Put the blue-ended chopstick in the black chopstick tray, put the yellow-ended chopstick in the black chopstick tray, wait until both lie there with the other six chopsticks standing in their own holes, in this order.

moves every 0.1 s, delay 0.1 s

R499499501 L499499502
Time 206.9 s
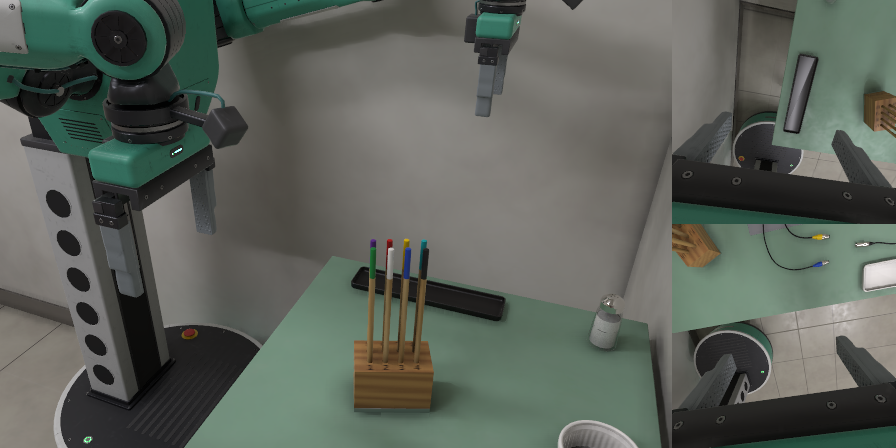C529 R457575371500600501463501407110e364511373 L555562459501600500463500407110e518523544

hold
R498498501
R497498499500501500500
R495497497500502499500
R493497495500504499500
R491497494500504499500e494500501
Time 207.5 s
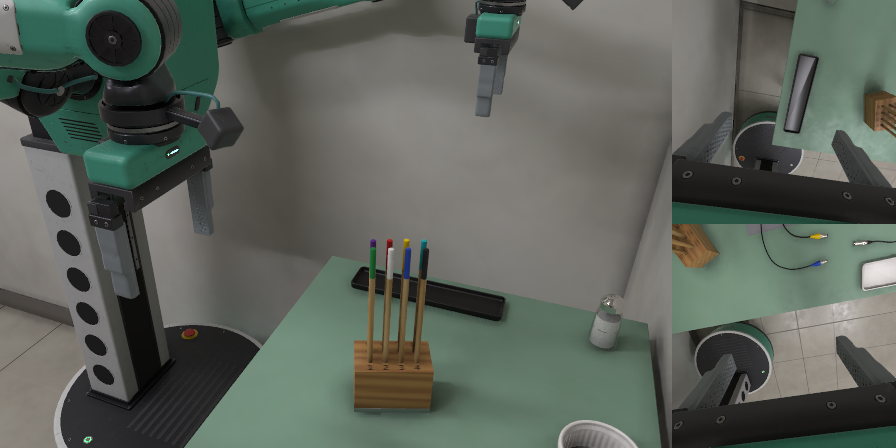C529 R456574369500600501461501408110e362513372 L555562459500600500463500407110e518523544

R490497493500505499500e493500502
R488496491500506499500e491503501
R487497490501506499500e490506500
R486498490501506499500e489507500
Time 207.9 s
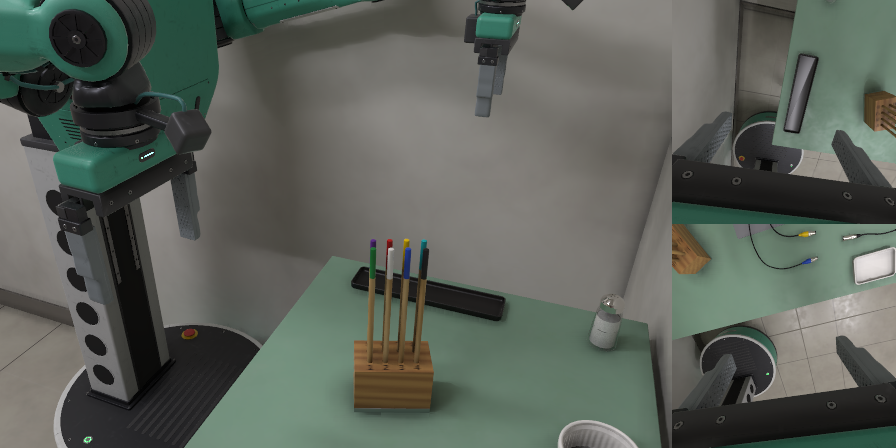C529 R451574365502600502453502412110e357515373 L555562459500600500463500407110e518523544

R485499490501507499500e488509500
R485499489501508499500e488510500
R485500490502508499500e488511500
R485502491502508498500e488513500
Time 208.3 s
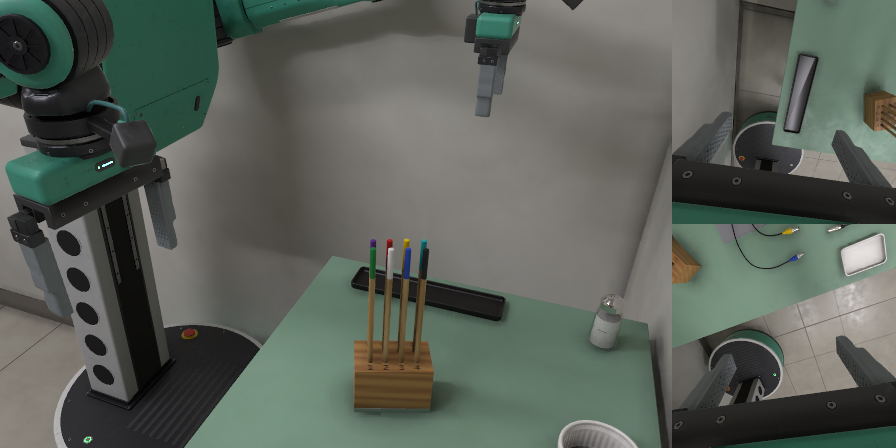C529 R446574360504600503445505417110e350521373 L555562459500600500463500407110e518523544

R485504492503508498500
R486505493503508499500
R488506494504508499500
R490507495504507499500e493519498
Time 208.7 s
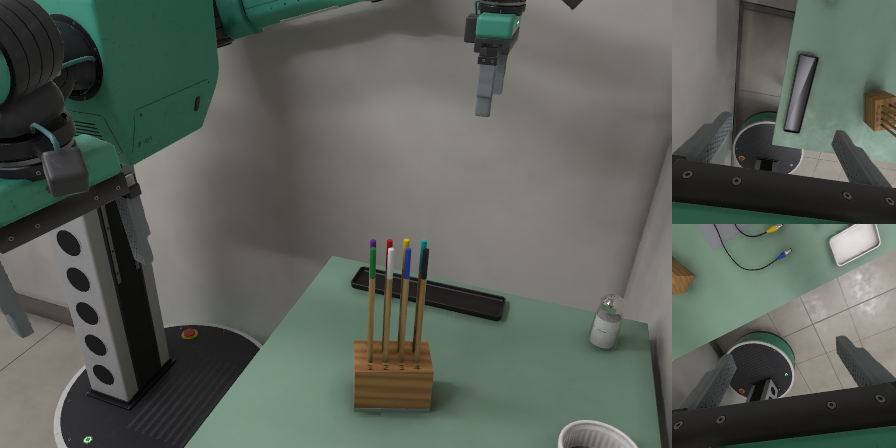C529 R441576356507599507435510424110e345528372 L555562459500600500463500407110e518523544

R492508497504506499500e495523497
R495509499504506499500e498525496
R498510501505506499500e501528495
R501510502505505499500e504531494
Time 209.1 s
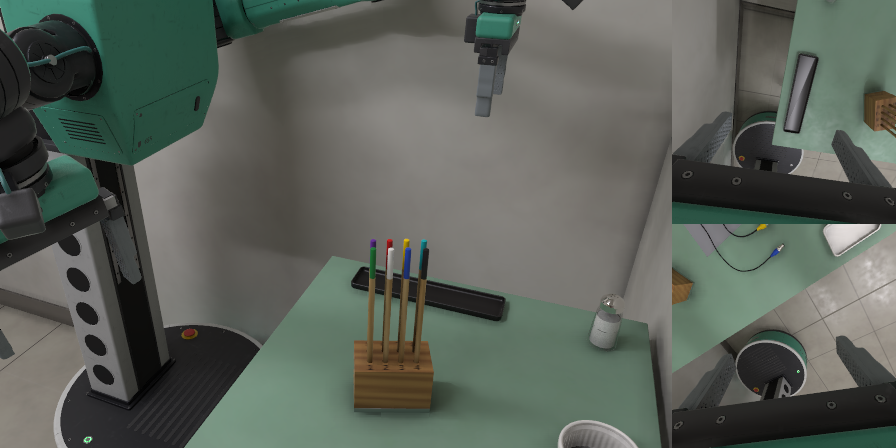C529 R439580354510599513429516432110e343537371 L555562459500600500463500407110e518523544

R504510504505504499500e508531493
R508508506504502500500e512529493
R511507508503502500500
R514506509503502500500
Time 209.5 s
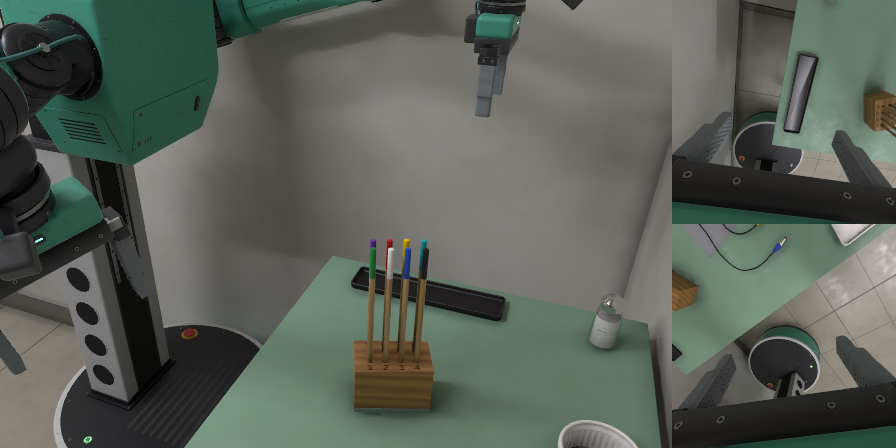C529 R441584356512597519426522437110e346547369 L555562459501600500463500407110e518523544

R516503509503501500500e521523493 Le499502496
R518501510502500501500e524520492
R521498511502499501500e526515492
R522497512501499501500e526511493
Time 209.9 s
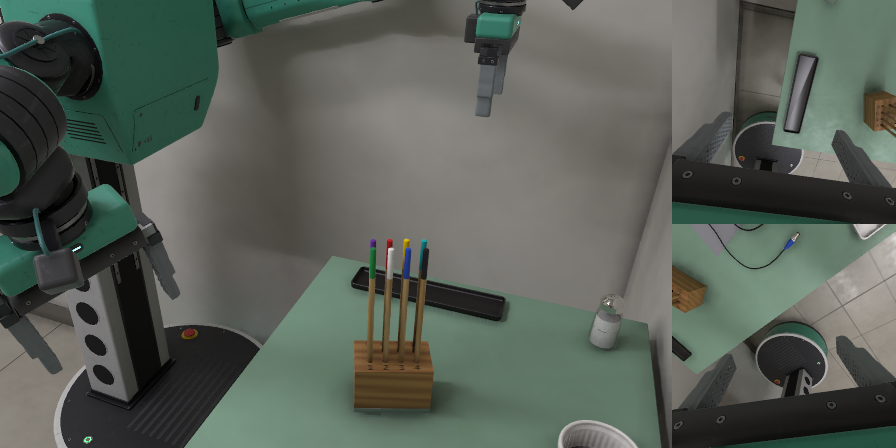C529 R448586359511597523425523439110e355555366 L555562459501600500463500407110e518523544

R521494512500499501500e525506494
R521492512499499502500e529504494
R520490512498499502500e527501495
R520489511497498502500e526499496
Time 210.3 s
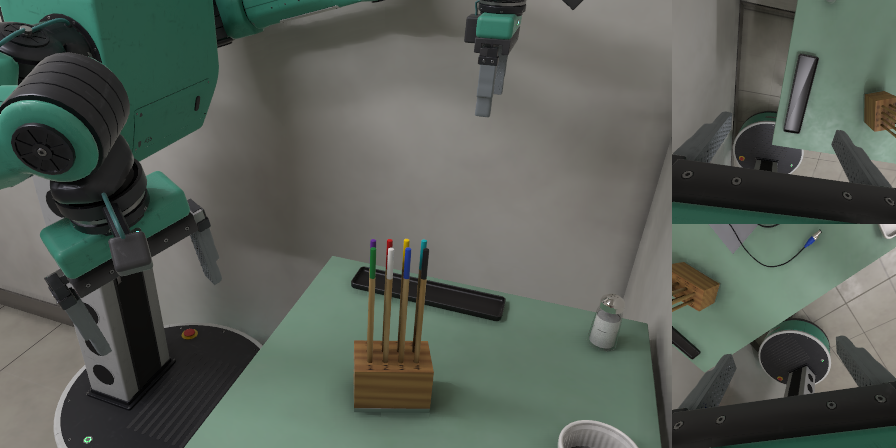C529 R458583363509597523425521437110e366556364 L555562459501600500463500407110e518523544

R519487511497498502500e527494496
R519485511496498502500e525493497
R517484510495499501500e524491498 Le498502496
R515484509495499501500e522490498
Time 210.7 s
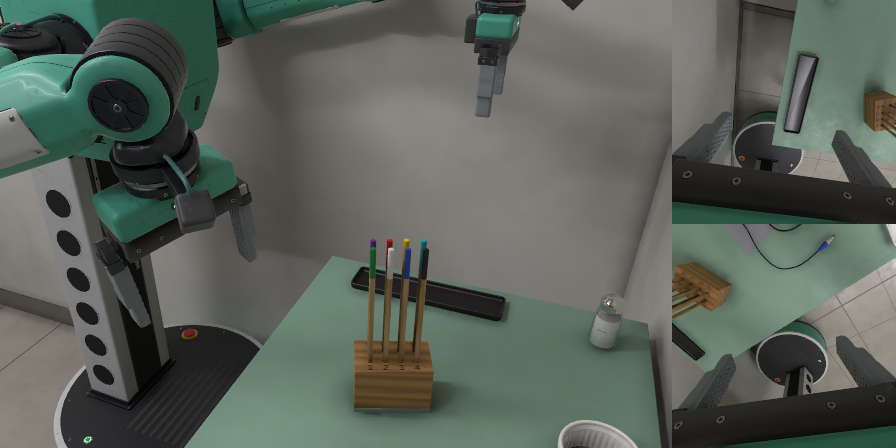C529 R466578368505598518426516434110e376553363 L555562459500600500463500407110e518523544

R513483508495500502500e521488499 Le499502496
R512483508495500502500e521487500
R511483507495500501500e518487500 Le499501496
R509484506495499501500e516487501
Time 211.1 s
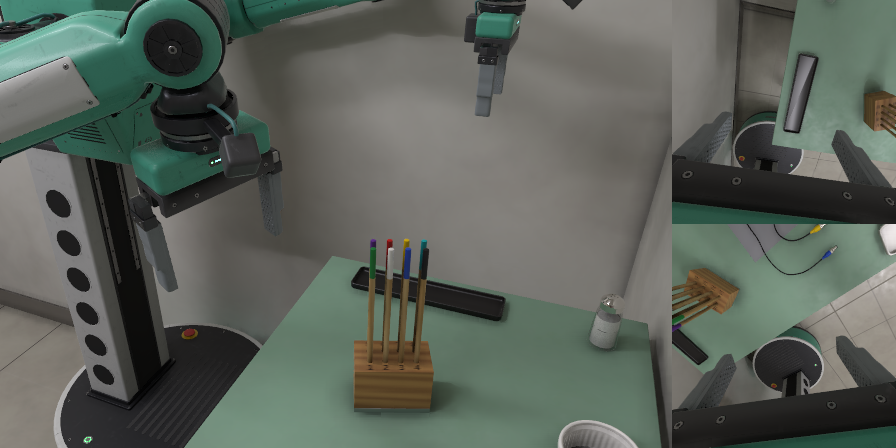C529 R472572370503599511426509433110e383547363 L555562459500600500463500407110e518523544

R507485505496500501500e513489501
R506485505496500501500e512489501
R506487505496500501500e513487502
R504489504496500501500e511489502
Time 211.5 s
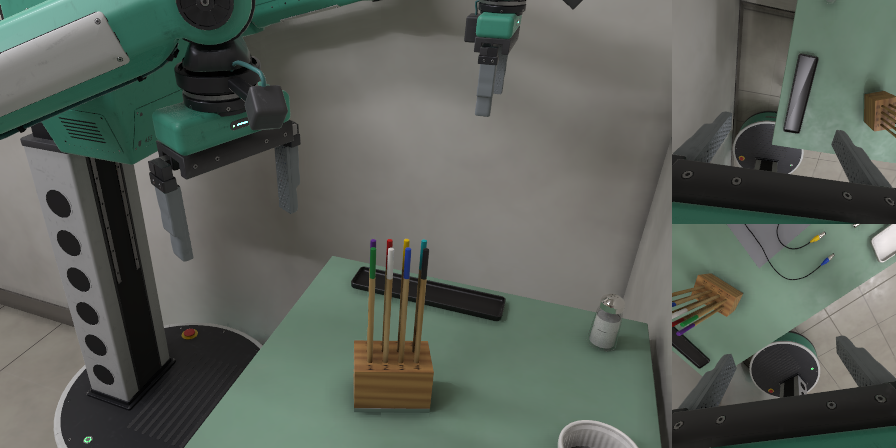C529 R475566372501600505426504432110e387542364 L555562459501600500463500407110e518523544

R503490503e507494501
R502491503498501500500e507493501
R500495502498501500500
R500497502
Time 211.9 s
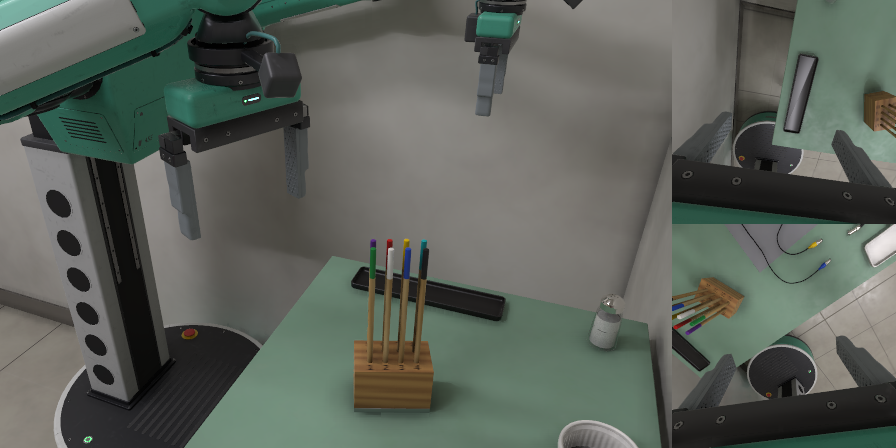C529 R477562373500600500426500433110e389539364 L555562459500600500463500407110e518523544

hold
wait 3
R499498502
R499497503
hold
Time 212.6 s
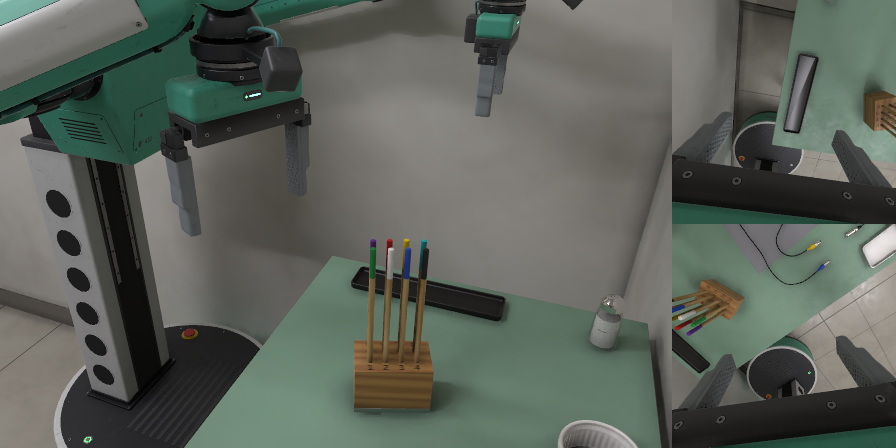C529 R477562373500600500426500433110e389539364 L555562459501600500463500407110e518523544

hold
hold
R511502506500505500460 L501499503
R524505510499511500460 L504499505
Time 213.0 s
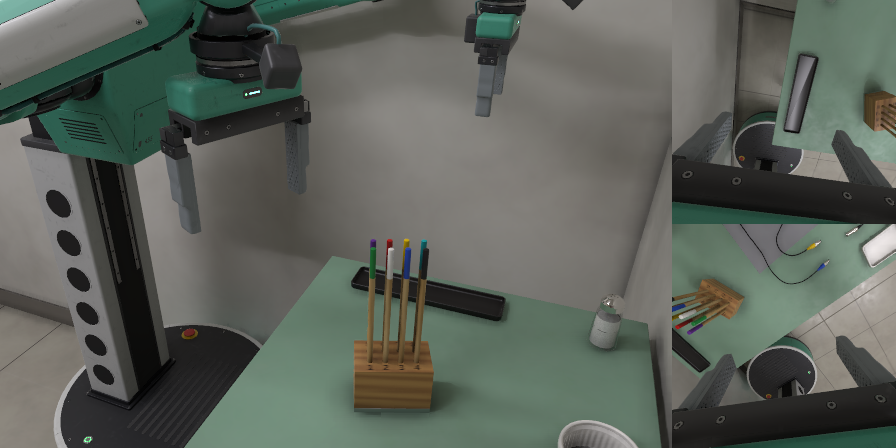C529 R478562374500600500424500435104e391539364 L555562459501600500463500407110e518523544

R534508513499515501460 L509500508
R537509515500517500460 L512500510
R537510515500518500460 L513499512
R537509514499518499462 L514498513
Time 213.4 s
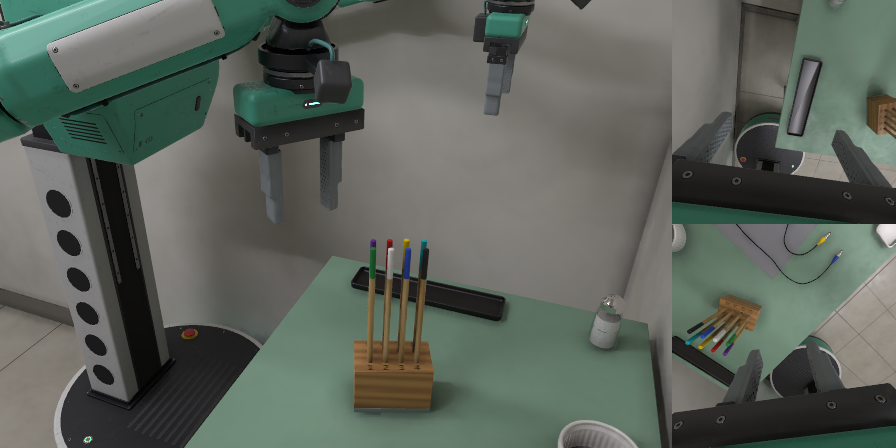C529 R494566379499600500411499455030e405538367 L560562462500600500462500407110e518524545

R537509515499517499500 L515499513
R538509515500517499500 L516499513
R537509514500517500500 L515499512
R534508513499516499500e534497515 L512499511
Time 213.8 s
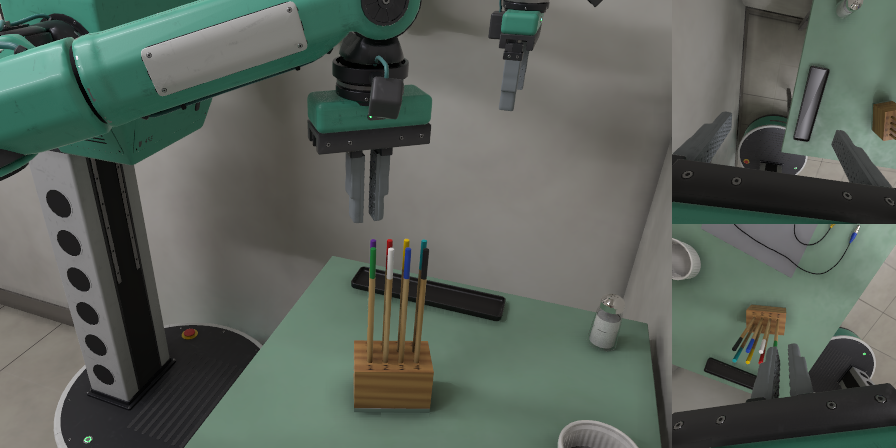C529 R510571385499600500402499479011e420539372 L567562467500600500463500407110e519524546

R526506511499513499500 L508500508
R517503508500509499500 L505499506
R509501505
hold
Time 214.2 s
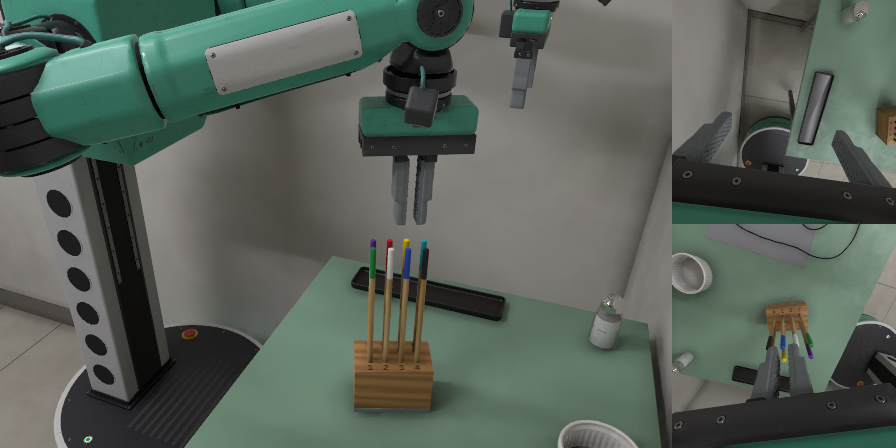C529 R519573388500600500400500493011e428538376 L570562469500600500463500407110e519525546

hold
hold
hold
hold
L498499503
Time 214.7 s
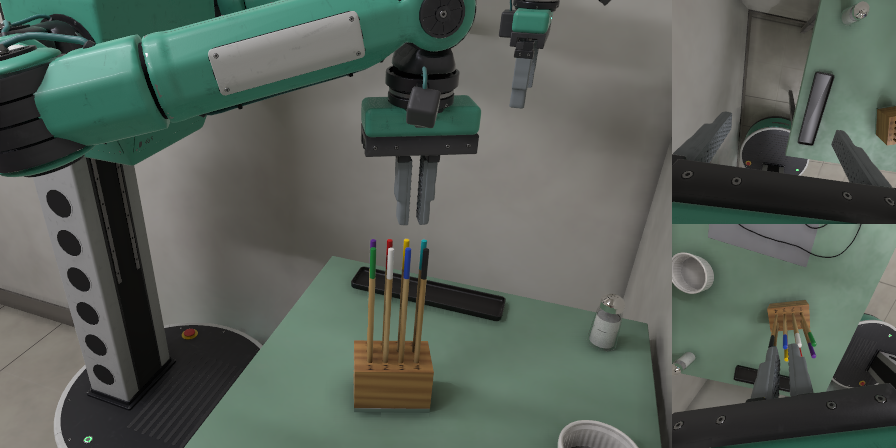C529 R519573388500600500400500493011e428538376 L570562469501600500463500407110e519525546

R499499501 L498498504
hold
hold
hold
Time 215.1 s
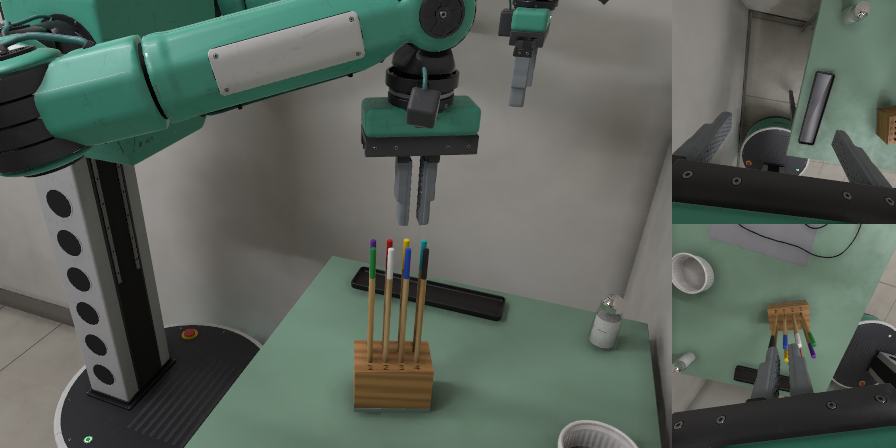C529 R519573388500600500400500493011e428538376 L570562470501600500463500407110e519524547

R500511501499501500500
R500523501
R500528500
R500524501
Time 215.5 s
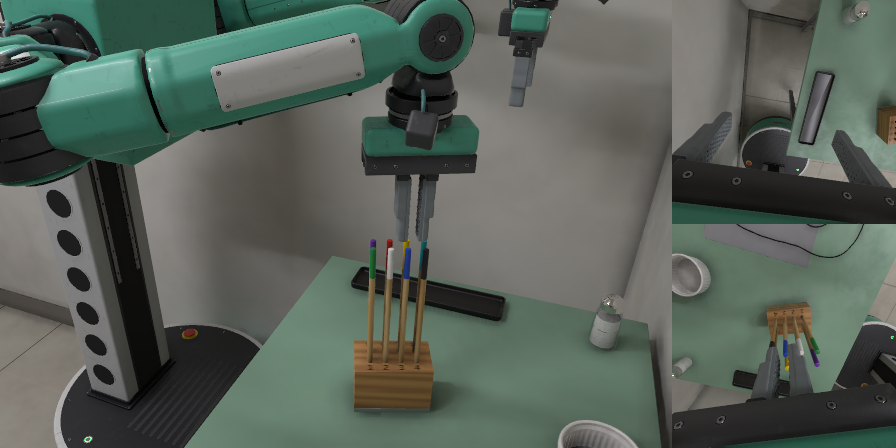C529 R519583387500600499400500494011e427541375 L570562470501600500463500407110e519524547

R499519506
R499512511
R499505512
R499501512500500500500
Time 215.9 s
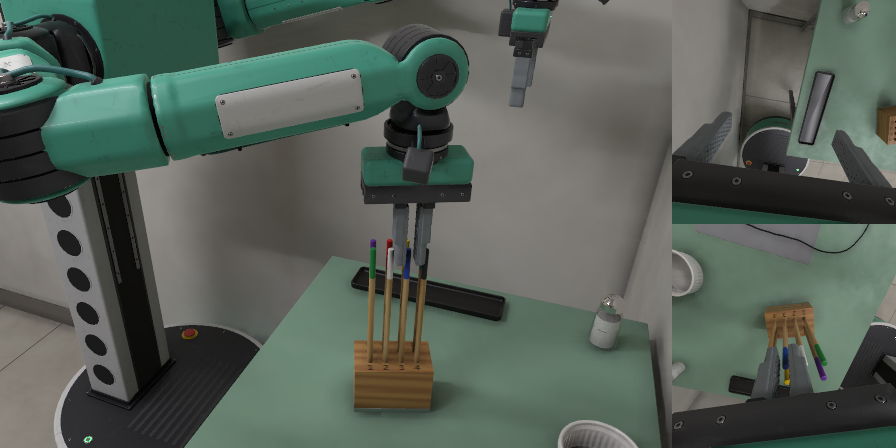C529 R519588391500600499400500494011e427544375 L570562470501600500463500407110e519524547

R499499508
hold
hold
R499499502500500500490
hold
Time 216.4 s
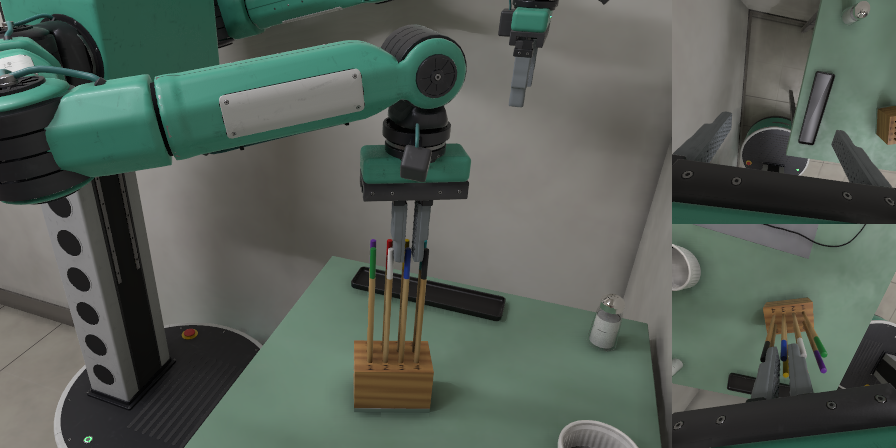C529 R519588392500600499400500494007e427544375 L570562470501600500463500407110e519524547

hold
hold
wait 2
R499482501
R499465501
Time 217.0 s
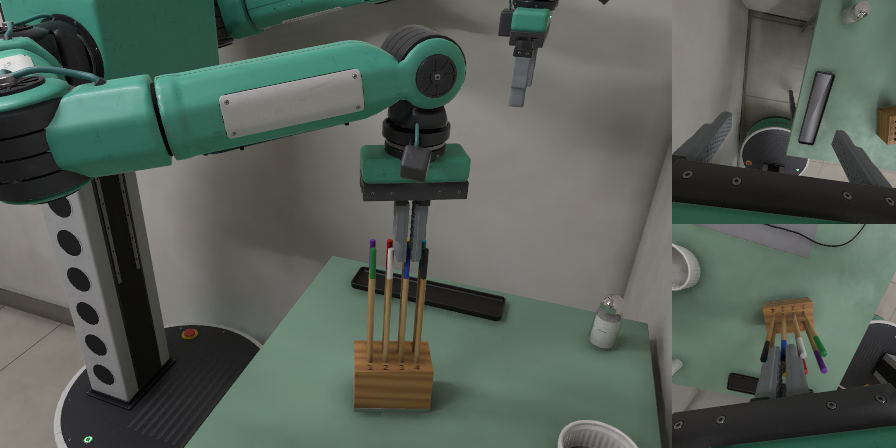C529 R519587392500600499400499494005e427543375 L570562470501600500463500407110e519524547

R499454502500497500500 L498499502
R500454500500493500500
R504462492500490500500
R511473485500488500500
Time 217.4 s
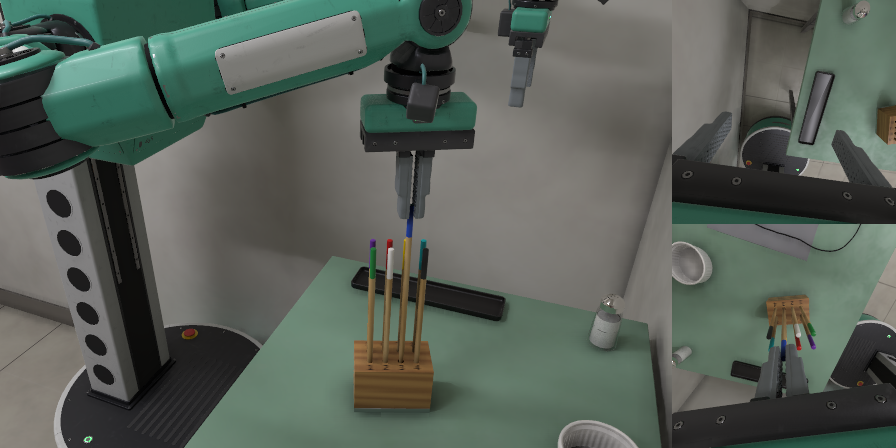C529 R519569391500600500401500487005e430536377 L570562470501600500463500407110e519524547

R522484488497486499500
R530492499493485498500
R529497521491484497500
R522499541490484496500
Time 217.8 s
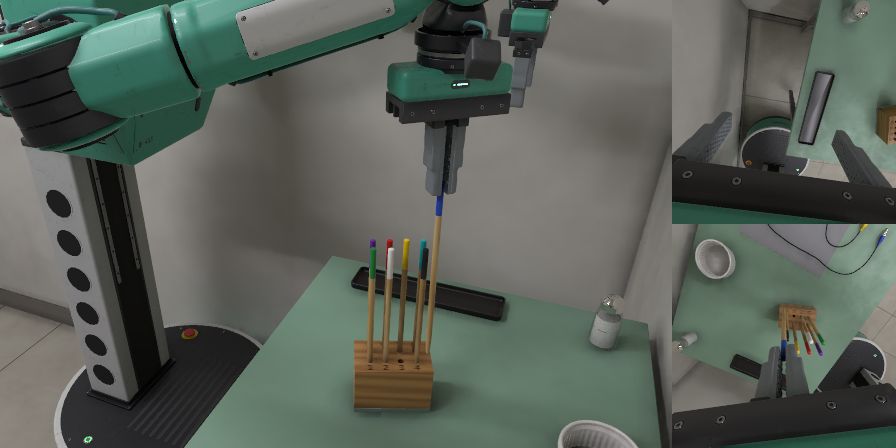C529 R529564388502600495406500467005e439532383 L570562469501600500463501407110e519524547

R514501552490485496500
R510502555491485495500e514495512
R508503555492485495500
R508504554493485494500
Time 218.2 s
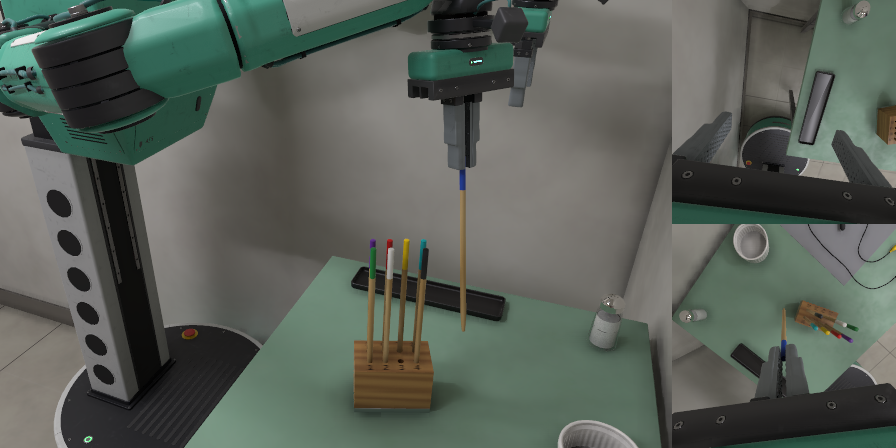C529 R535565409511598482415500447005e444530388 L570562470501600500463500407110e519524547

R507506553492484494500
R504508550492484494500
R502511548493484493500
R500516543494484492500
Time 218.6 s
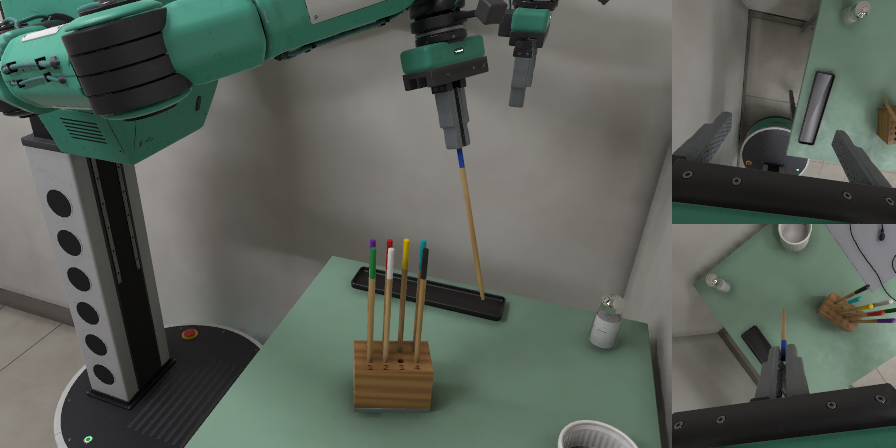C529 R538568431525594475430499429005e449530392 L570562470500600500463500407110e519524547

R497524537494484492500
R495531531494485492500
R493538525495485492500
R492542519496485492500
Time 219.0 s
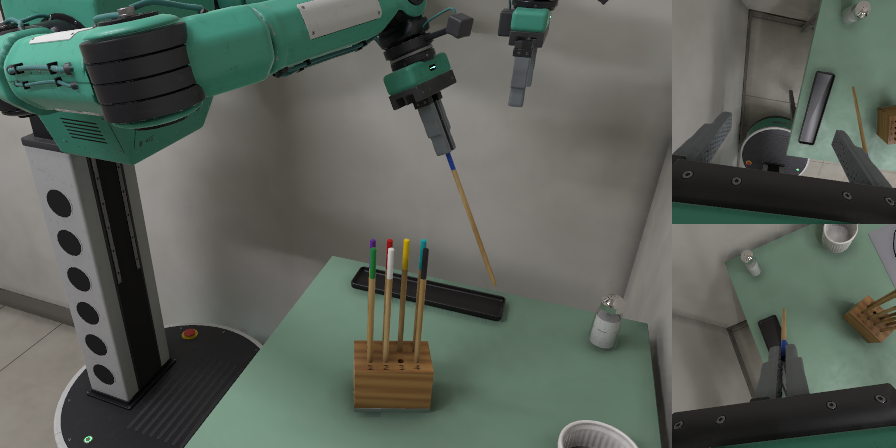C529 R537579446542587474448500415005e450536392 L570562470500600500463500407110e519524547

R493536513497488493500
R494526508498492495500
R497512504499496498500
hold
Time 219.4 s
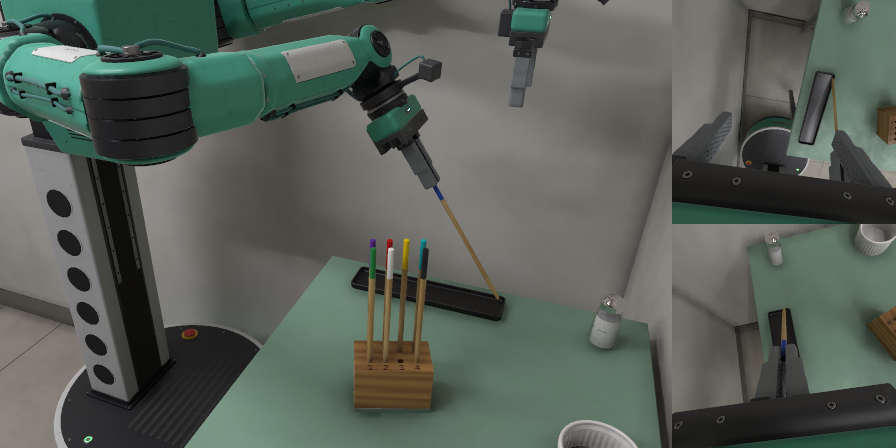C529 R534593450553582478462500408005e448542389 L570562470500600500463500407110e519524547

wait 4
R499499500
hold
hold
hold
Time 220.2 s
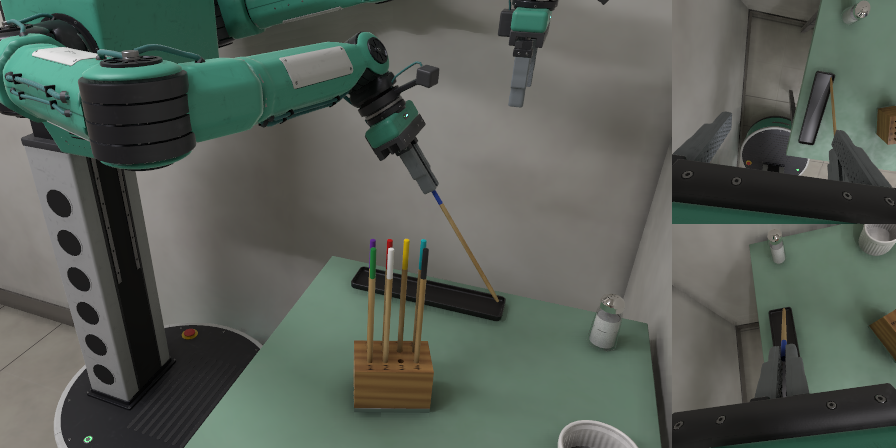C529 R534593450553582479462500407005e448543389 L570562470500600500463500407110e519524547

R499505502499502500508
R500510503499503500500
R500512503
R497510503500501500500
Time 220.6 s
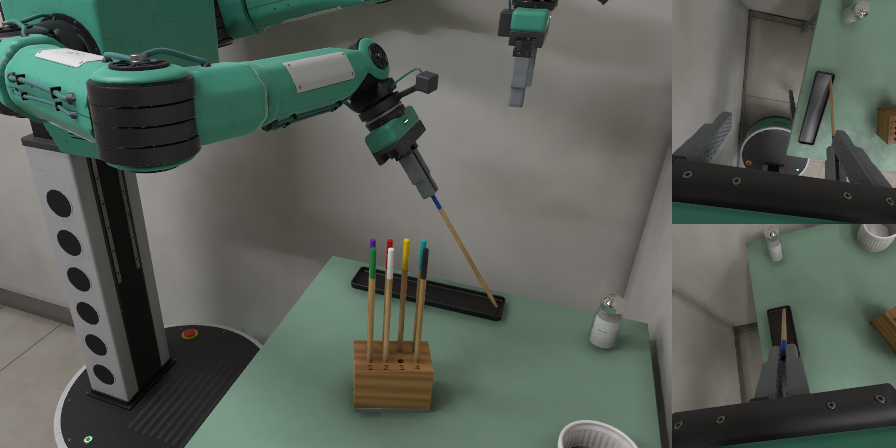C529 R535598451552582476460499409006e449544390 L570562470500600500463500407110e519524547

R488512506501501501500
R479516509502500504500
R471525513504500509500
R467532515507500515500
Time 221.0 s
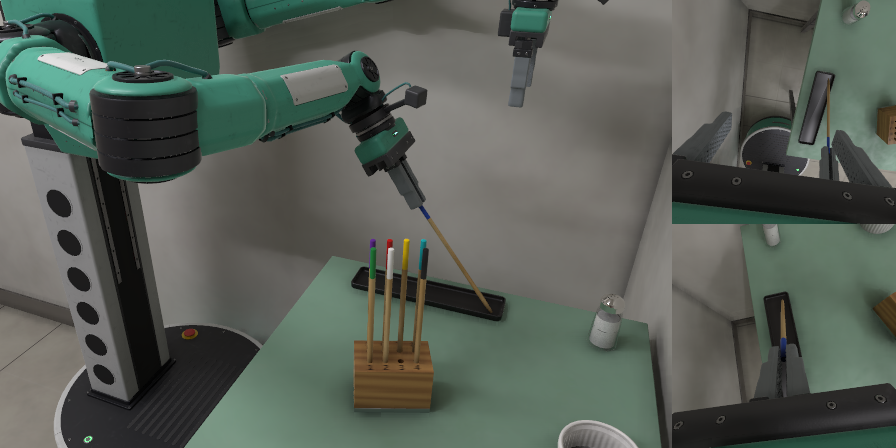C529 R527604454547586479459500409007e449548390 L570562470501600500463500407110e519524547

R468537515508500517508
R471540513508500517500
R475543511507500517500
R479544509508500518500
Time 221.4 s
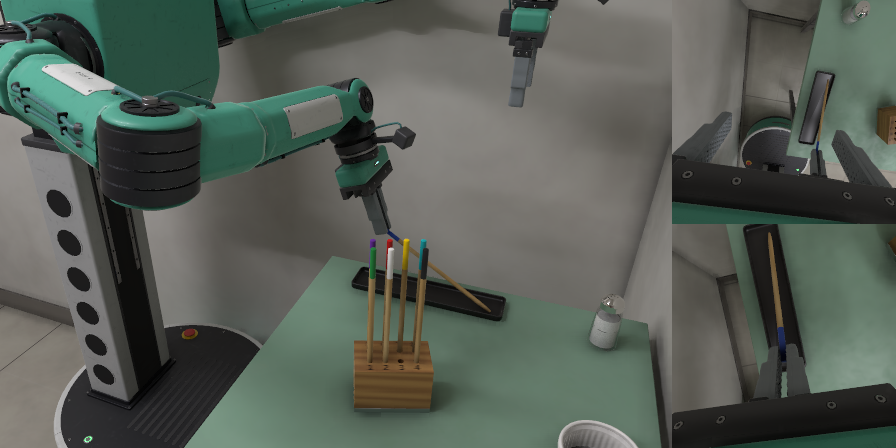C529 R515621460524596489459500409007e449556390 L570562470501600500463500407110e519524547

R485544507508501517500
R490543505507501515500
R494535503505500511500
R497525501503500507500
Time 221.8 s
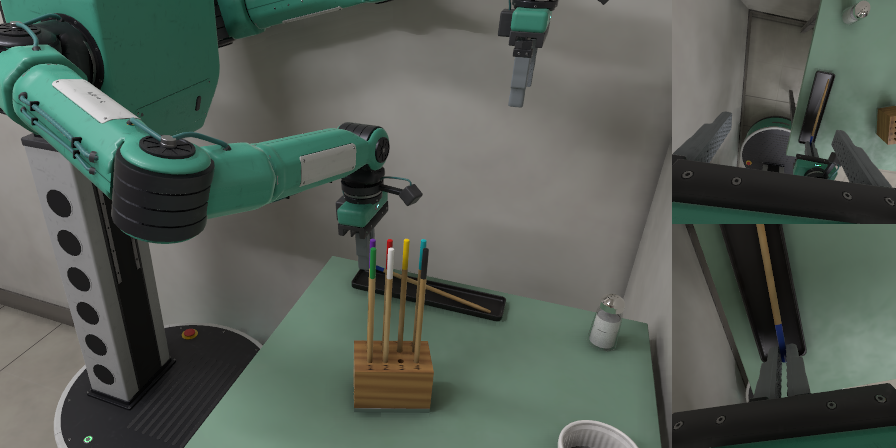C529 R510640462501600499459500409007e450567392 L570562470500600500463500407110e519524547

R498514500
R499507501500500500514
R499502501500500500506
hold
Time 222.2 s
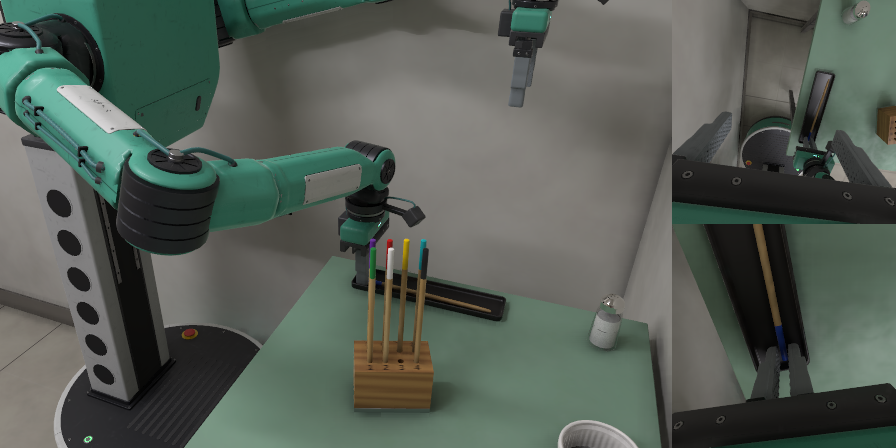C529 R510644462500600500459500409013e450569393 L570562470501600500463500407110e519524547

hold
hold
hold
R500483500500499500500
R500466498500497500500
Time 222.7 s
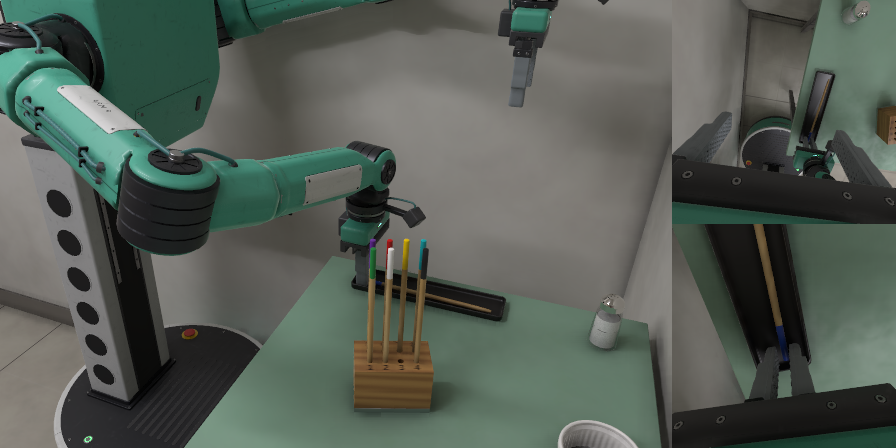C529 R510641462500600500459500409013e450568393 L570562470500600500463500407110e519524547

R500455493500496499500
R501452486500495500505
R502452479500495500500
R503454474500494500500
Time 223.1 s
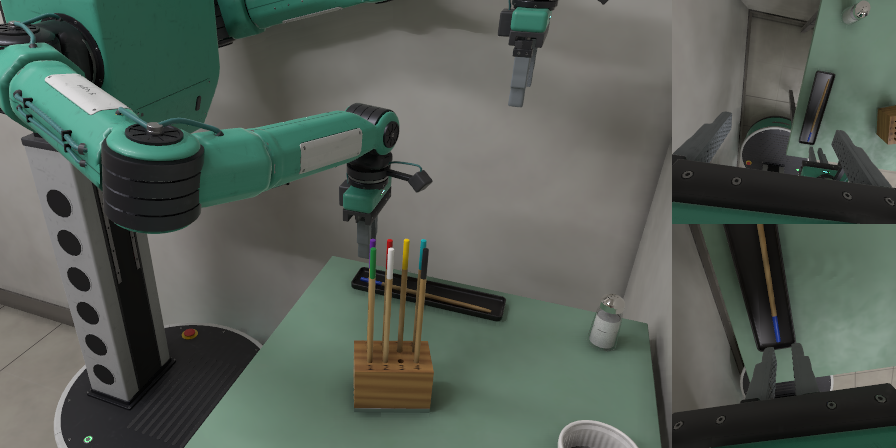C529 R511622456501600500466500406018e447558388 L570562470500600500463500407110e519524547

R504457471500494500500e489475489
R504458469500494501500
R504458467500494500500
R504459466500493500500
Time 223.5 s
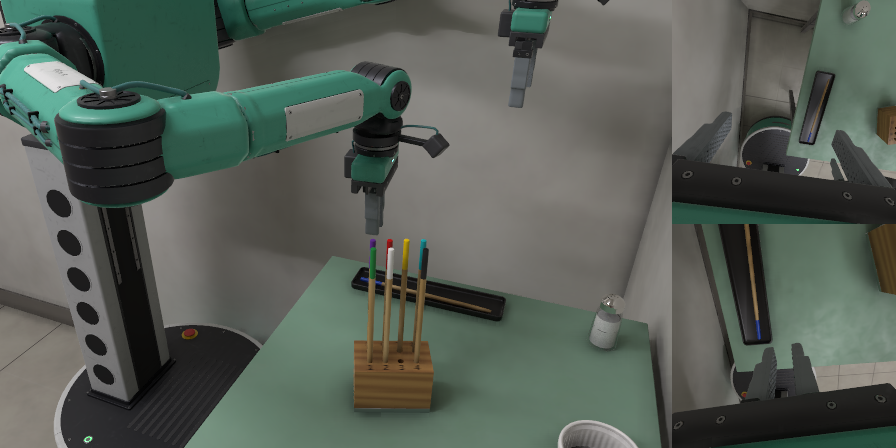C529 R513604443501600500475500403018e441548383 L570562470500600500463500407110e519525547

R504461466499493500500
R505462466499494500500
R505464465500494500500
R505466462500494501500
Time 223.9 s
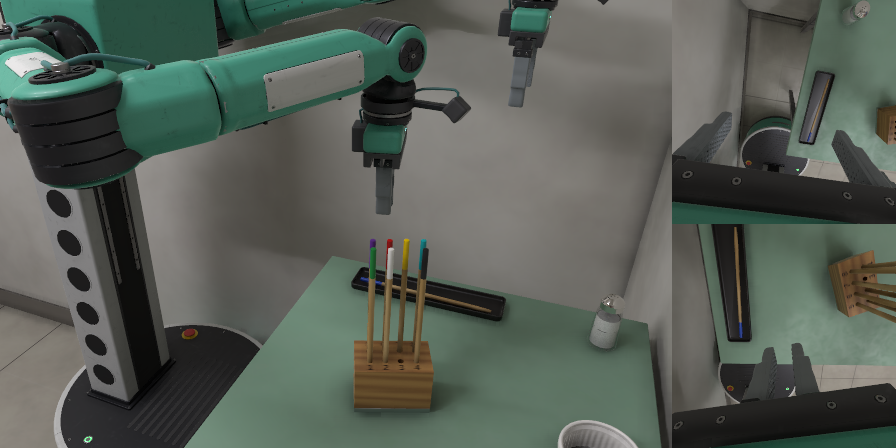C529 R515588427501600500484500401018e435542379 L570562470501600500463500407110e519525547

R505469459499494500500
R506473457499494500500
R506478455499494500500
R505485458499494500500
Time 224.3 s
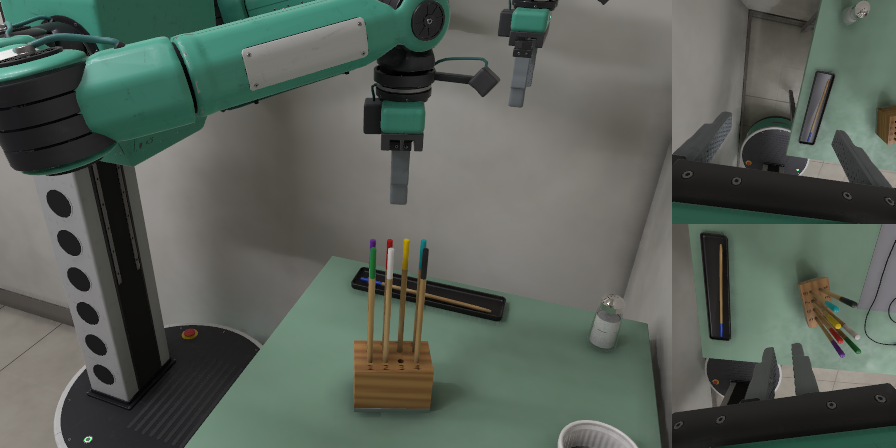C529 R518577409500600500493500400018e431538378 L570562470501600500463500407110e519525547

R504492465499495500500
R503496475
R502498487500499500500e501497501
R500499497
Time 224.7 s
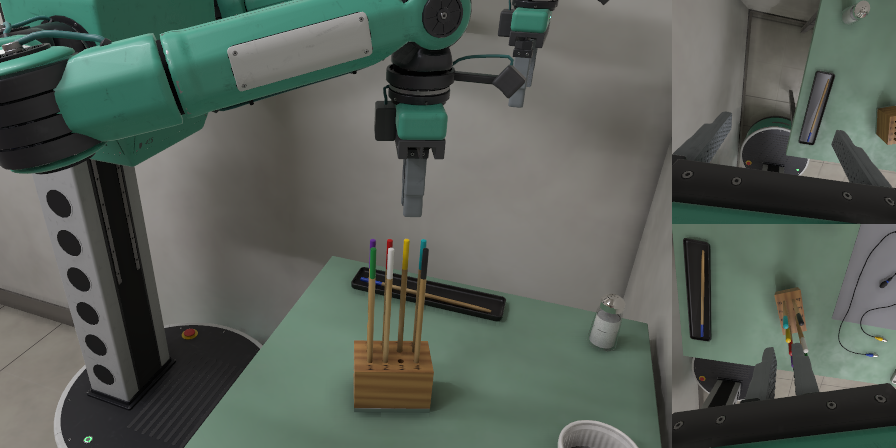C529 R520575397500600500498500400018e430537377 L570562470501600500463500407110e519525547

hold
hold
hold
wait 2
R500498503
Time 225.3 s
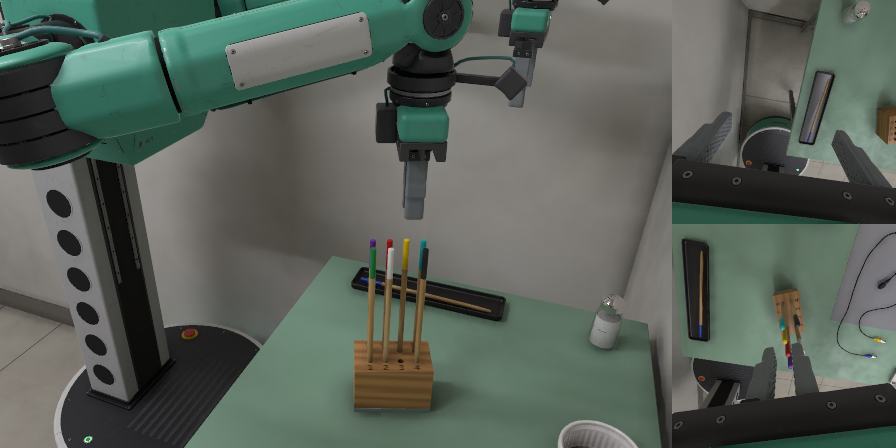C529 R520575397500600500498500400018e430537377 L570562470501600500463500407110e519524547

hold
hold
hold
R496509501
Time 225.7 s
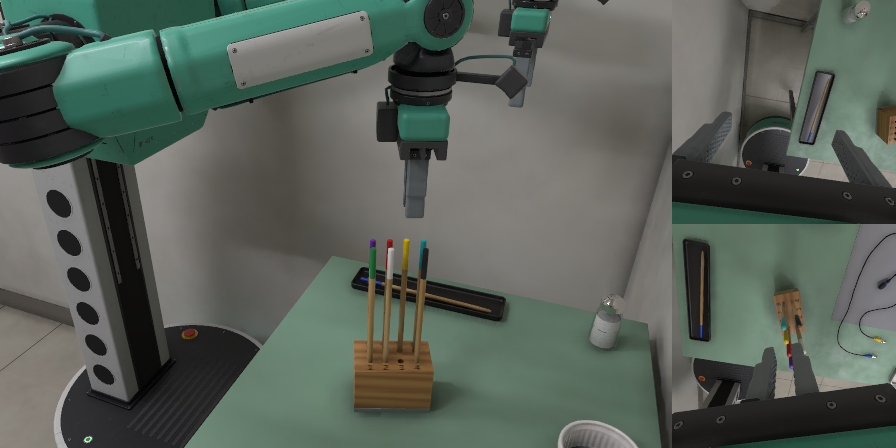C529 R520575397500600500498500400018e430537377 L570562470501600500463500407110e519524547

R494518500
R495520499
R497516500
R498513501
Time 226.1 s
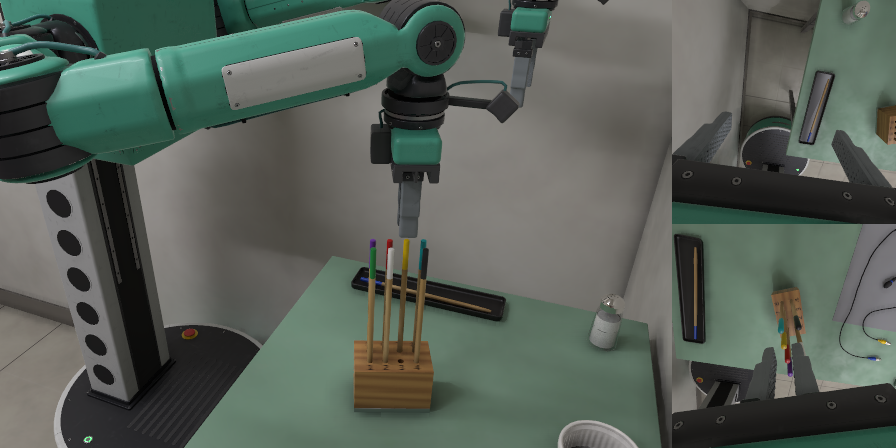C529 R518584397500600500498500400018e428540375 L570562470501600500463500407110e519524547

R499511502
R499509502
R499507501
R500503501
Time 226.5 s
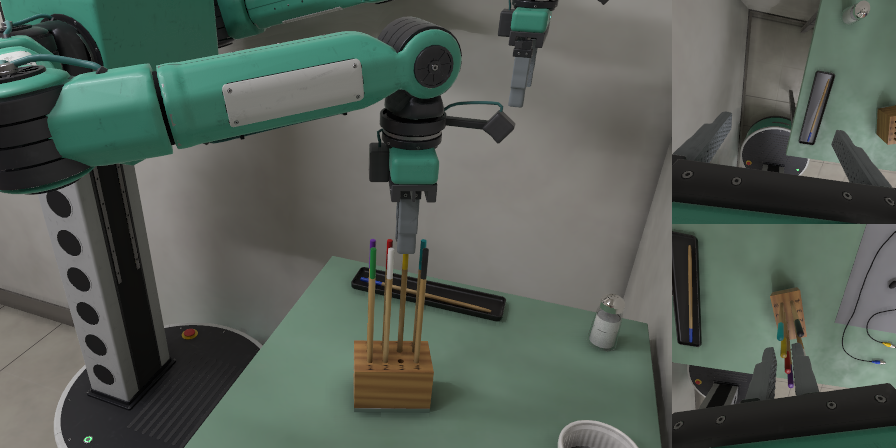C529 R518587397500600500498500400018e428542375 L570562470501600500463500407110e519524547

R500501502
hold
hold
R499498501499500500482
hold
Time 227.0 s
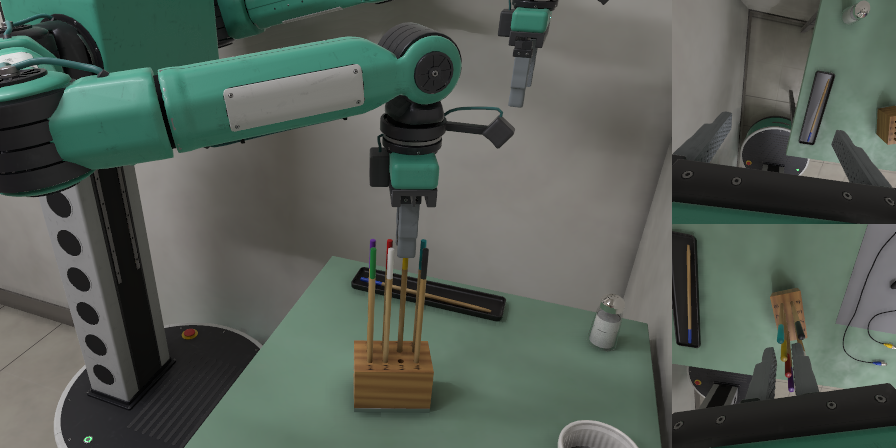C529 R519588397500600500498500400018e428542375 L570562470501600500463500407110e519524547

hold
hold
hold
hold
R499483501
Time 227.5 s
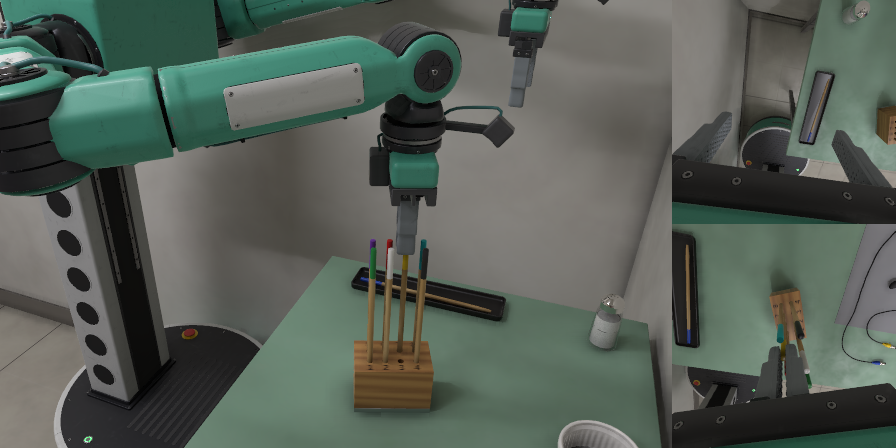C529 R518587397500600499498499400005e428542375 L570562470501600500463500407110e519524547

R499467501501501500500
R499456501
R499455503500502500500
R501461510499503500500
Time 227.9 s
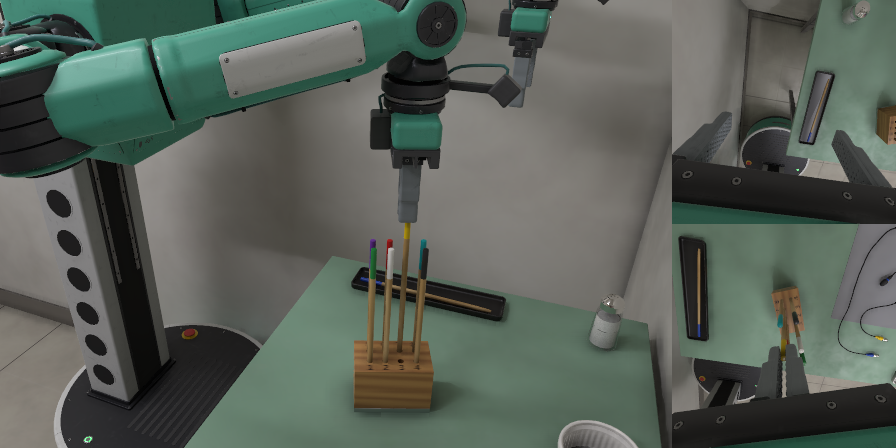C529 R518570397500600500496500400005e429536376 L570562470501600500463500407110e519524547

R504471520500504499500
R508483533500506496500
R512492544499507492500e513493509
R516499550498507488500
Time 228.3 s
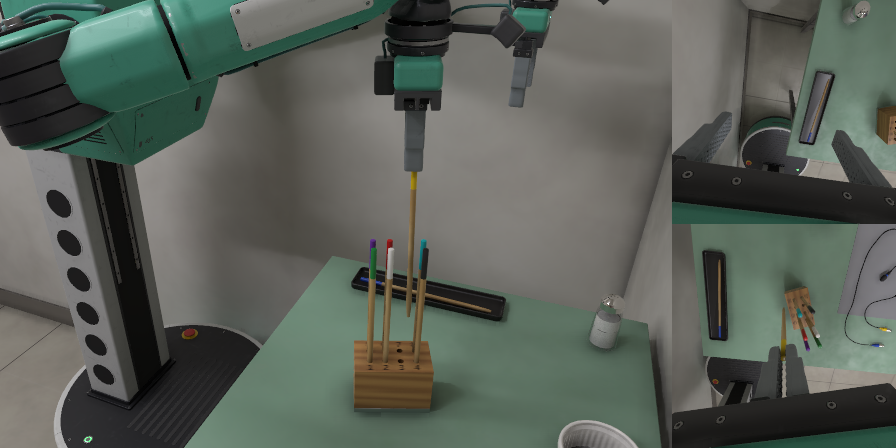C529 R523564412508600499487500401005e433532380 L570562470500600500463500407110e519524547

R518502551498508485500
R518505551498508484500
R518509550497507484500
R516515547497507485500
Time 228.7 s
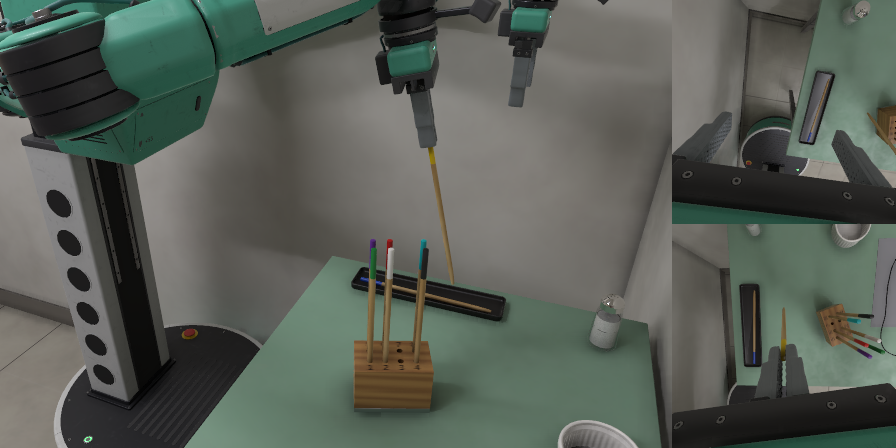C529 R530567430527596493477500403005e438532383 L570562470501600500463500407110e519524547

R514521544497507486500
R510529540496506487500
R507535536496505488500
R504539530496505489500
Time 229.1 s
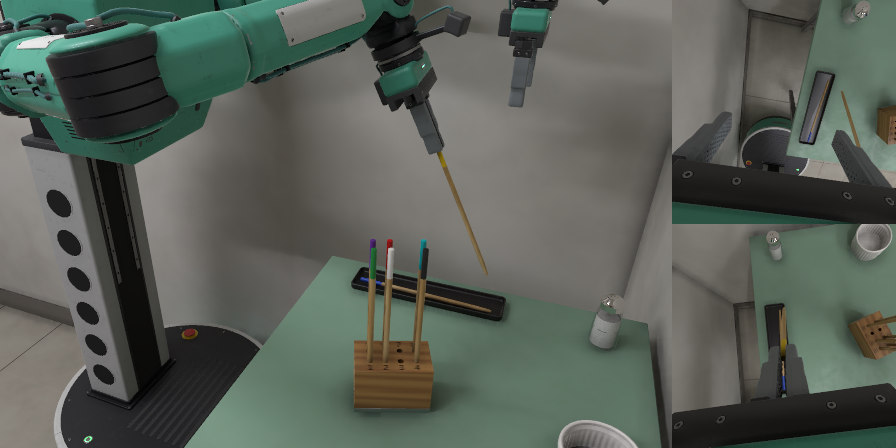C529 R535579447544588485468500405005e446536388 L570562470500600500463500407110e519524547

R502539525497505490500
R501532519498504493500
R500521513498502495500
R500510508
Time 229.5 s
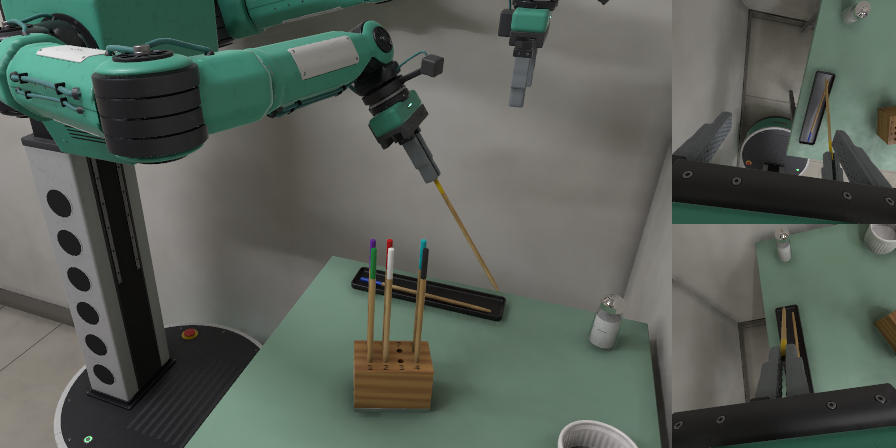C529 R536592455553582479462500407005e451543392 L570562470500600500463500407110e519524547

hold
R499499500
hold
hold
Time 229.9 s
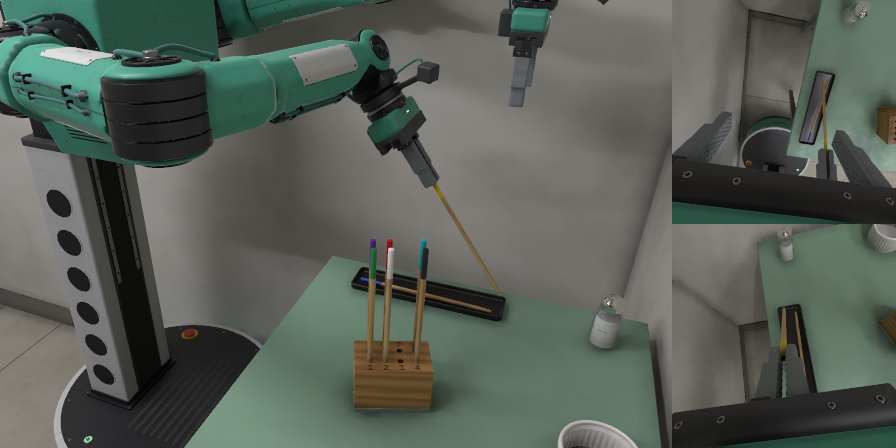C529 R536593456553582479462500407005e452543392 L570562470501600500463500407110e519524547

hold
R499499500
R499499499
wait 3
R500505501499501500508
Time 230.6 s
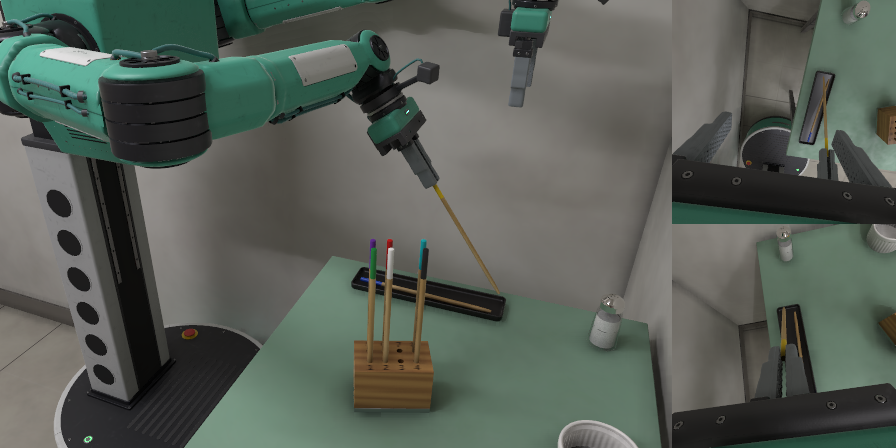C529 R536594455553582479462500407005e451543392 L570562470500600500463500407110e519524547

R501511500
R500513501
R497512502
R488513506501500502500
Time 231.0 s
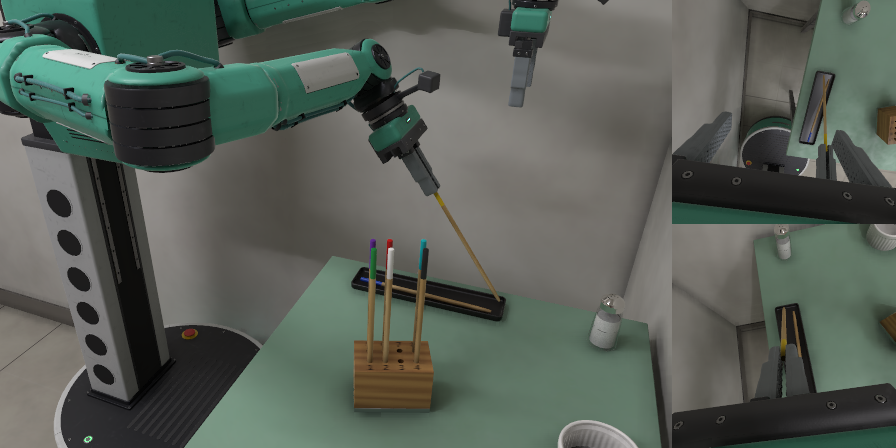C529 R536598455553582477461500408005e452546393 L570562470500600500463500407110e519524547

R479517509502500505500
R472523512504500510500
R469530513506500514500
R469535513507500517500
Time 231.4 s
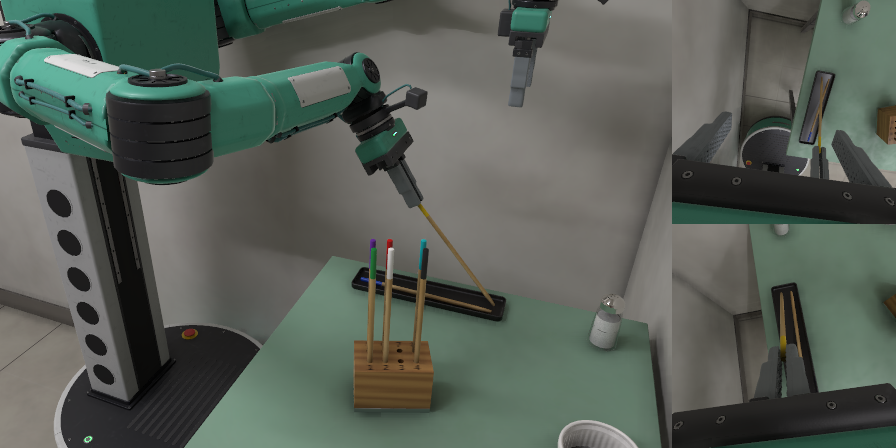C529 R525608460542589482461500408007e452550392 L570562470501600500463500407110e519524547

R472537511507500518508
R476539510508501518500
R480540509508501517500
R485542507507500517500
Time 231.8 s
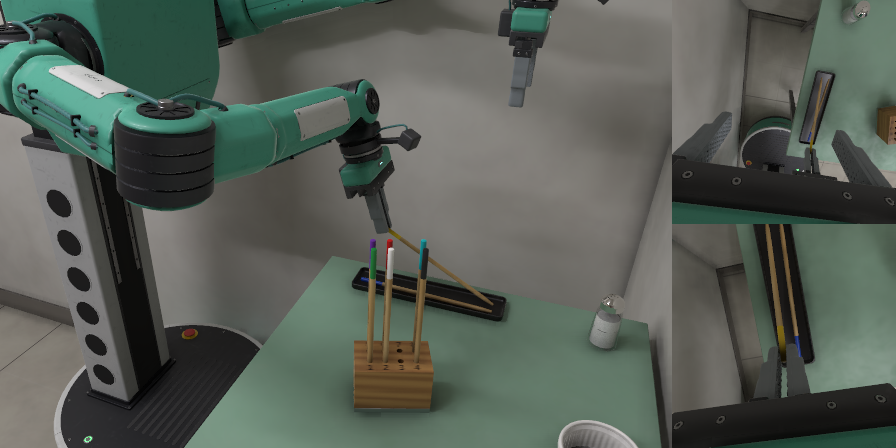C529 R515625464518598492461500408007e452559393 L570562470501600500463500407110e519524547

R489541504506500516500
R493533503505500511500
R496524502503500506500
R498514501
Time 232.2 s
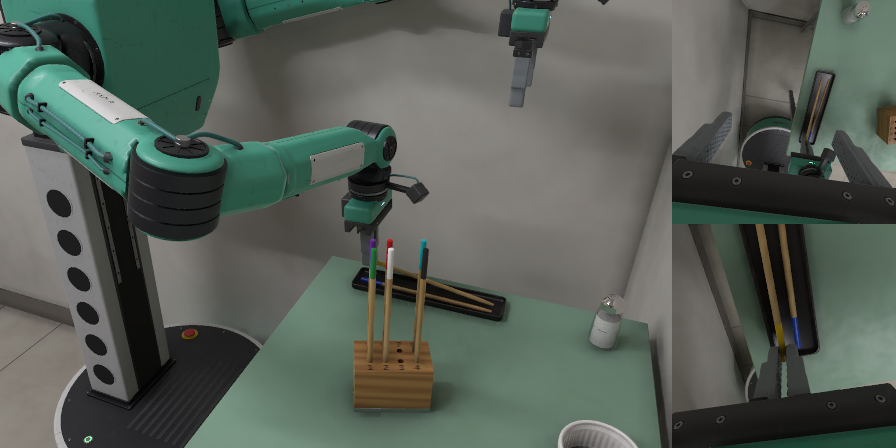C529 R512640465501600499461500408007e453568395 L570562470500600500463500407110e519524547

R499506500500500501515
R499502501500500500506
hold
hold
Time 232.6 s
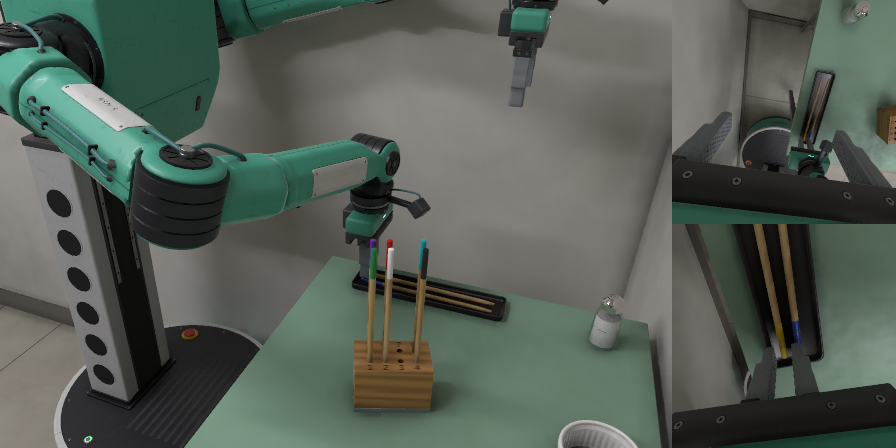C529 R512642465500600499461500408013e453569396 L570562470501600500463500407110e519524547

hold
hold
R499482500
R498463501500500500540
R494451501500500500540e499474494
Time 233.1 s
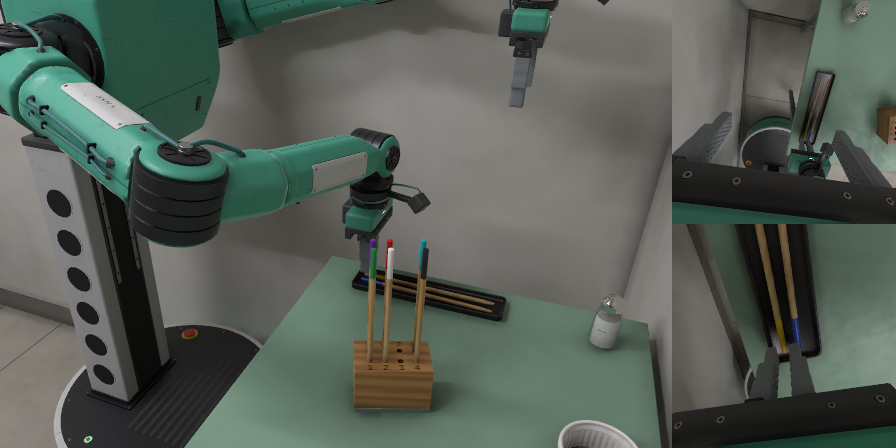C529 R512634465500600500461500408026e453565395 L570562470500600500463500407110e519524547

R488448501500500500540e496472491
R483448501500500500540e494475491
R480454501500500501540e492478490
R482463500500500500524
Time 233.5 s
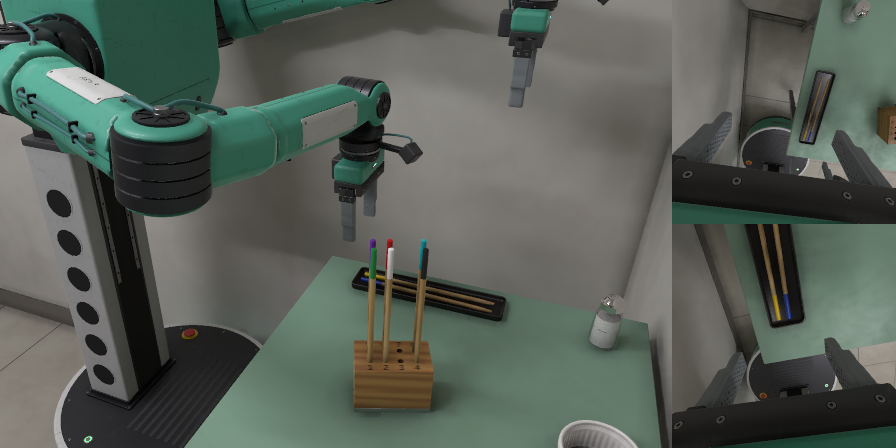C529 R504612465501600500461500408110e450554391 L570562470501600500463500407110e519524547

R486474501
R493485501
hold
R499500500500500501500
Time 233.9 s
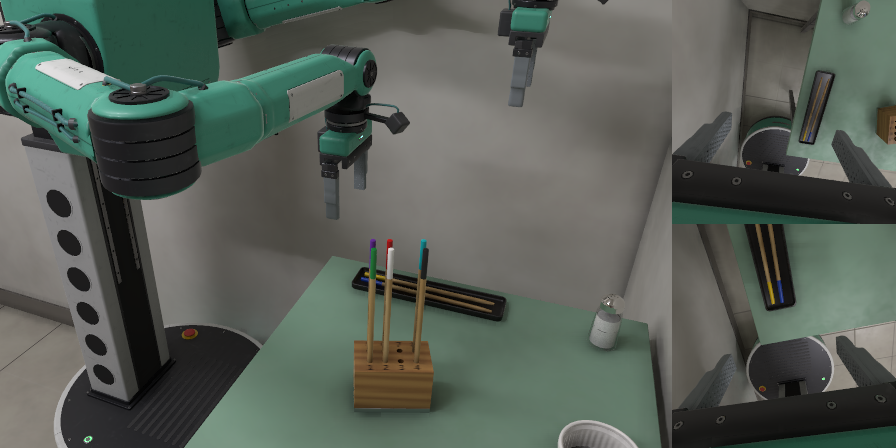C529 R502607465501600500461500408110e448550389 L570562470501600500463500407110e519524547

hold
hold
R499499501
hold
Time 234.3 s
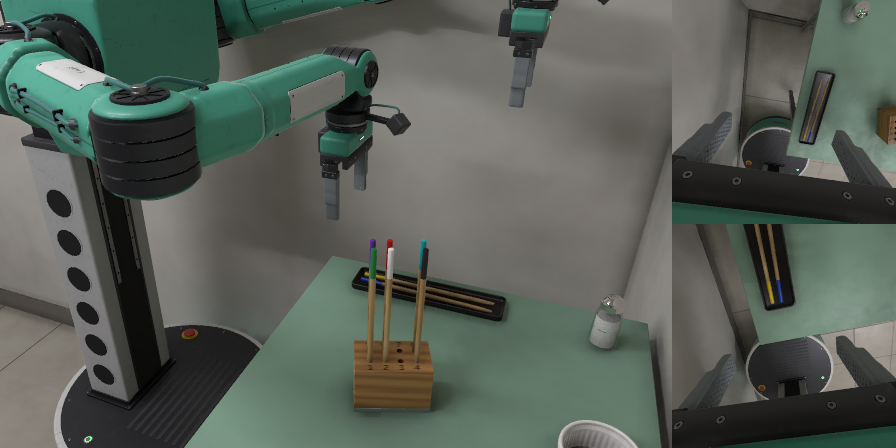C529 R502607465500600500461500408110e448551389 L570562470501600500463500407110e519524547

hold
hold
hold
hold
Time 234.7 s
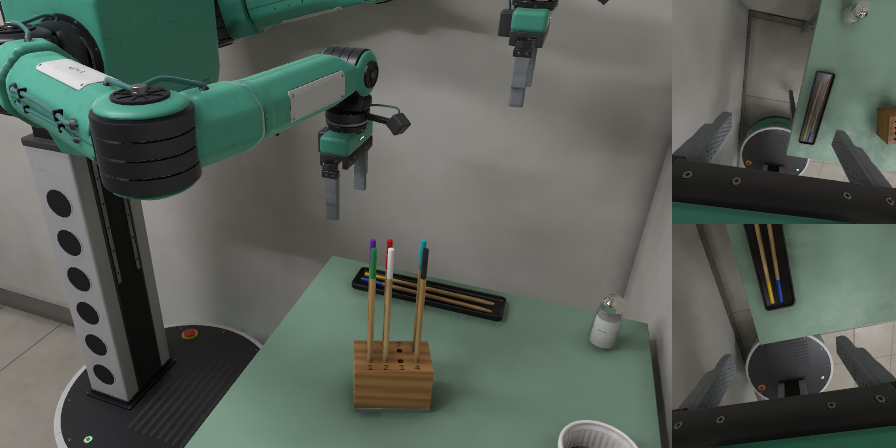C529 R502607465500600500461500408110e449551389 L570562470500600500463500407110e519524547

hold
hold
hold
hold
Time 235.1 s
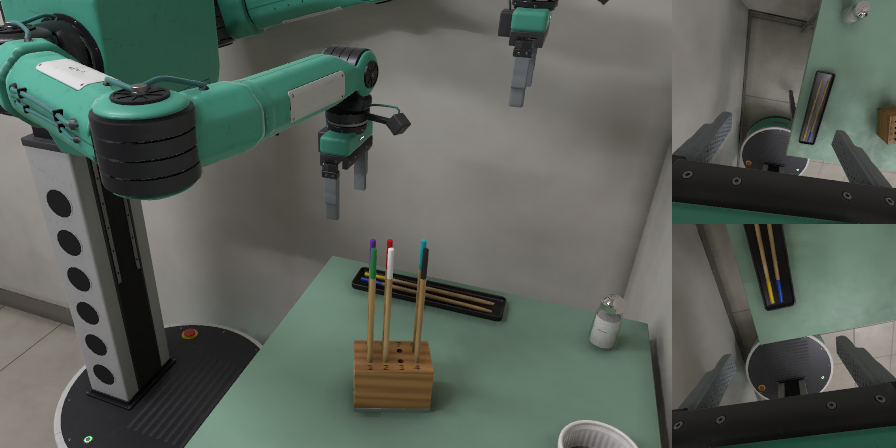C529 R502607465500600500461500408110e449551389 L570562470501600500463500407110e519524547

hold
hold
hold
hold
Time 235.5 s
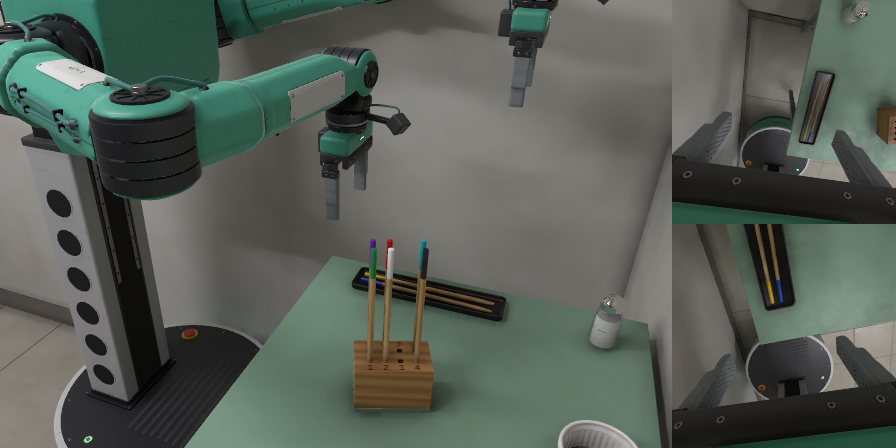C529 R502607465500600500461500408110e449551389 L570562470501600500463500407110e519524547

hold
hold
hold
hold
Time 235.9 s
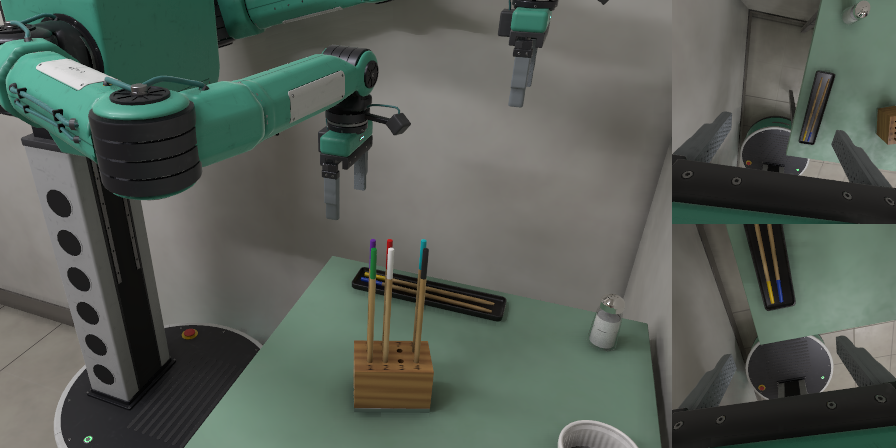C529 R502607465500600500461500408110e449551389 L570562470500600500463500407110e519524547

hold
hold
hold
hold
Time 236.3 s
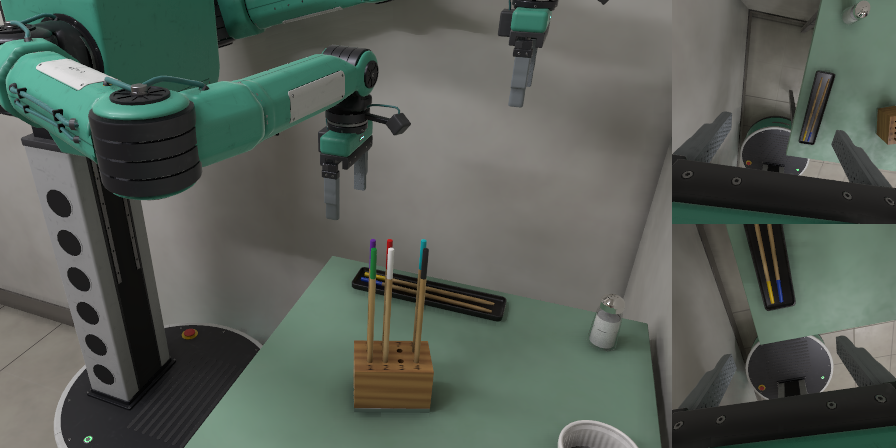C529 R502607465500600500461500408110e449551389 L570562470500600500463500407110e519524547

done
